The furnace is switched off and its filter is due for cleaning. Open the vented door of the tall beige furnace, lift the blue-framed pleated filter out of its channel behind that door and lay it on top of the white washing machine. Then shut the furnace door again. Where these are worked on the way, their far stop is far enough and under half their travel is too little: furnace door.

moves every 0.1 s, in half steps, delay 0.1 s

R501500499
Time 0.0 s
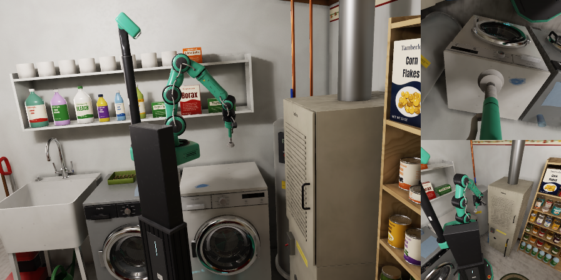C514 R518621686500594534405510471040e462501654

R501502499
R501506499e500506500
R501512499e499514499
R500518500e497522500
R500524500e497526500
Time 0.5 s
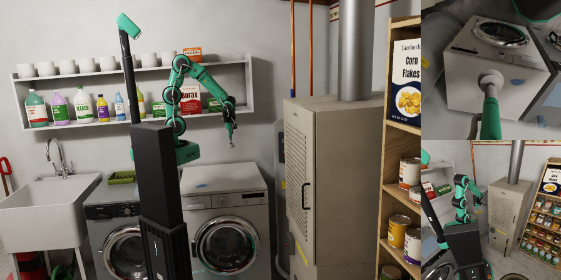C514 R518622685500594534405510471040e462502654

R500532500e500532500
R501538499e503538500
R501544499e504542501
R501550499e507544501
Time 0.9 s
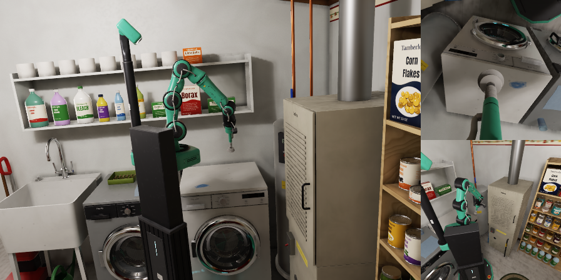C514 R518629686500594534405510471040e462509654

R501550499e506544500
R501544499e503542500
R501540499e500540500
R500540500e500540500
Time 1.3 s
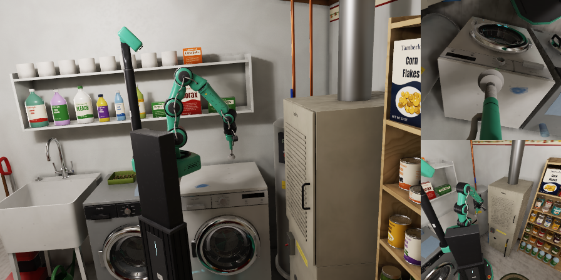C514 R518640686500594534405510471040e464518654

R500540500e500540500
R501536499e497540500
R501538499e497540500
R501542499e500542500
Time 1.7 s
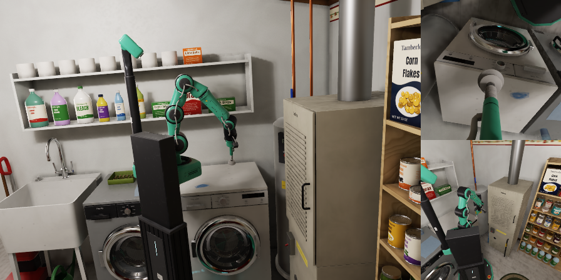C514 R518648686500594534405510471040e463527654

R500542500e500542500
R500542500e500542500
R501540499e499540499
R501538499e499540499
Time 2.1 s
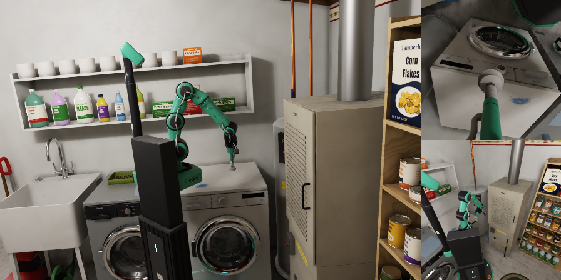C514 R518657686500594534405510471040e463536654

R501538499e497540500
R500542500e500542500
R500542500e500542500
R501540499e500542500
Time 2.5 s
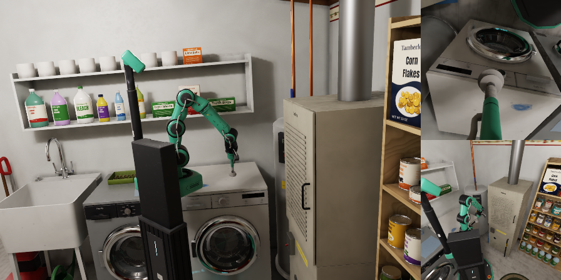C514 R518666686500594534405510471040e463545654

R501542499e500542500
R501542499e500542500
R500542500e500542500
R500542500e500542500
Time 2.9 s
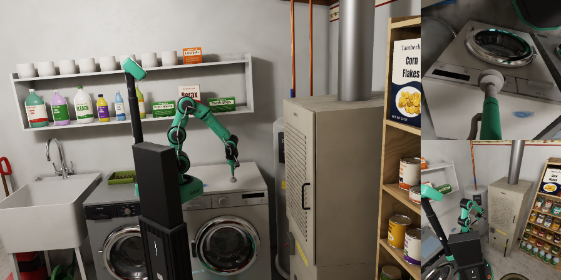C514 R518675686500594534405510471040e463554654

R501542499e500542500
R500540497e499542499
R501540499e500542500
R500538500e499540499
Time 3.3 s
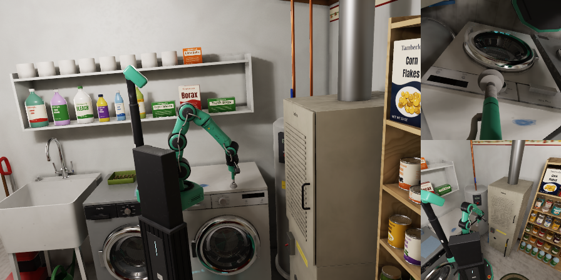C514 R518684686500594534405510471040e463564654

R500540500e500540500
R500542500e501542501
R501544499e503542500
R501542499e500542500
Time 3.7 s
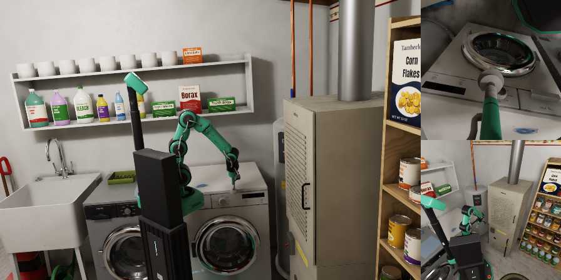C514 R518693686500594534405510471040e463572654

R501540499e497542500
R500540500e497542500
R500540500e500542500
R500540500e500540500
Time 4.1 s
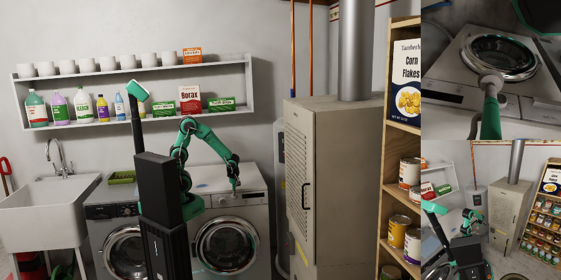C514 R518702686500594534405510471040e463581654

R501540499e500540500
R501540499e500540500
R501540499e500540500
R500538500e499540499
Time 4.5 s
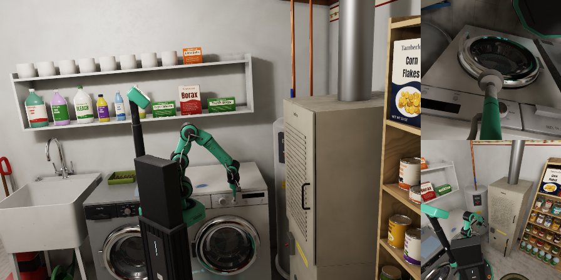C514 R518711686500594534405510471040e463590654

R500534500e496540499
R500528500e490538499
R501520499e493528499
R501514499e497516500
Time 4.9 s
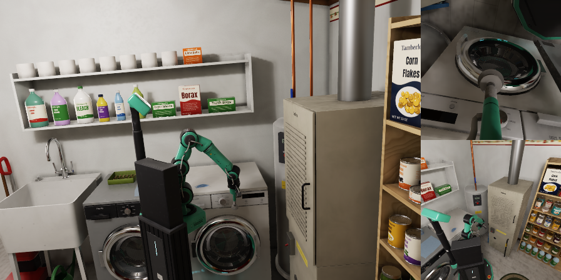C514 R518719686500594534405510471040e462599654

R501508499e503506500
hold
hold
hold
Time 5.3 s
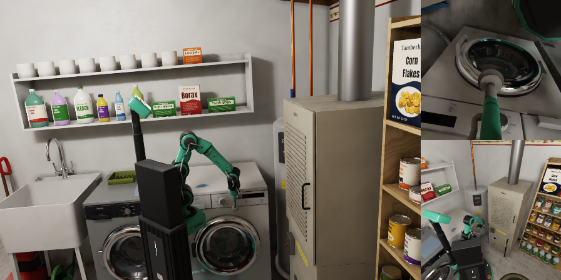C514 R518720685500594534405510471040e462601654

R500502500
R500506500e500508500
R500516500e500518500
R500528500e500528500
R500538500e503536500
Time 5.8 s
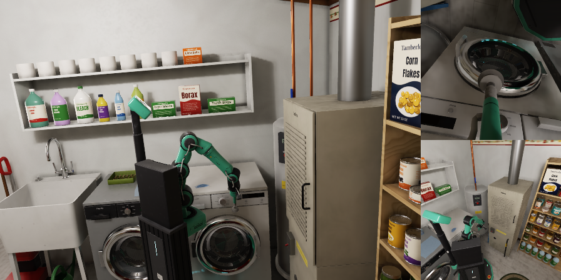C514 R518722686500594534405510471040e462603654

R501548499e507542501
R501550499e507544501
R501544499e503542500
R500540500e500540500
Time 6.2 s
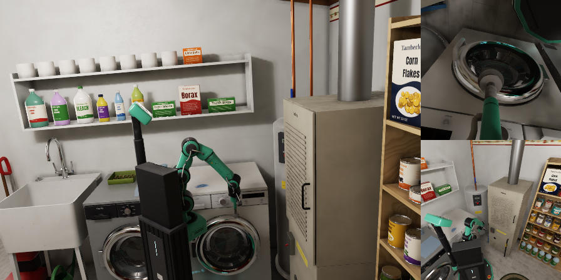C514 R518732686500594534405510471040e463611654

R500540500e500540500
R500538500e499540499
R501540499e500540500
R501542499e500540500
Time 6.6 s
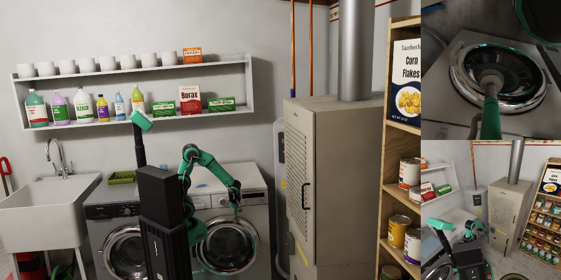C514 R518741686500594534405510471040e463620654

R500540500e500540500
R499540499e500540500
R499536499e497540500
R501540499e500540500
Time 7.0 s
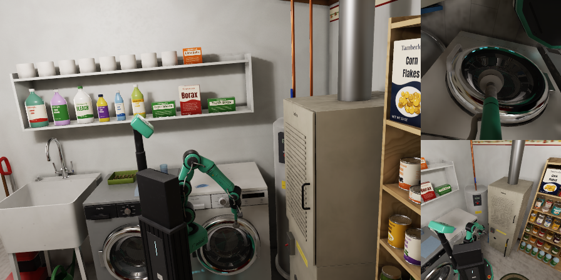C514 R518749686500594534405510471040e463628654

R503540500e500540500
R500540500e500540500
R500538500e499540499
R500540500e500540500
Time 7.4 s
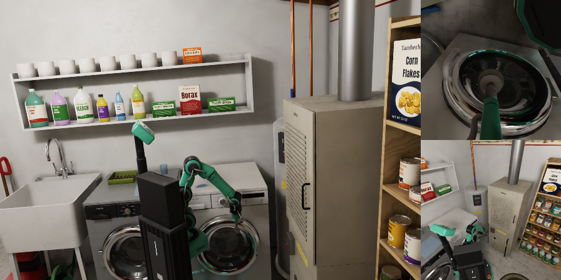C514 R518758686500594534405510471040e463637654

R501538499e500540500
R500532500e494538500
R500520500e490532499
R500508500
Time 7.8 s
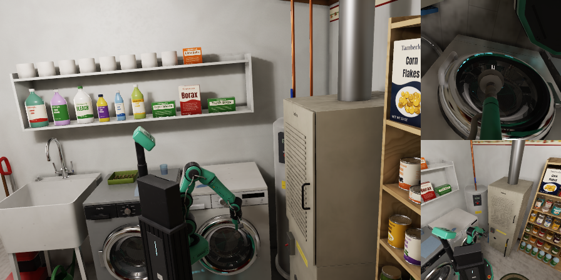C514 R518766686500594534405510471040e463646654

R501502499
hold
hold
hold
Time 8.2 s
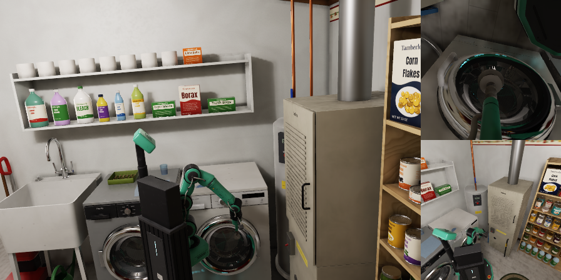C514 R518767686500594534405510471040e462647654

R517486480493502493500
R537470458485502482500
R556456437479504473500
R567452423473506467500
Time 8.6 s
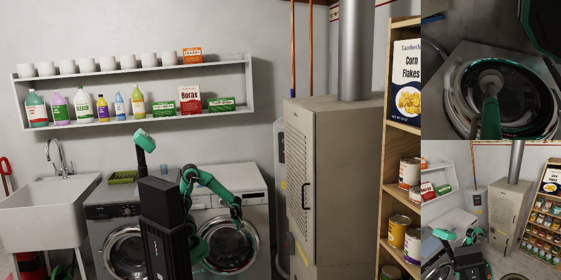C514 R522764681506596529405515471040e458647653

R575450414472506460500
R580452410473506456500
R581454409476506453500
R580460407480506452500
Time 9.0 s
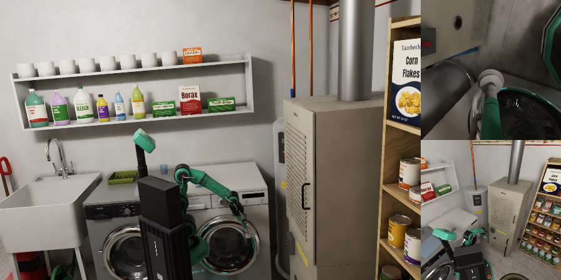C514 R537753663534594510411535471040e448645652

R580462407482506450500
R575464409482506448500
R574464413482506448500
R571460413480508449500
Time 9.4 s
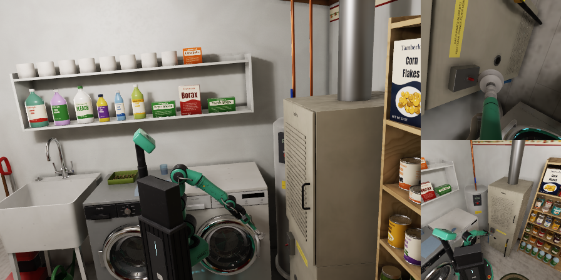C514 R554744644565576496427560468040e446646652

R568456407479508450500
R566450401479506450500
R561444403482502453500
R559438403486496457500
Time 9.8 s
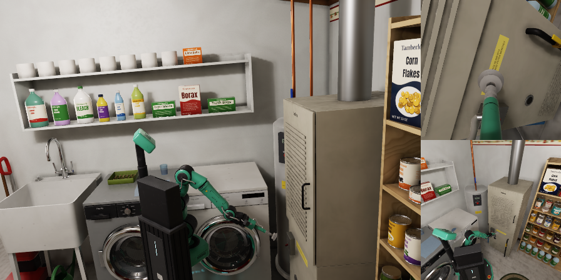C514 R569734625587546483451578460040e454647650

R554432401489492463500
R550430403492488469500
R547426403492484472500
R546426404492484474500
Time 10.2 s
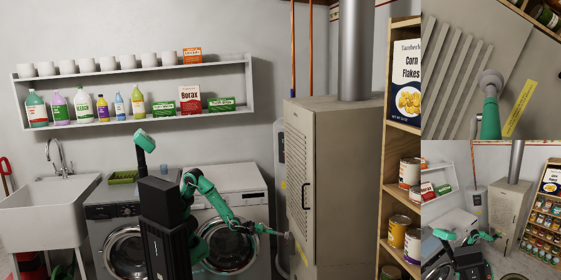C514 R580720603597520486476584451040e465650641

R547430411493484479500
R549436421494484483460
R547452442494488486500
R544470465494492491500
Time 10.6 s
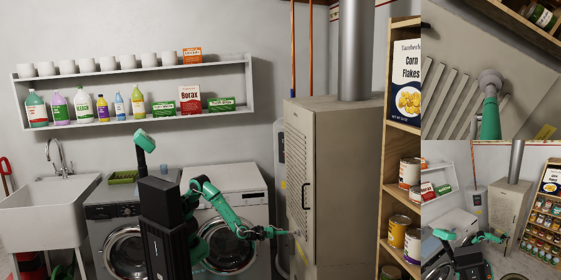C514 R590705584600504498496583445040e474655628

R540486489496496496500
R533496502
R520500506499502499500
hold
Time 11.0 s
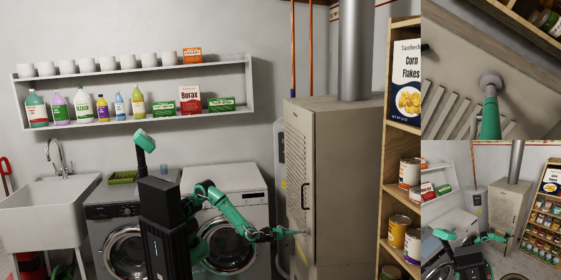C514 R598701579600500503501582443000e480660622

R507500504
hold
R504500504
R491500503499504501500
R475500503499508501500
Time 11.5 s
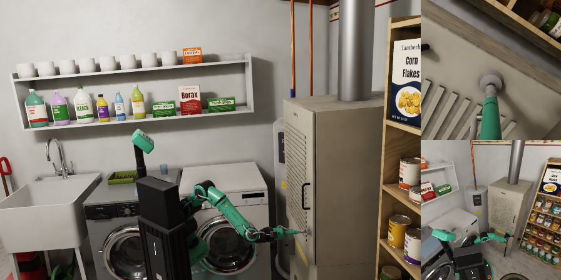C514 R598701579600500502501582443000e481660622

R450500504499514501500
R425500507499520501500
R411500512499524501500
R405500515499526501500
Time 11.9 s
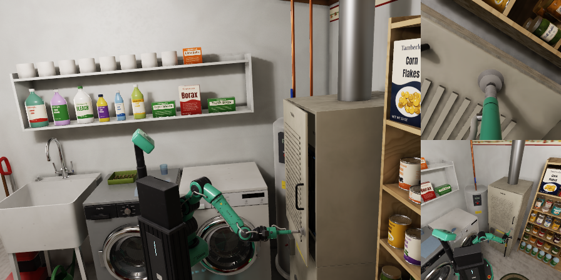C514 R589701579600500493496582443000e474655627

R401500522499526501500
R402500526499526501500
R409500528499526501500
R419500529499522501500
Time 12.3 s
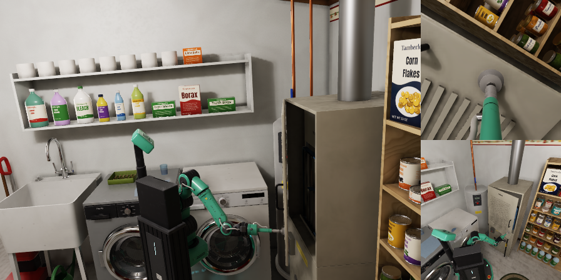C514 R567701583597500474486582445000e459649640

R440500525499518501500
R462502521499512501530
R482502513
hold
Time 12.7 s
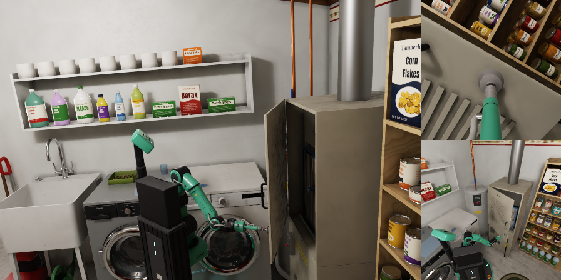C514 R553701587593500462479582447000e448647650

hold
R496498504
hold
hold
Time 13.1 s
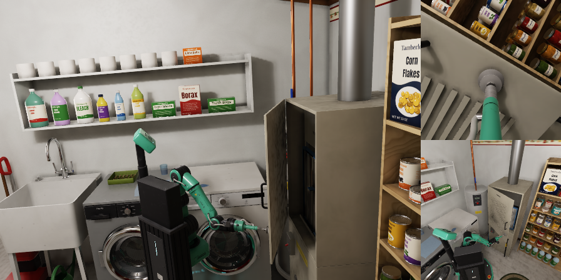C514 R553702588592500462478582447040e446647652

R501502499
hold
R499502496
R482504479501496507500
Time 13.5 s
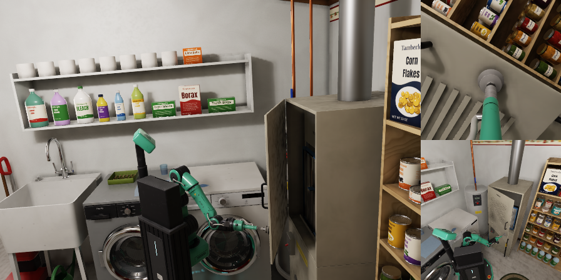C514 R553701588592500461478582447040e446647652

R463506457501492516500
R459504442503488523500
R464504432503486528500
R481500429503482531500
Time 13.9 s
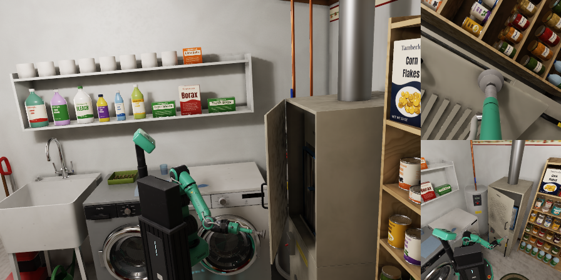C514 R545702579594512468472579446040e445647653

R517496432505472534500
R551496444510464533500
R572498468513458527500
R583500496513454518500
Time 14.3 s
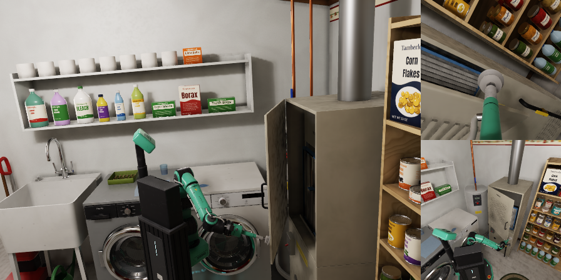C514 R550701565593535491466575443040e452646640

R586500522514450514500
R580500539514450511500
R563498550514452509500
R542498554513456504500
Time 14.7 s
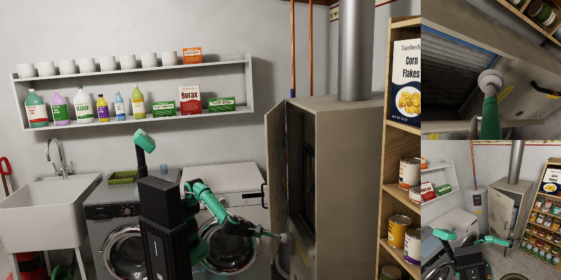C514 R567702569585544528479578441040e467654619

R517500551511464503500
R493500547508470503500
R471498542507474504500
R455498539506476506500
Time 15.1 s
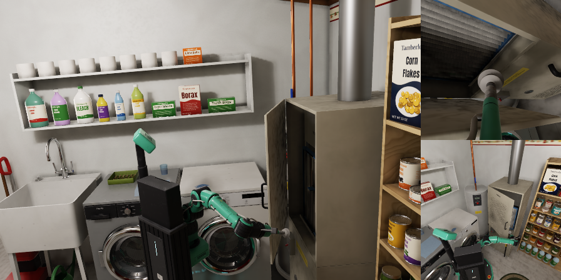C514 R569702580573544553491582443040e475662610

R438498539506478506500
R423496545504478504500
R412498553503476506500
R408498560501474510500
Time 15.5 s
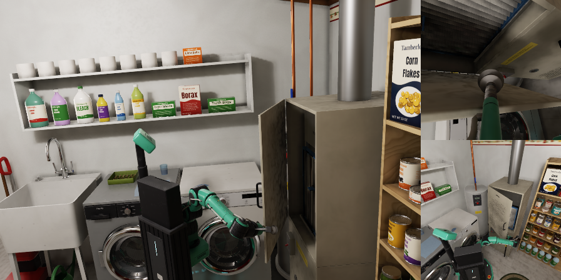C514 R555702588561545565497584446040e473661611

R409498567500474511500
R412500570499476510500
R415500573497478511500
R419500577497480511500
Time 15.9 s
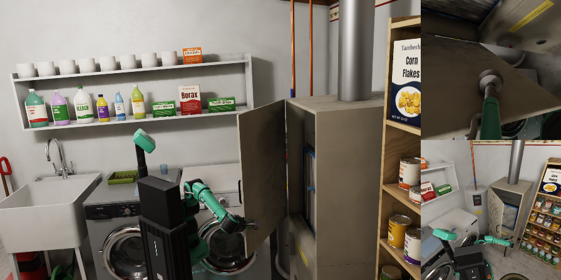C514 R536702603546548575501584446040e466655618

R423500582497482511500
R427500586496482510500
R433498589497482508500
R437498593497484508500
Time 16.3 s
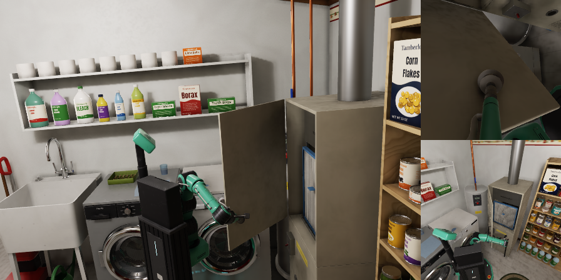C514 R519702620533553578502583444040e458648632

R443500596499484510500
R449500599500486508500
R454500599500486506500
R461500595500488506500
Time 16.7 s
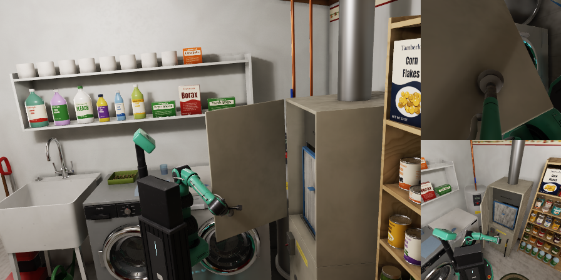C514 R507702642522555581503583444040e450645647

R473500583500490506500
R481498569501492504500
R487498561501494504500
R488500554501494504500
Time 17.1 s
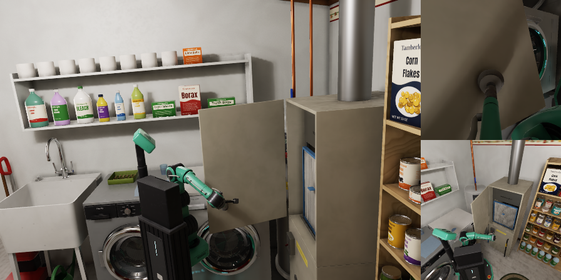C514 R502701659514555582504583444040e440645659

R490500547
R496500530501496501500
R500500503
R506500477
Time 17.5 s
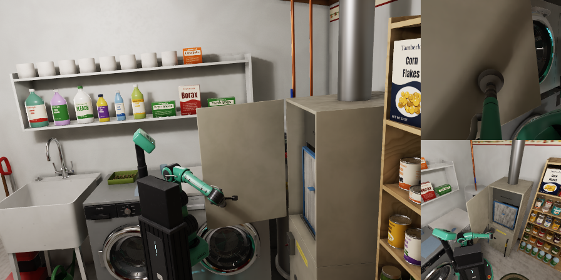C514 R500702667511555583505583444040e435647662

R509500463
R509500466
R506500480
hold
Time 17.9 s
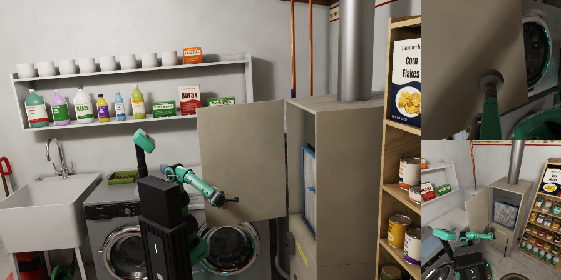C514 R501701661511555583505583445040e439646659

hold
hold
hold
R503500500
hold
R503500500
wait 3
R501494501e499494501
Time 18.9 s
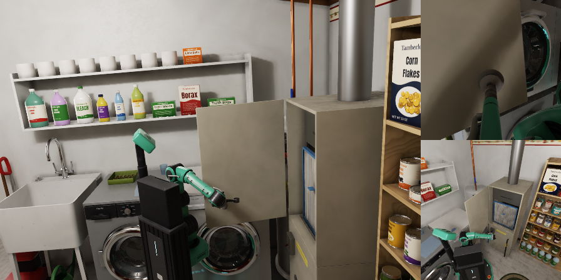C514 R501701660511555583505583445040e440646659

R501486501e499486501
R503478500e499476501
R503470500e500468500
R501462499e500462500
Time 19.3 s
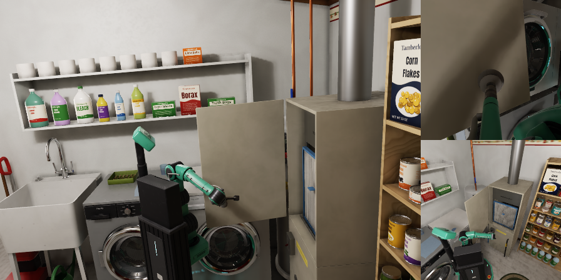C514 R501698661511555583505583444040e439643659

R501456499e499460501
R501450499e497460503
R501454501e497460503
R501458501e499460501
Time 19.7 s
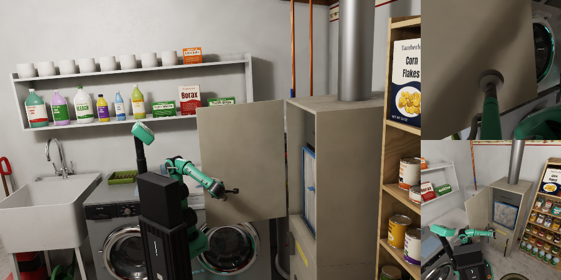C514 R501688660511555583505583444040e439634659

R501460501e500460500
R503462500e500460500
R501462499e500460500
R501462499e500460500
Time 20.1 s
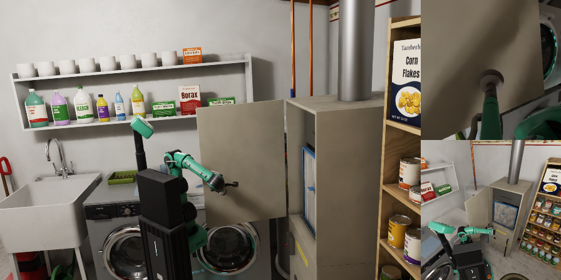C514 R501679661511555583505583444040e439626659

R503458500e499460501
R503460500e499460501
R501462501e499460501
R500462500e500460500
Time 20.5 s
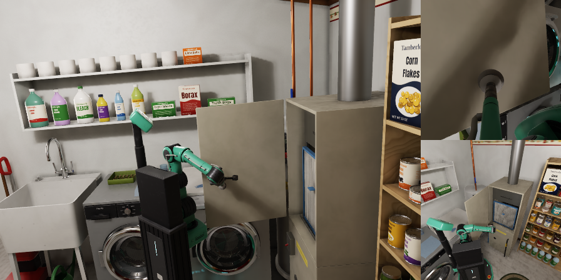C514 R501670661511555583505583444040e439617659

R501462499e500460500
R503462500e500460500
R503460500e499460501
R501458501e499460501
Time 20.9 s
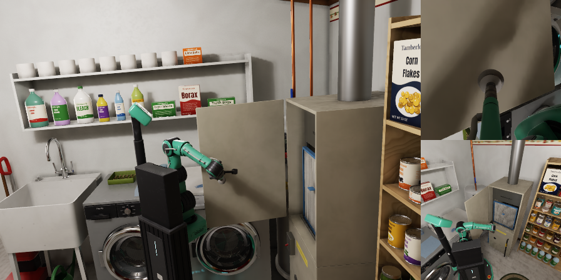C514 R501662661511555583505583444040e439609659

R501460499e499460501
R503462500e500460500
R503462500e500460500
R501462501e500460500
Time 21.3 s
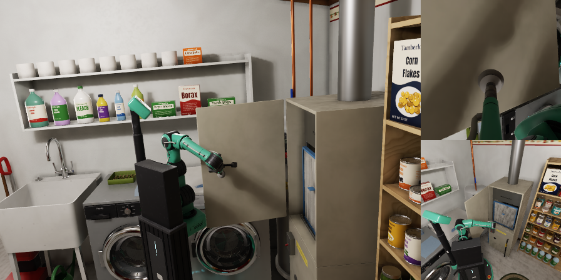C514 R501653661511555583505583444040e439600659

R500460500e499460501
R501460499e499460501
R503460500e500460500
R503462500e500460500
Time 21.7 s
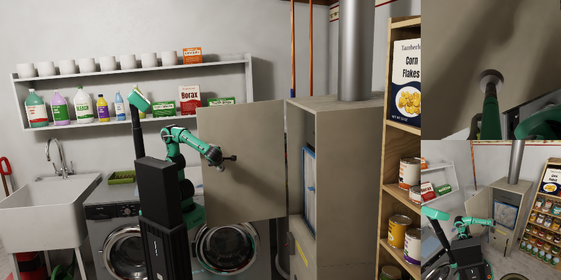C514 R501644661511555583505583444040e439591659

R503462500e500460500
R503462500e500460500
R503462500e499460501
R500462500e499460501
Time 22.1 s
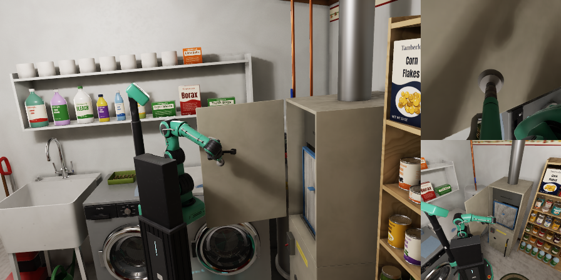C514 R501636661511555583505583444040e439583659

R500462500e499460501
R503466500e500460500
R503474500e501464499
R503484500e501474499
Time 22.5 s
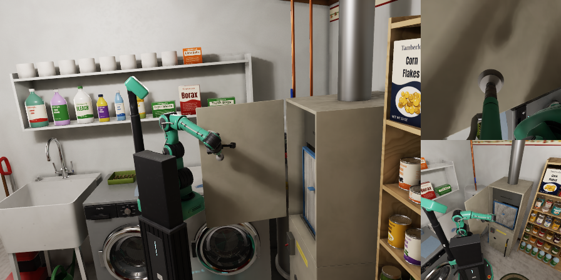C514 R501628661511555583505583444040e439574659

R503492500
hold
hold
hold
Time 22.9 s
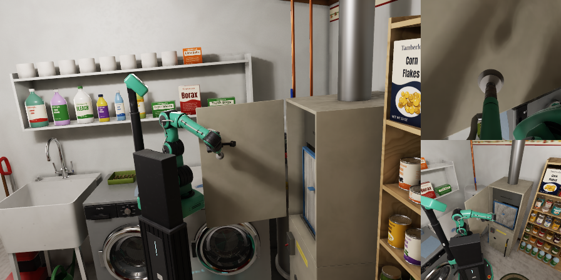C514 R501627661511555583505583445040e440571659

R511500472500510494500
R527502442503518489500
R553506425503526483500
R577512421503530480500
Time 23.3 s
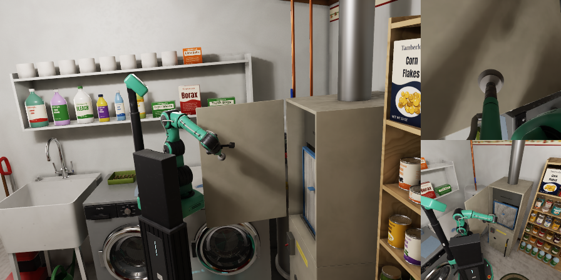C514 R505627653521553582505584445040e442571657

R595514423503534480500
R605516430503536480500
R611518436502536479500
R613518438502534479500
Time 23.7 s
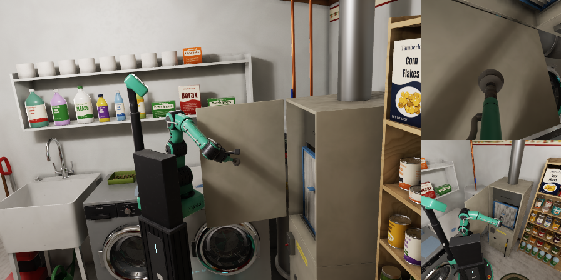C514 R525631636548546575504584446040e449571648

R615518443503534480500
R616516447503534480500
R616516447502536479500
R616516447502536479500e540510466
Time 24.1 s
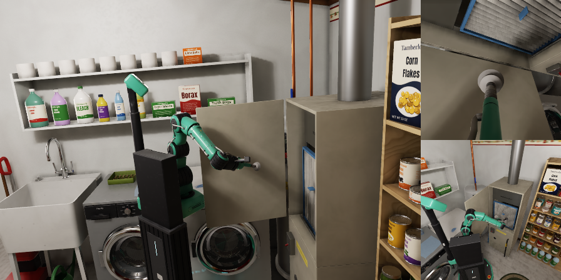C514 R549634623570536561504585447040e457573638

R616516447503536480500e547514465
R618516448503536480500e551520469
R616518450503536480500e554526472
R618516448502536479500e560530475
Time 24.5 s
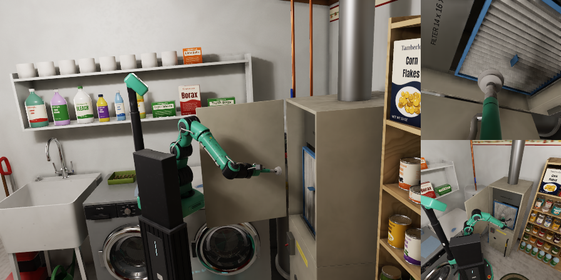C514 R574638611588523542503585448040e467576630

R618514448502538479500e565536481
R616514453503538480500e568540486
R606512457503536480500e567542490
R591510464503532483500e561540496
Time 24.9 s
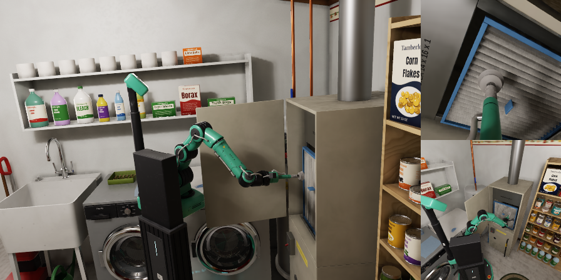C514 R599642599598509518502586449040e481584625

R569508474501524487500e548534500
R548502483500518492500e534524503
R524498493500510494500e518512504
Re506504503
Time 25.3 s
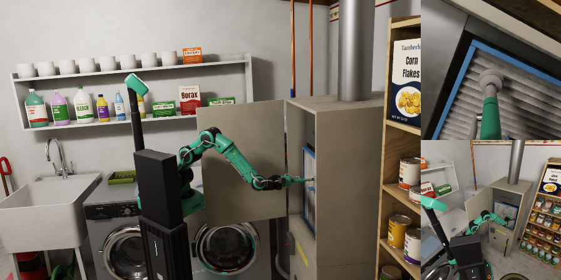C514 R612644593600501503501586450040e491592624

R500498503
hold
R501498504500500500460
R513496507
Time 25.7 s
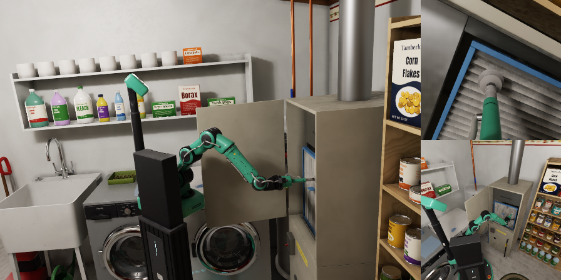C514 R612644593600500502501586450040e492592624

R525494511
R532496513
R532496510
R524498507
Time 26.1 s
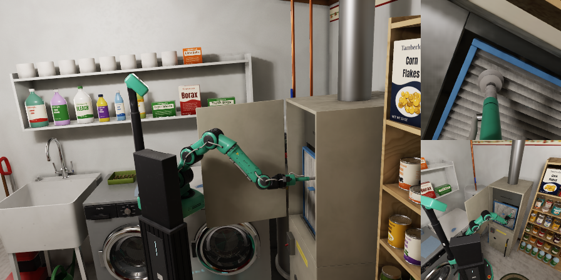C514 R618643595600500502501586450000e494594624

R517498503
hold
R516506502
R516508502
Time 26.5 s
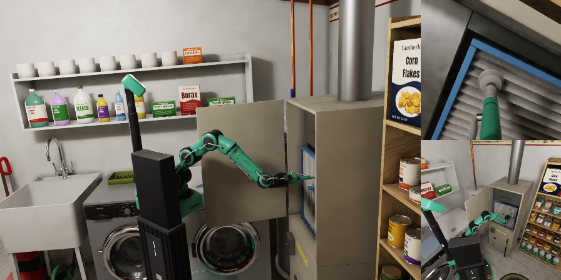C514 R619642595600500502501586449000e497596625

hold
hold
R503500500
R504488499
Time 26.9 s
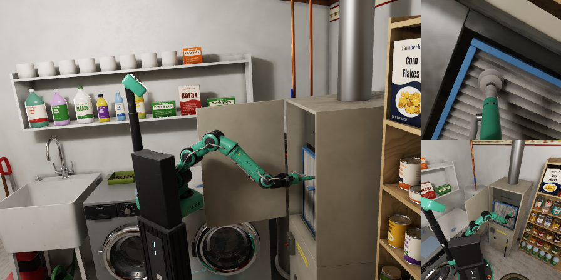C514 R621643595600500502501586449000e498596625

R504468499
R496450496
R480442494503500500500
R459442496
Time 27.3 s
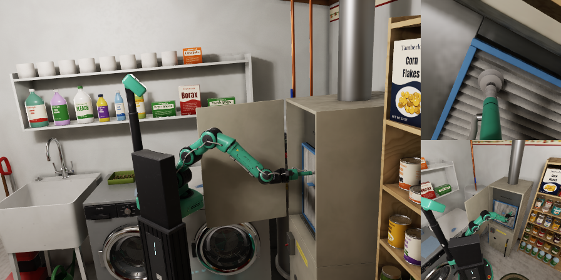C514 R620635595600500502501586449000e495593626

R438444494
R422448492
R414450492500502500500
R408448484493506499500
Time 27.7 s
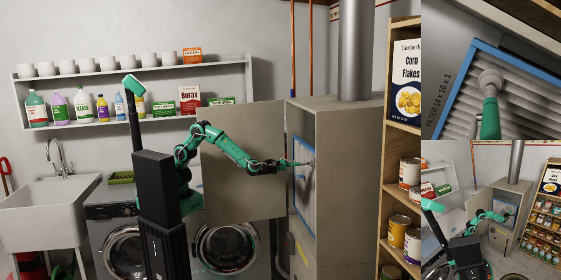C514 R604623594600500502501586449000e483583629

R403440473484514498500
R405432467475520497500
R415424474466524494500
R432422488460526494500
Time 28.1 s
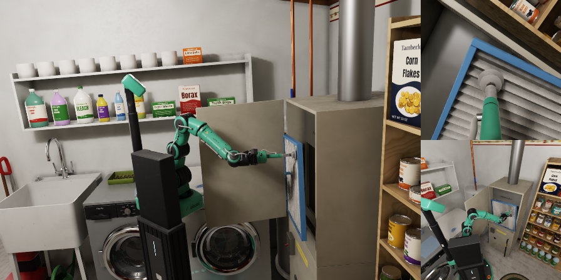C514 R583609589600498491496577436000e465574637

R450420507456526496500
R467416524455524497500
R476412535455520497500e426490553
R484408544453518498500e426494545
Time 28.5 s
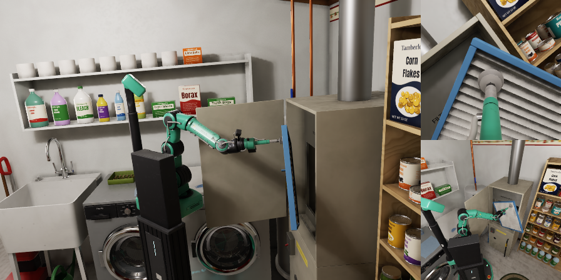C514 R572591592596489474483551416000e450571649

R490402552452516500500e429502536
R494396559452512500500
R495388564452510500500
R497384565449506500500
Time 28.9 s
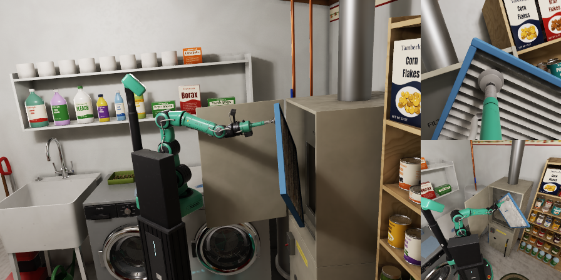C514 R569569604593479469472517406000e438570656

R498384566449504500500
R498388569452502500500
R497388574453500501500
R491390576453498501500
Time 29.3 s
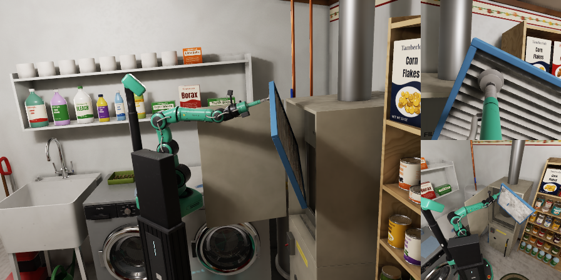C514 R567545618592471474469483407000e432571656

R485392579452496500500
R480396585453496498500
R477400588455496500500
R473410586458494500500
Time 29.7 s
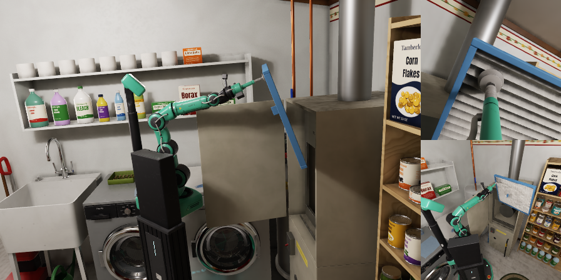C514 R562522635593465487470452417000e429571654

R470422583460494500500
R476440572467494498500
R483458556476494498500
R493478535484494498500
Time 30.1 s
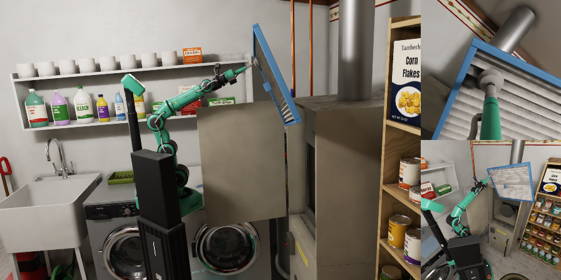C514 R556506650593464498472433431000e427571652

R498490518
R504498507494498500500
hold
R504498501494500500500
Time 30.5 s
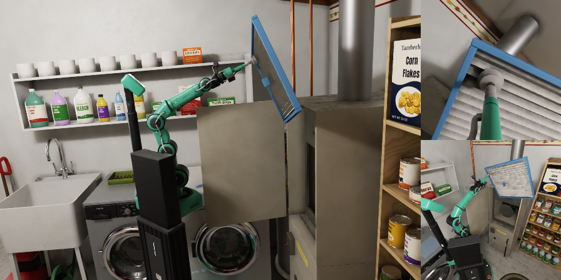C514 R554504653593464501473430434000e427571651

hold
hold
hold
R507500501
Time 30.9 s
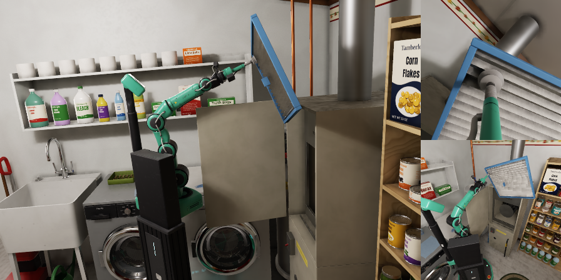C514 R554504653593464501473429434000e427571651

R504498507494498500500
R491482528486496500500
R474462554476494498500
R457448579466490497500
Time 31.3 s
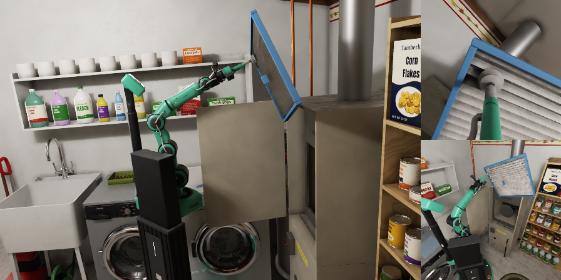C514 R553502657593464505475426438000e427571651

R446444602459484496500
R439450617456480496500
R438460626456476496500
R440472633460472494500
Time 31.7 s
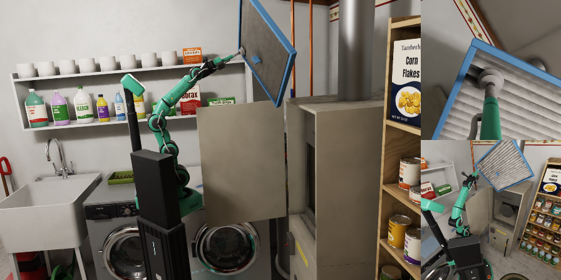C514 R540491678591466525478412459000e428571647

R443484635463468494500
R443496638465466496500
R441510637466466497500e528502489
R441526637470466498500e526504492
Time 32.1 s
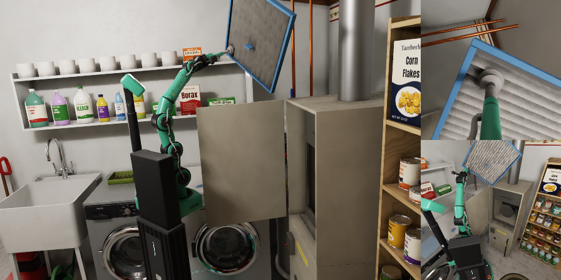C514 R527488705582474551483404479000e436570644

R441538634472466500500
R440552627473468504500
R440568618474472508500
R440586607476474513500
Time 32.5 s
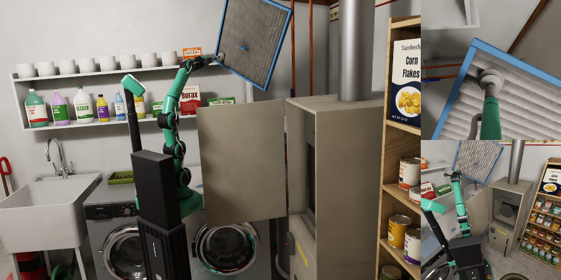C514 R514497732568487572488401494000e443570646

R443600593476476515500
R446612576476480518500
R450620563476484521500
R452624551477486522500
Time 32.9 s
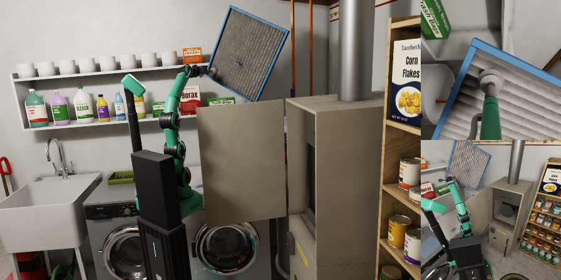C514 R501519750556508582502400509000e444570645

R453630544477488522500
R452632534477490522500
R452634528477492520500
R453636521477492520500
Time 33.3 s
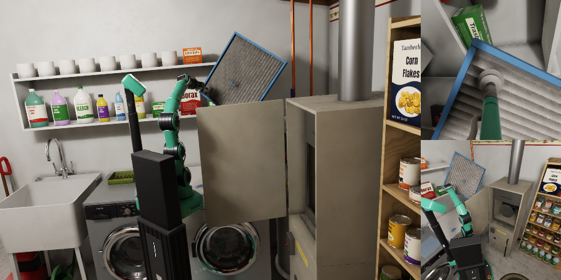C514 R491547758546530583519405524000e444570641

R453636515480494520500
R456636510480494520500
R456636504480494517500
R455636500480492517500
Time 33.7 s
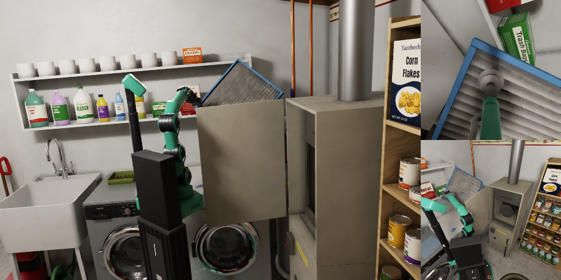C514 R481577760536548580533413537000e443571636

R455634497482492515500
R456638496480492514500
R458636491479492513500
R456636487480492511500
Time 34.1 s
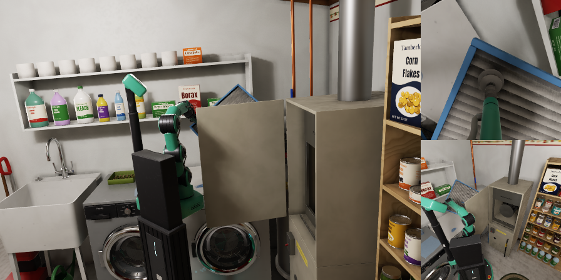C514 R472607759525562575542424549000e444572633

R455636486480490508500
R453636487477486506500
R453634487476482504500
R452634488473478498500
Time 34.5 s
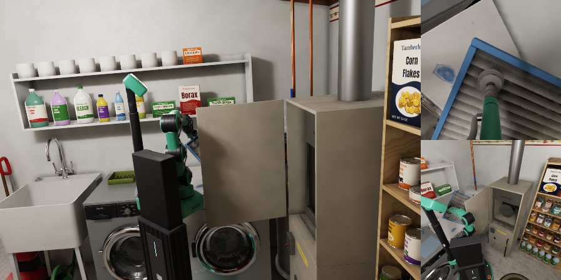C514 R462636756513574566542435564000e445572635

R452632491469472494500
R456628498466462488500
R460622503463456486500
R470606507463454483500
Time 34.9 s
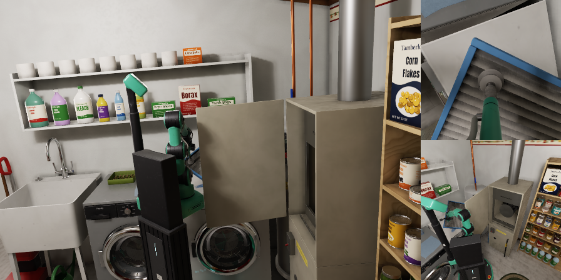C514 R452665755502587549521452585000e447570649

R480592508466452483500
R489580511469452483500
R499570513470454484500
R504556513475460489500
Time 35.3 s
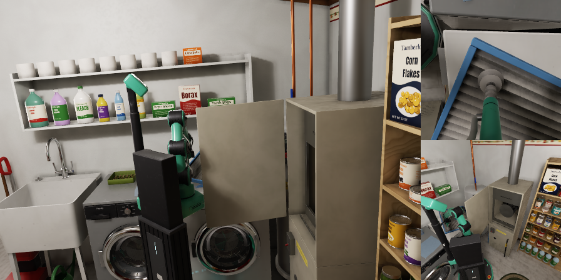C514 R448685756498597524483476596000e447573673

R508546511479468490500
R511538511483470491500
R511536511487472490500
R510530510492478491500
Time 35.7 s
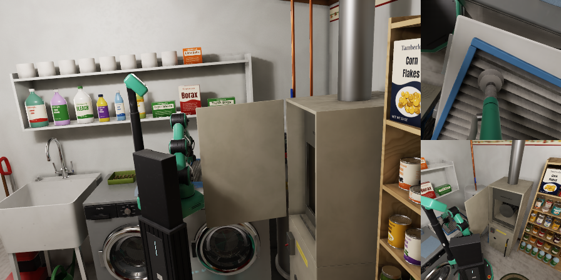C514 R449695759499600507457494590000e448580689

R507522507493484493500
R504510504497490497500
hold
hold
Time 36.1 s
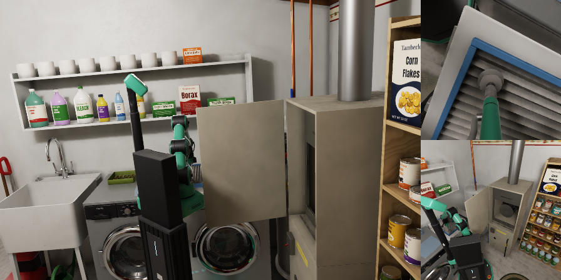C514 R450699760501600501448500585000e448584695

hold
R501500501503500497500
R503504503
R501508501
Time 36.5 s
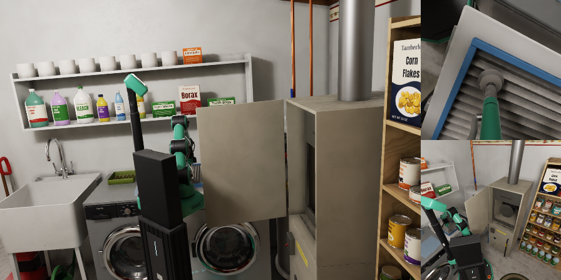C514 R450699760502600502448500585000e448584695

R503512500
R501512501
R501510501
R503510503
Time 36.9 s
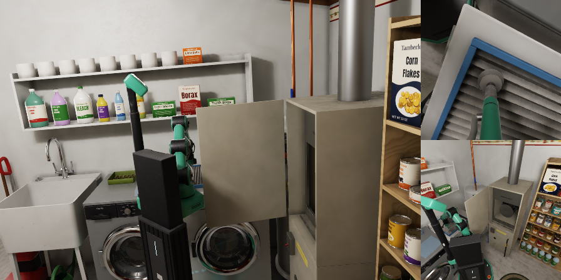C514 R450702760502600501448500585000e448585696

R501510501
R501510501
R501510501
R501512501
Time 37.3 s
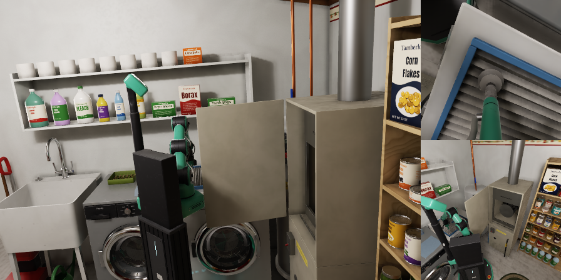C514 R450704760502600501448500585000e448585697

R501512501
R501498501
hold
hold
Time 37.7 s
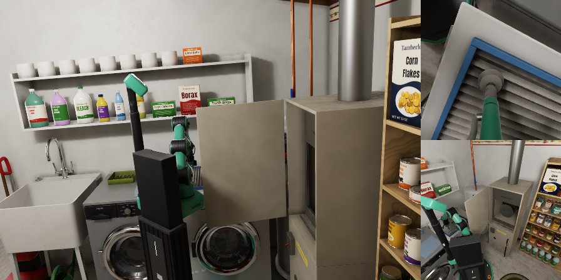C514 R450704760501600502448499585000e448586698

hold
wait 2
R503500500500500500530
hold
hold
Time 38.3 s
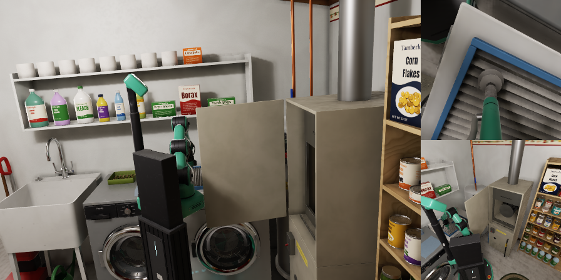C514 R450704760501600501448499585000e448586698

R501500501
hold
hold
hold
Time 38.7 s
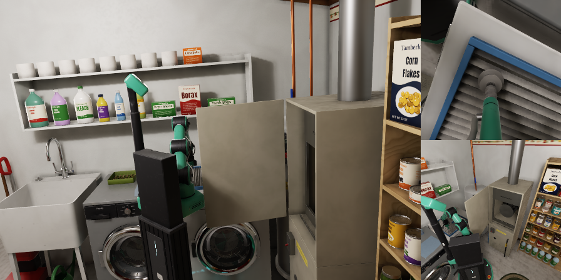C514 R450704760501600501448500585040e448586697

hold
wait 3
R500498497
R499498496
hold
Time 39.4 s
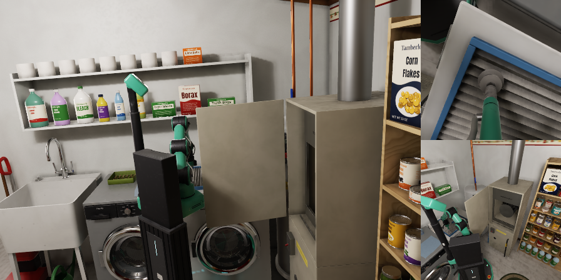C514 R451704760502600501448500585040e448585697

hold
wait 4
R501478499510508501500
R501456499521516504500
R503444497531524506500
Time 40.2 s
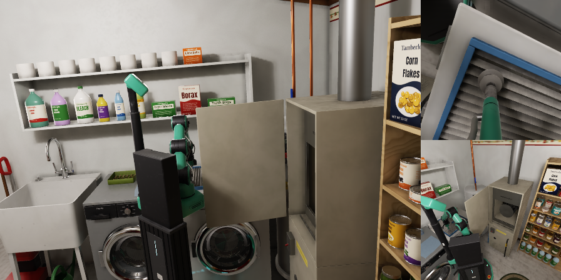C514 R450701760501600506451495587040e448584695

R506448494537530506500
R510456493540534506500
R516468493541534507500
R521480490541534510500e499480439
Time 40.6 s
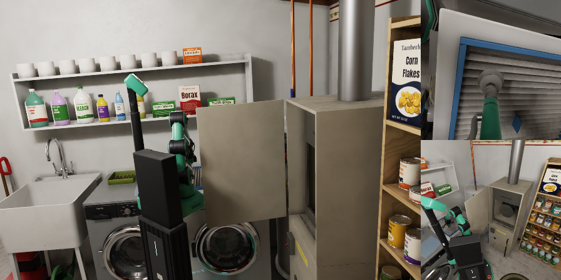C514 R452691759501594533472468591040e448576678

R528488489541534510500e500488452
R534494486540532512500e502496462
R534498486538530513500e504502473
R538500485538532513500e504506487
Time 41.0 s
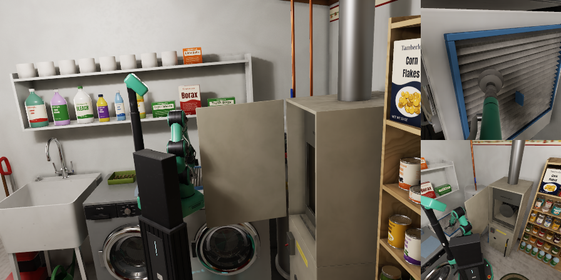C514 R457689756506580559497441581040e448573666

R541500485538536513500e504508499
R548498480535542510500
R548494478531544509500
R548490478527546507500
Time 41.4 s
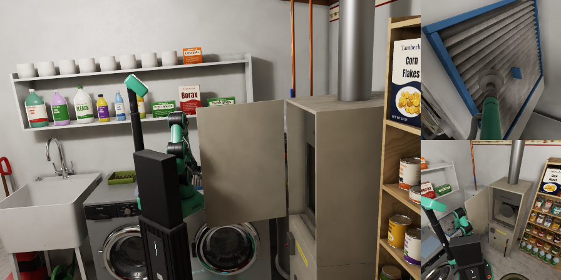C514 R466689752519563575523423559040e449575665

R550488476524548507500
R551484472523550506500
R550480468520552506500
R548476464516552507500
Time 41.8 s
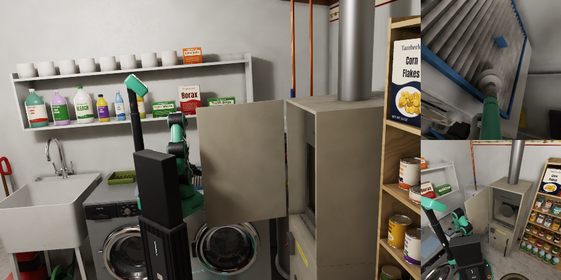C514 R476686747543551574544416532040e447576668

R547474459514552509500
R547472454514554509500
R546470452514554509500
R543468449513554507500
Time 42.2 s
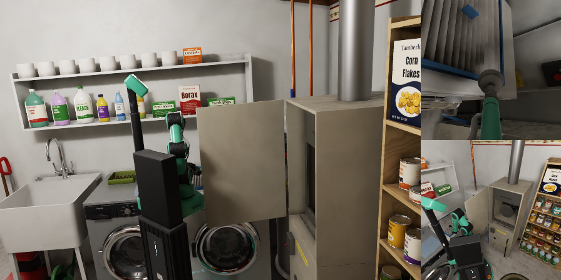C514 R486680738566547558556417503040e445575666

R541466448513554507500
R538466445511554509500
R537466444511554509500
R536464442511554509500
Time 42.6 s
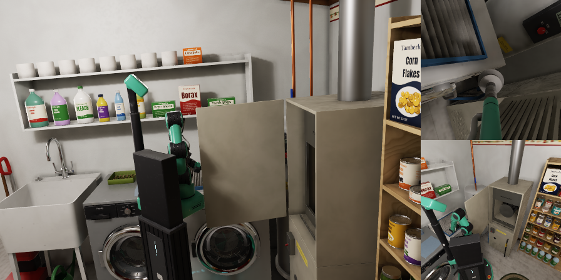C514 R494673726581548534557422473040e445573662

R534464441511554509500
R533462442511554509500
R531460441511554509500
R529460441510554510500
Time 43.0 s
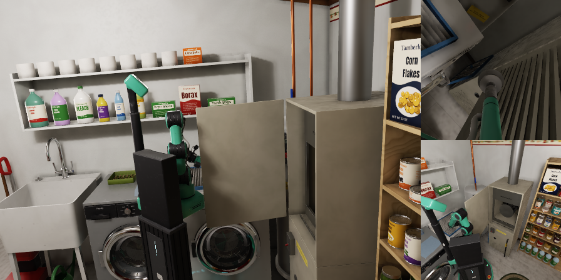C514 R501665714585552504546429446040e446572657

R526462441510552510500
R524464445510548507500
R521466451508544506500
R517474460506536506500
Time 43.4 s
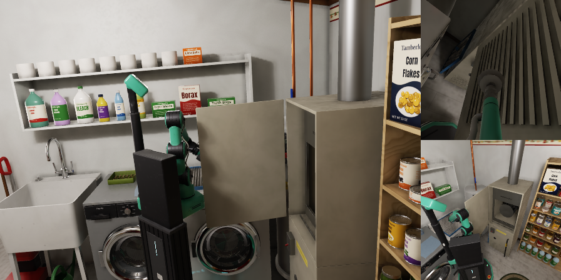C514 R506657702578558478526437427040e447571652

R513482470504526504500
R507490484503514500500
hold
R501500499500500500500
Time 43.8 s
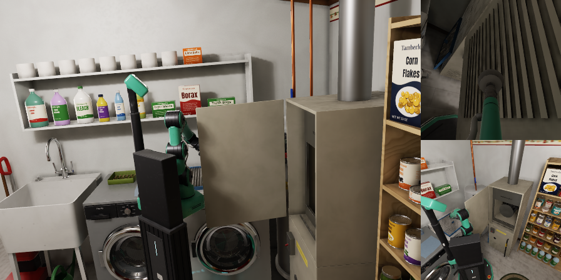C514 R507654696572561468515440422040e447571651

hold
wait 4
R503500500
hold
hold
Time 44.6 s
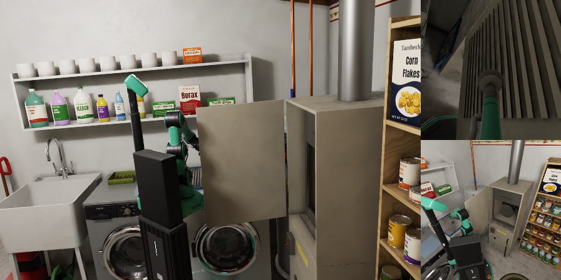C514 R508654697572561468516440422040e447571651

hold
R501504499
R501510499
R501518499e500514506
R501526499e500528503
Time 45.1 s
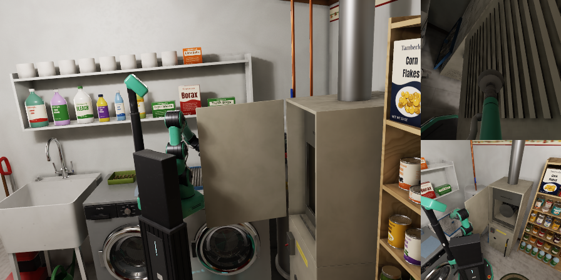C514 R508655697572561468516440422040e447571652

R501534499e500536500
R503540500e500538503
R503548497e501540507
R503546497e501540507
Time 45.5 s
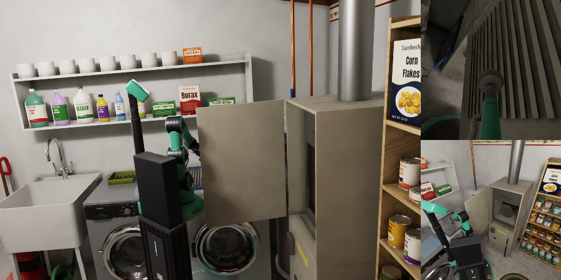C514 R508663697572561468516440422040e447578652

R501540499e500538503
R501534499e500538500
R501536499e500538500
R501536499e500538500
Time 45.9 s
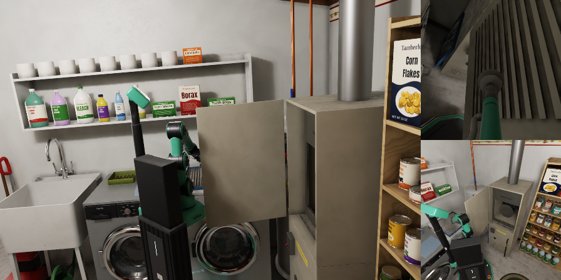C514 R508672696572561468516440422040e447586653

R501538499e500538503
R501538499e500538503
R501538499e500538503
R501534499e500538500
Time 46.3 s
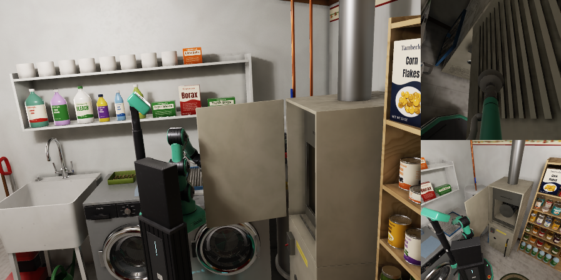C514 R508681697572561468516440422040e447594653

R501534499e500538500
R501536499e500538500
R501538499e500538503
R501538499e500538503
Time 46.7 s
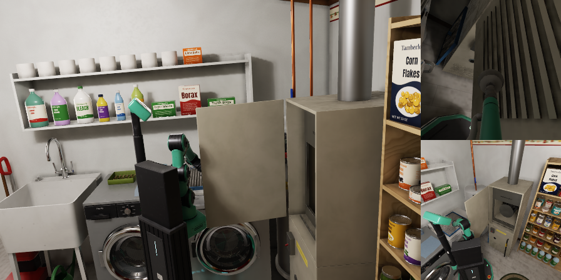C514 R508688696572561468516440422040e447602653

R503534500e500538500
R503538500e500538503
R501536499e500538500
R501536499e500538500
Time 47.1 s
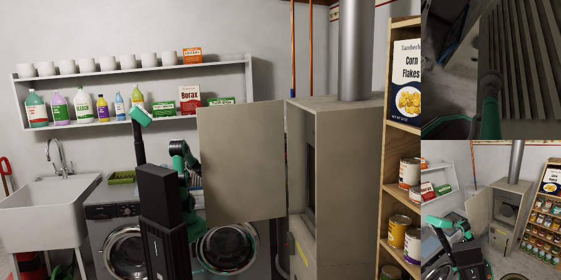C514 R508697697572561468516440422040e447610653

R500534500e500538500
R501536499e500538500
R501540499e500538503
R501538499e500538503
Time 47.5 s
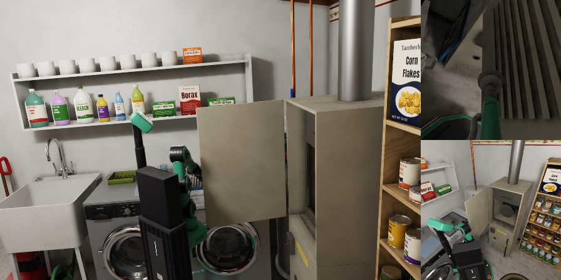C514 R508705697572561468516440422040e447618653

R501538499e500538503
R501534499e500538500
R501534499e500538500
R501536499e500538500
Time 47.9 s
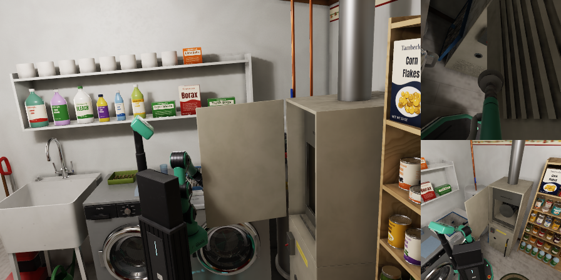C514 R508713697572561468516440422040e447626653

R501538499e500538503
R501536499e500538503
R500536500e500538500
R500536500e500538500
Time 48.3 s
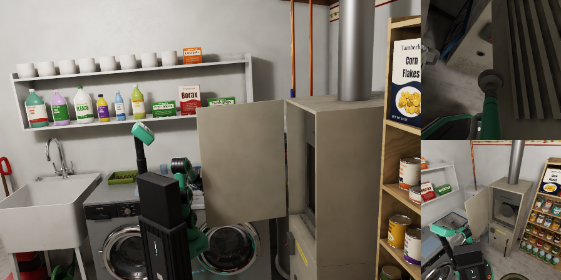C514 R508721696572561468516440422040e447634653

R501532499e499538499
R501526499e500538494
R501518499e499528496
Re499514499
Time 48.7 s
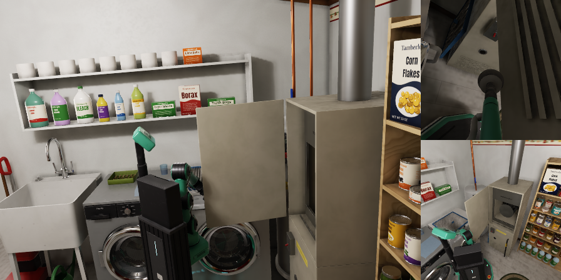C514 R508727697572561468516440422040e447642652

hold
hold
R501502496499502501500
R497504475493508501500
R496506450489514503500
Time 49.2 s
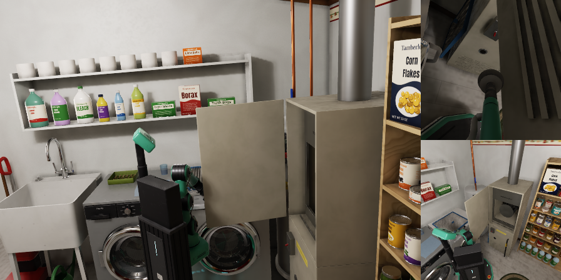C514 R508728696572561467516439422040e447644652

R499506436489514503500
R509502429490514504500
R520500418490514504500
R527500405487516504500
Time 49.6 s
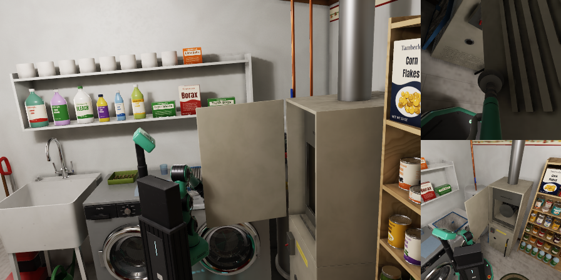C514 R507728684567560456510434425040e446644649

R536500400487516504500
R546500401489516503500
R551500404489514503500
R557500407490512501500
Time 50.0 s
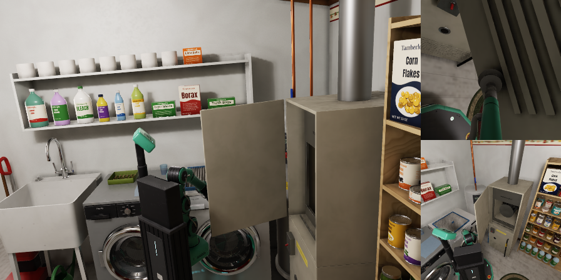C514 R515728663559557443503428431040e443645644

R561500408491510503500
R563502410493508501500
R564500411493506499500
R566500413492502497500
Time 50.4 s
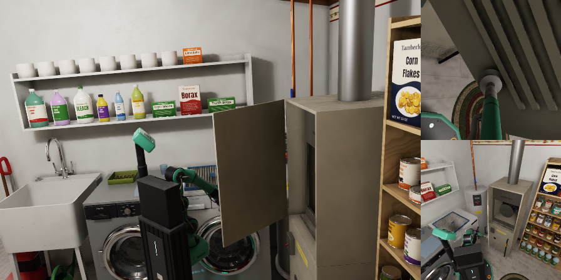C514 R527728643552555435499424435040e441645647

R571500416492500497500
R575500420492500494500
R582500424493498493500
R588500430492496491500
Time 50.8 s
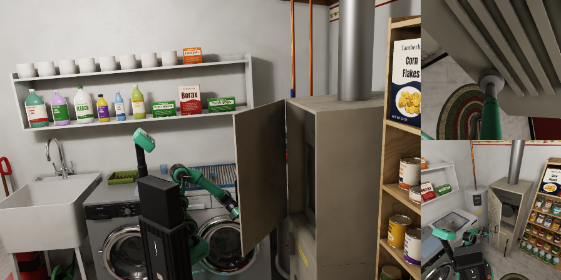C514 R541728624552550431497420440040e447644651

R592500437490492490500
R595502443492490489500
R599500450493488487500
R601500457492486486500
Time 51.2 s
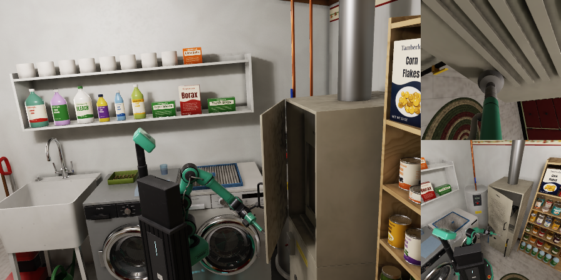C514 R559728609557543430494417444040e461646653

R594500467492484486500
R582500475494486489500
R568500483497486489500
R557500489496488490500
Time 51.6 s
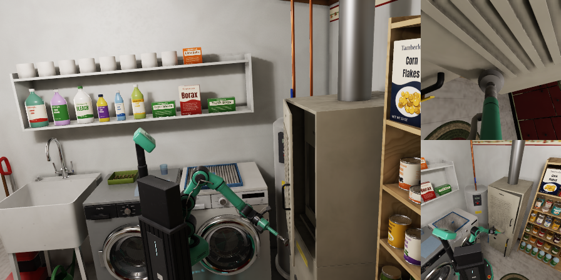C514 R579728601567534434492415448040e475651650

R548500492497490491500
R541498493499490493500
R534500495499492496500
R527500496499494496500
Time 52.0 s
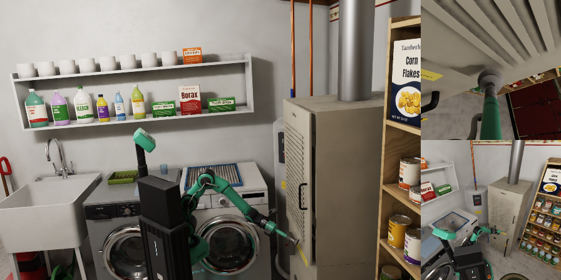C514 R589729598574529439491414449040e482654647

R516500499
hold
hold
R500500500
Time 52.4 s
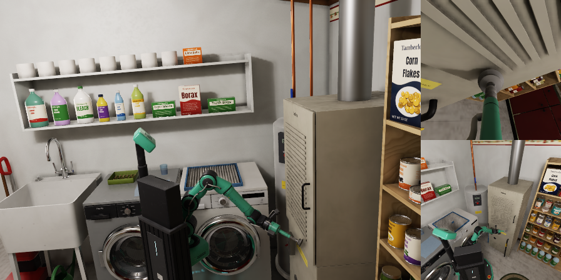C514 R593729598576527440491414449040e484655646

R496500501
R472496508
R443490517
R426484522
R424486522
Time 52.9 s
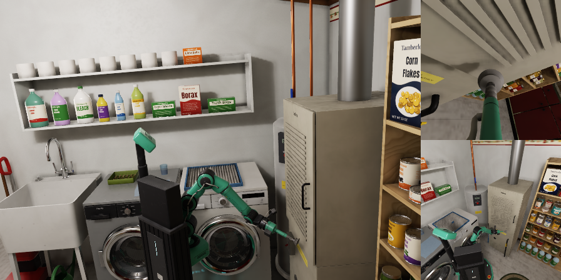C514 R587728600576527440491414449040e479653647

R433490521
R449494517
R472498508
hold
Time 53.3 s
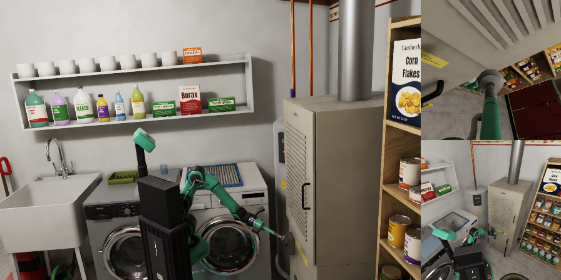C514 R573725604576527441491414449040e467649650

hold
hold
hold
hold
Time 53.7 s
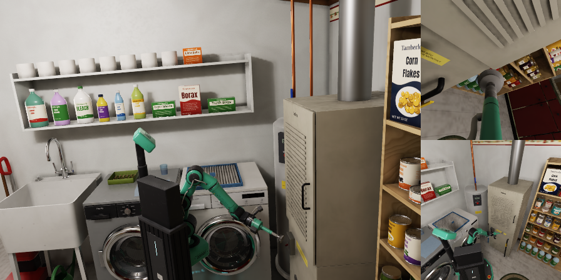C514 R572725605576527440491414449040e466649650

hold
hold
hold
hold
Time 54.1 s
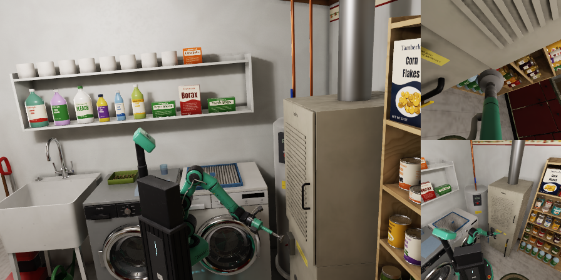C514 R572725605576527440491414449040e466649650

hold
hold
hold
hold
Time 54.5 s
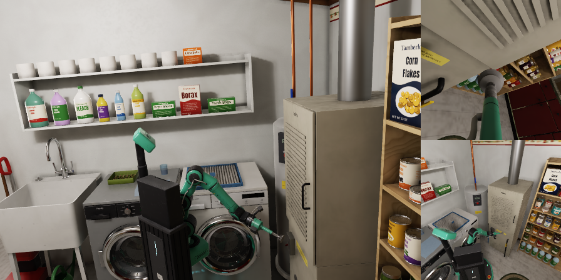C514 R572725605576527440491414449040e466649650

done
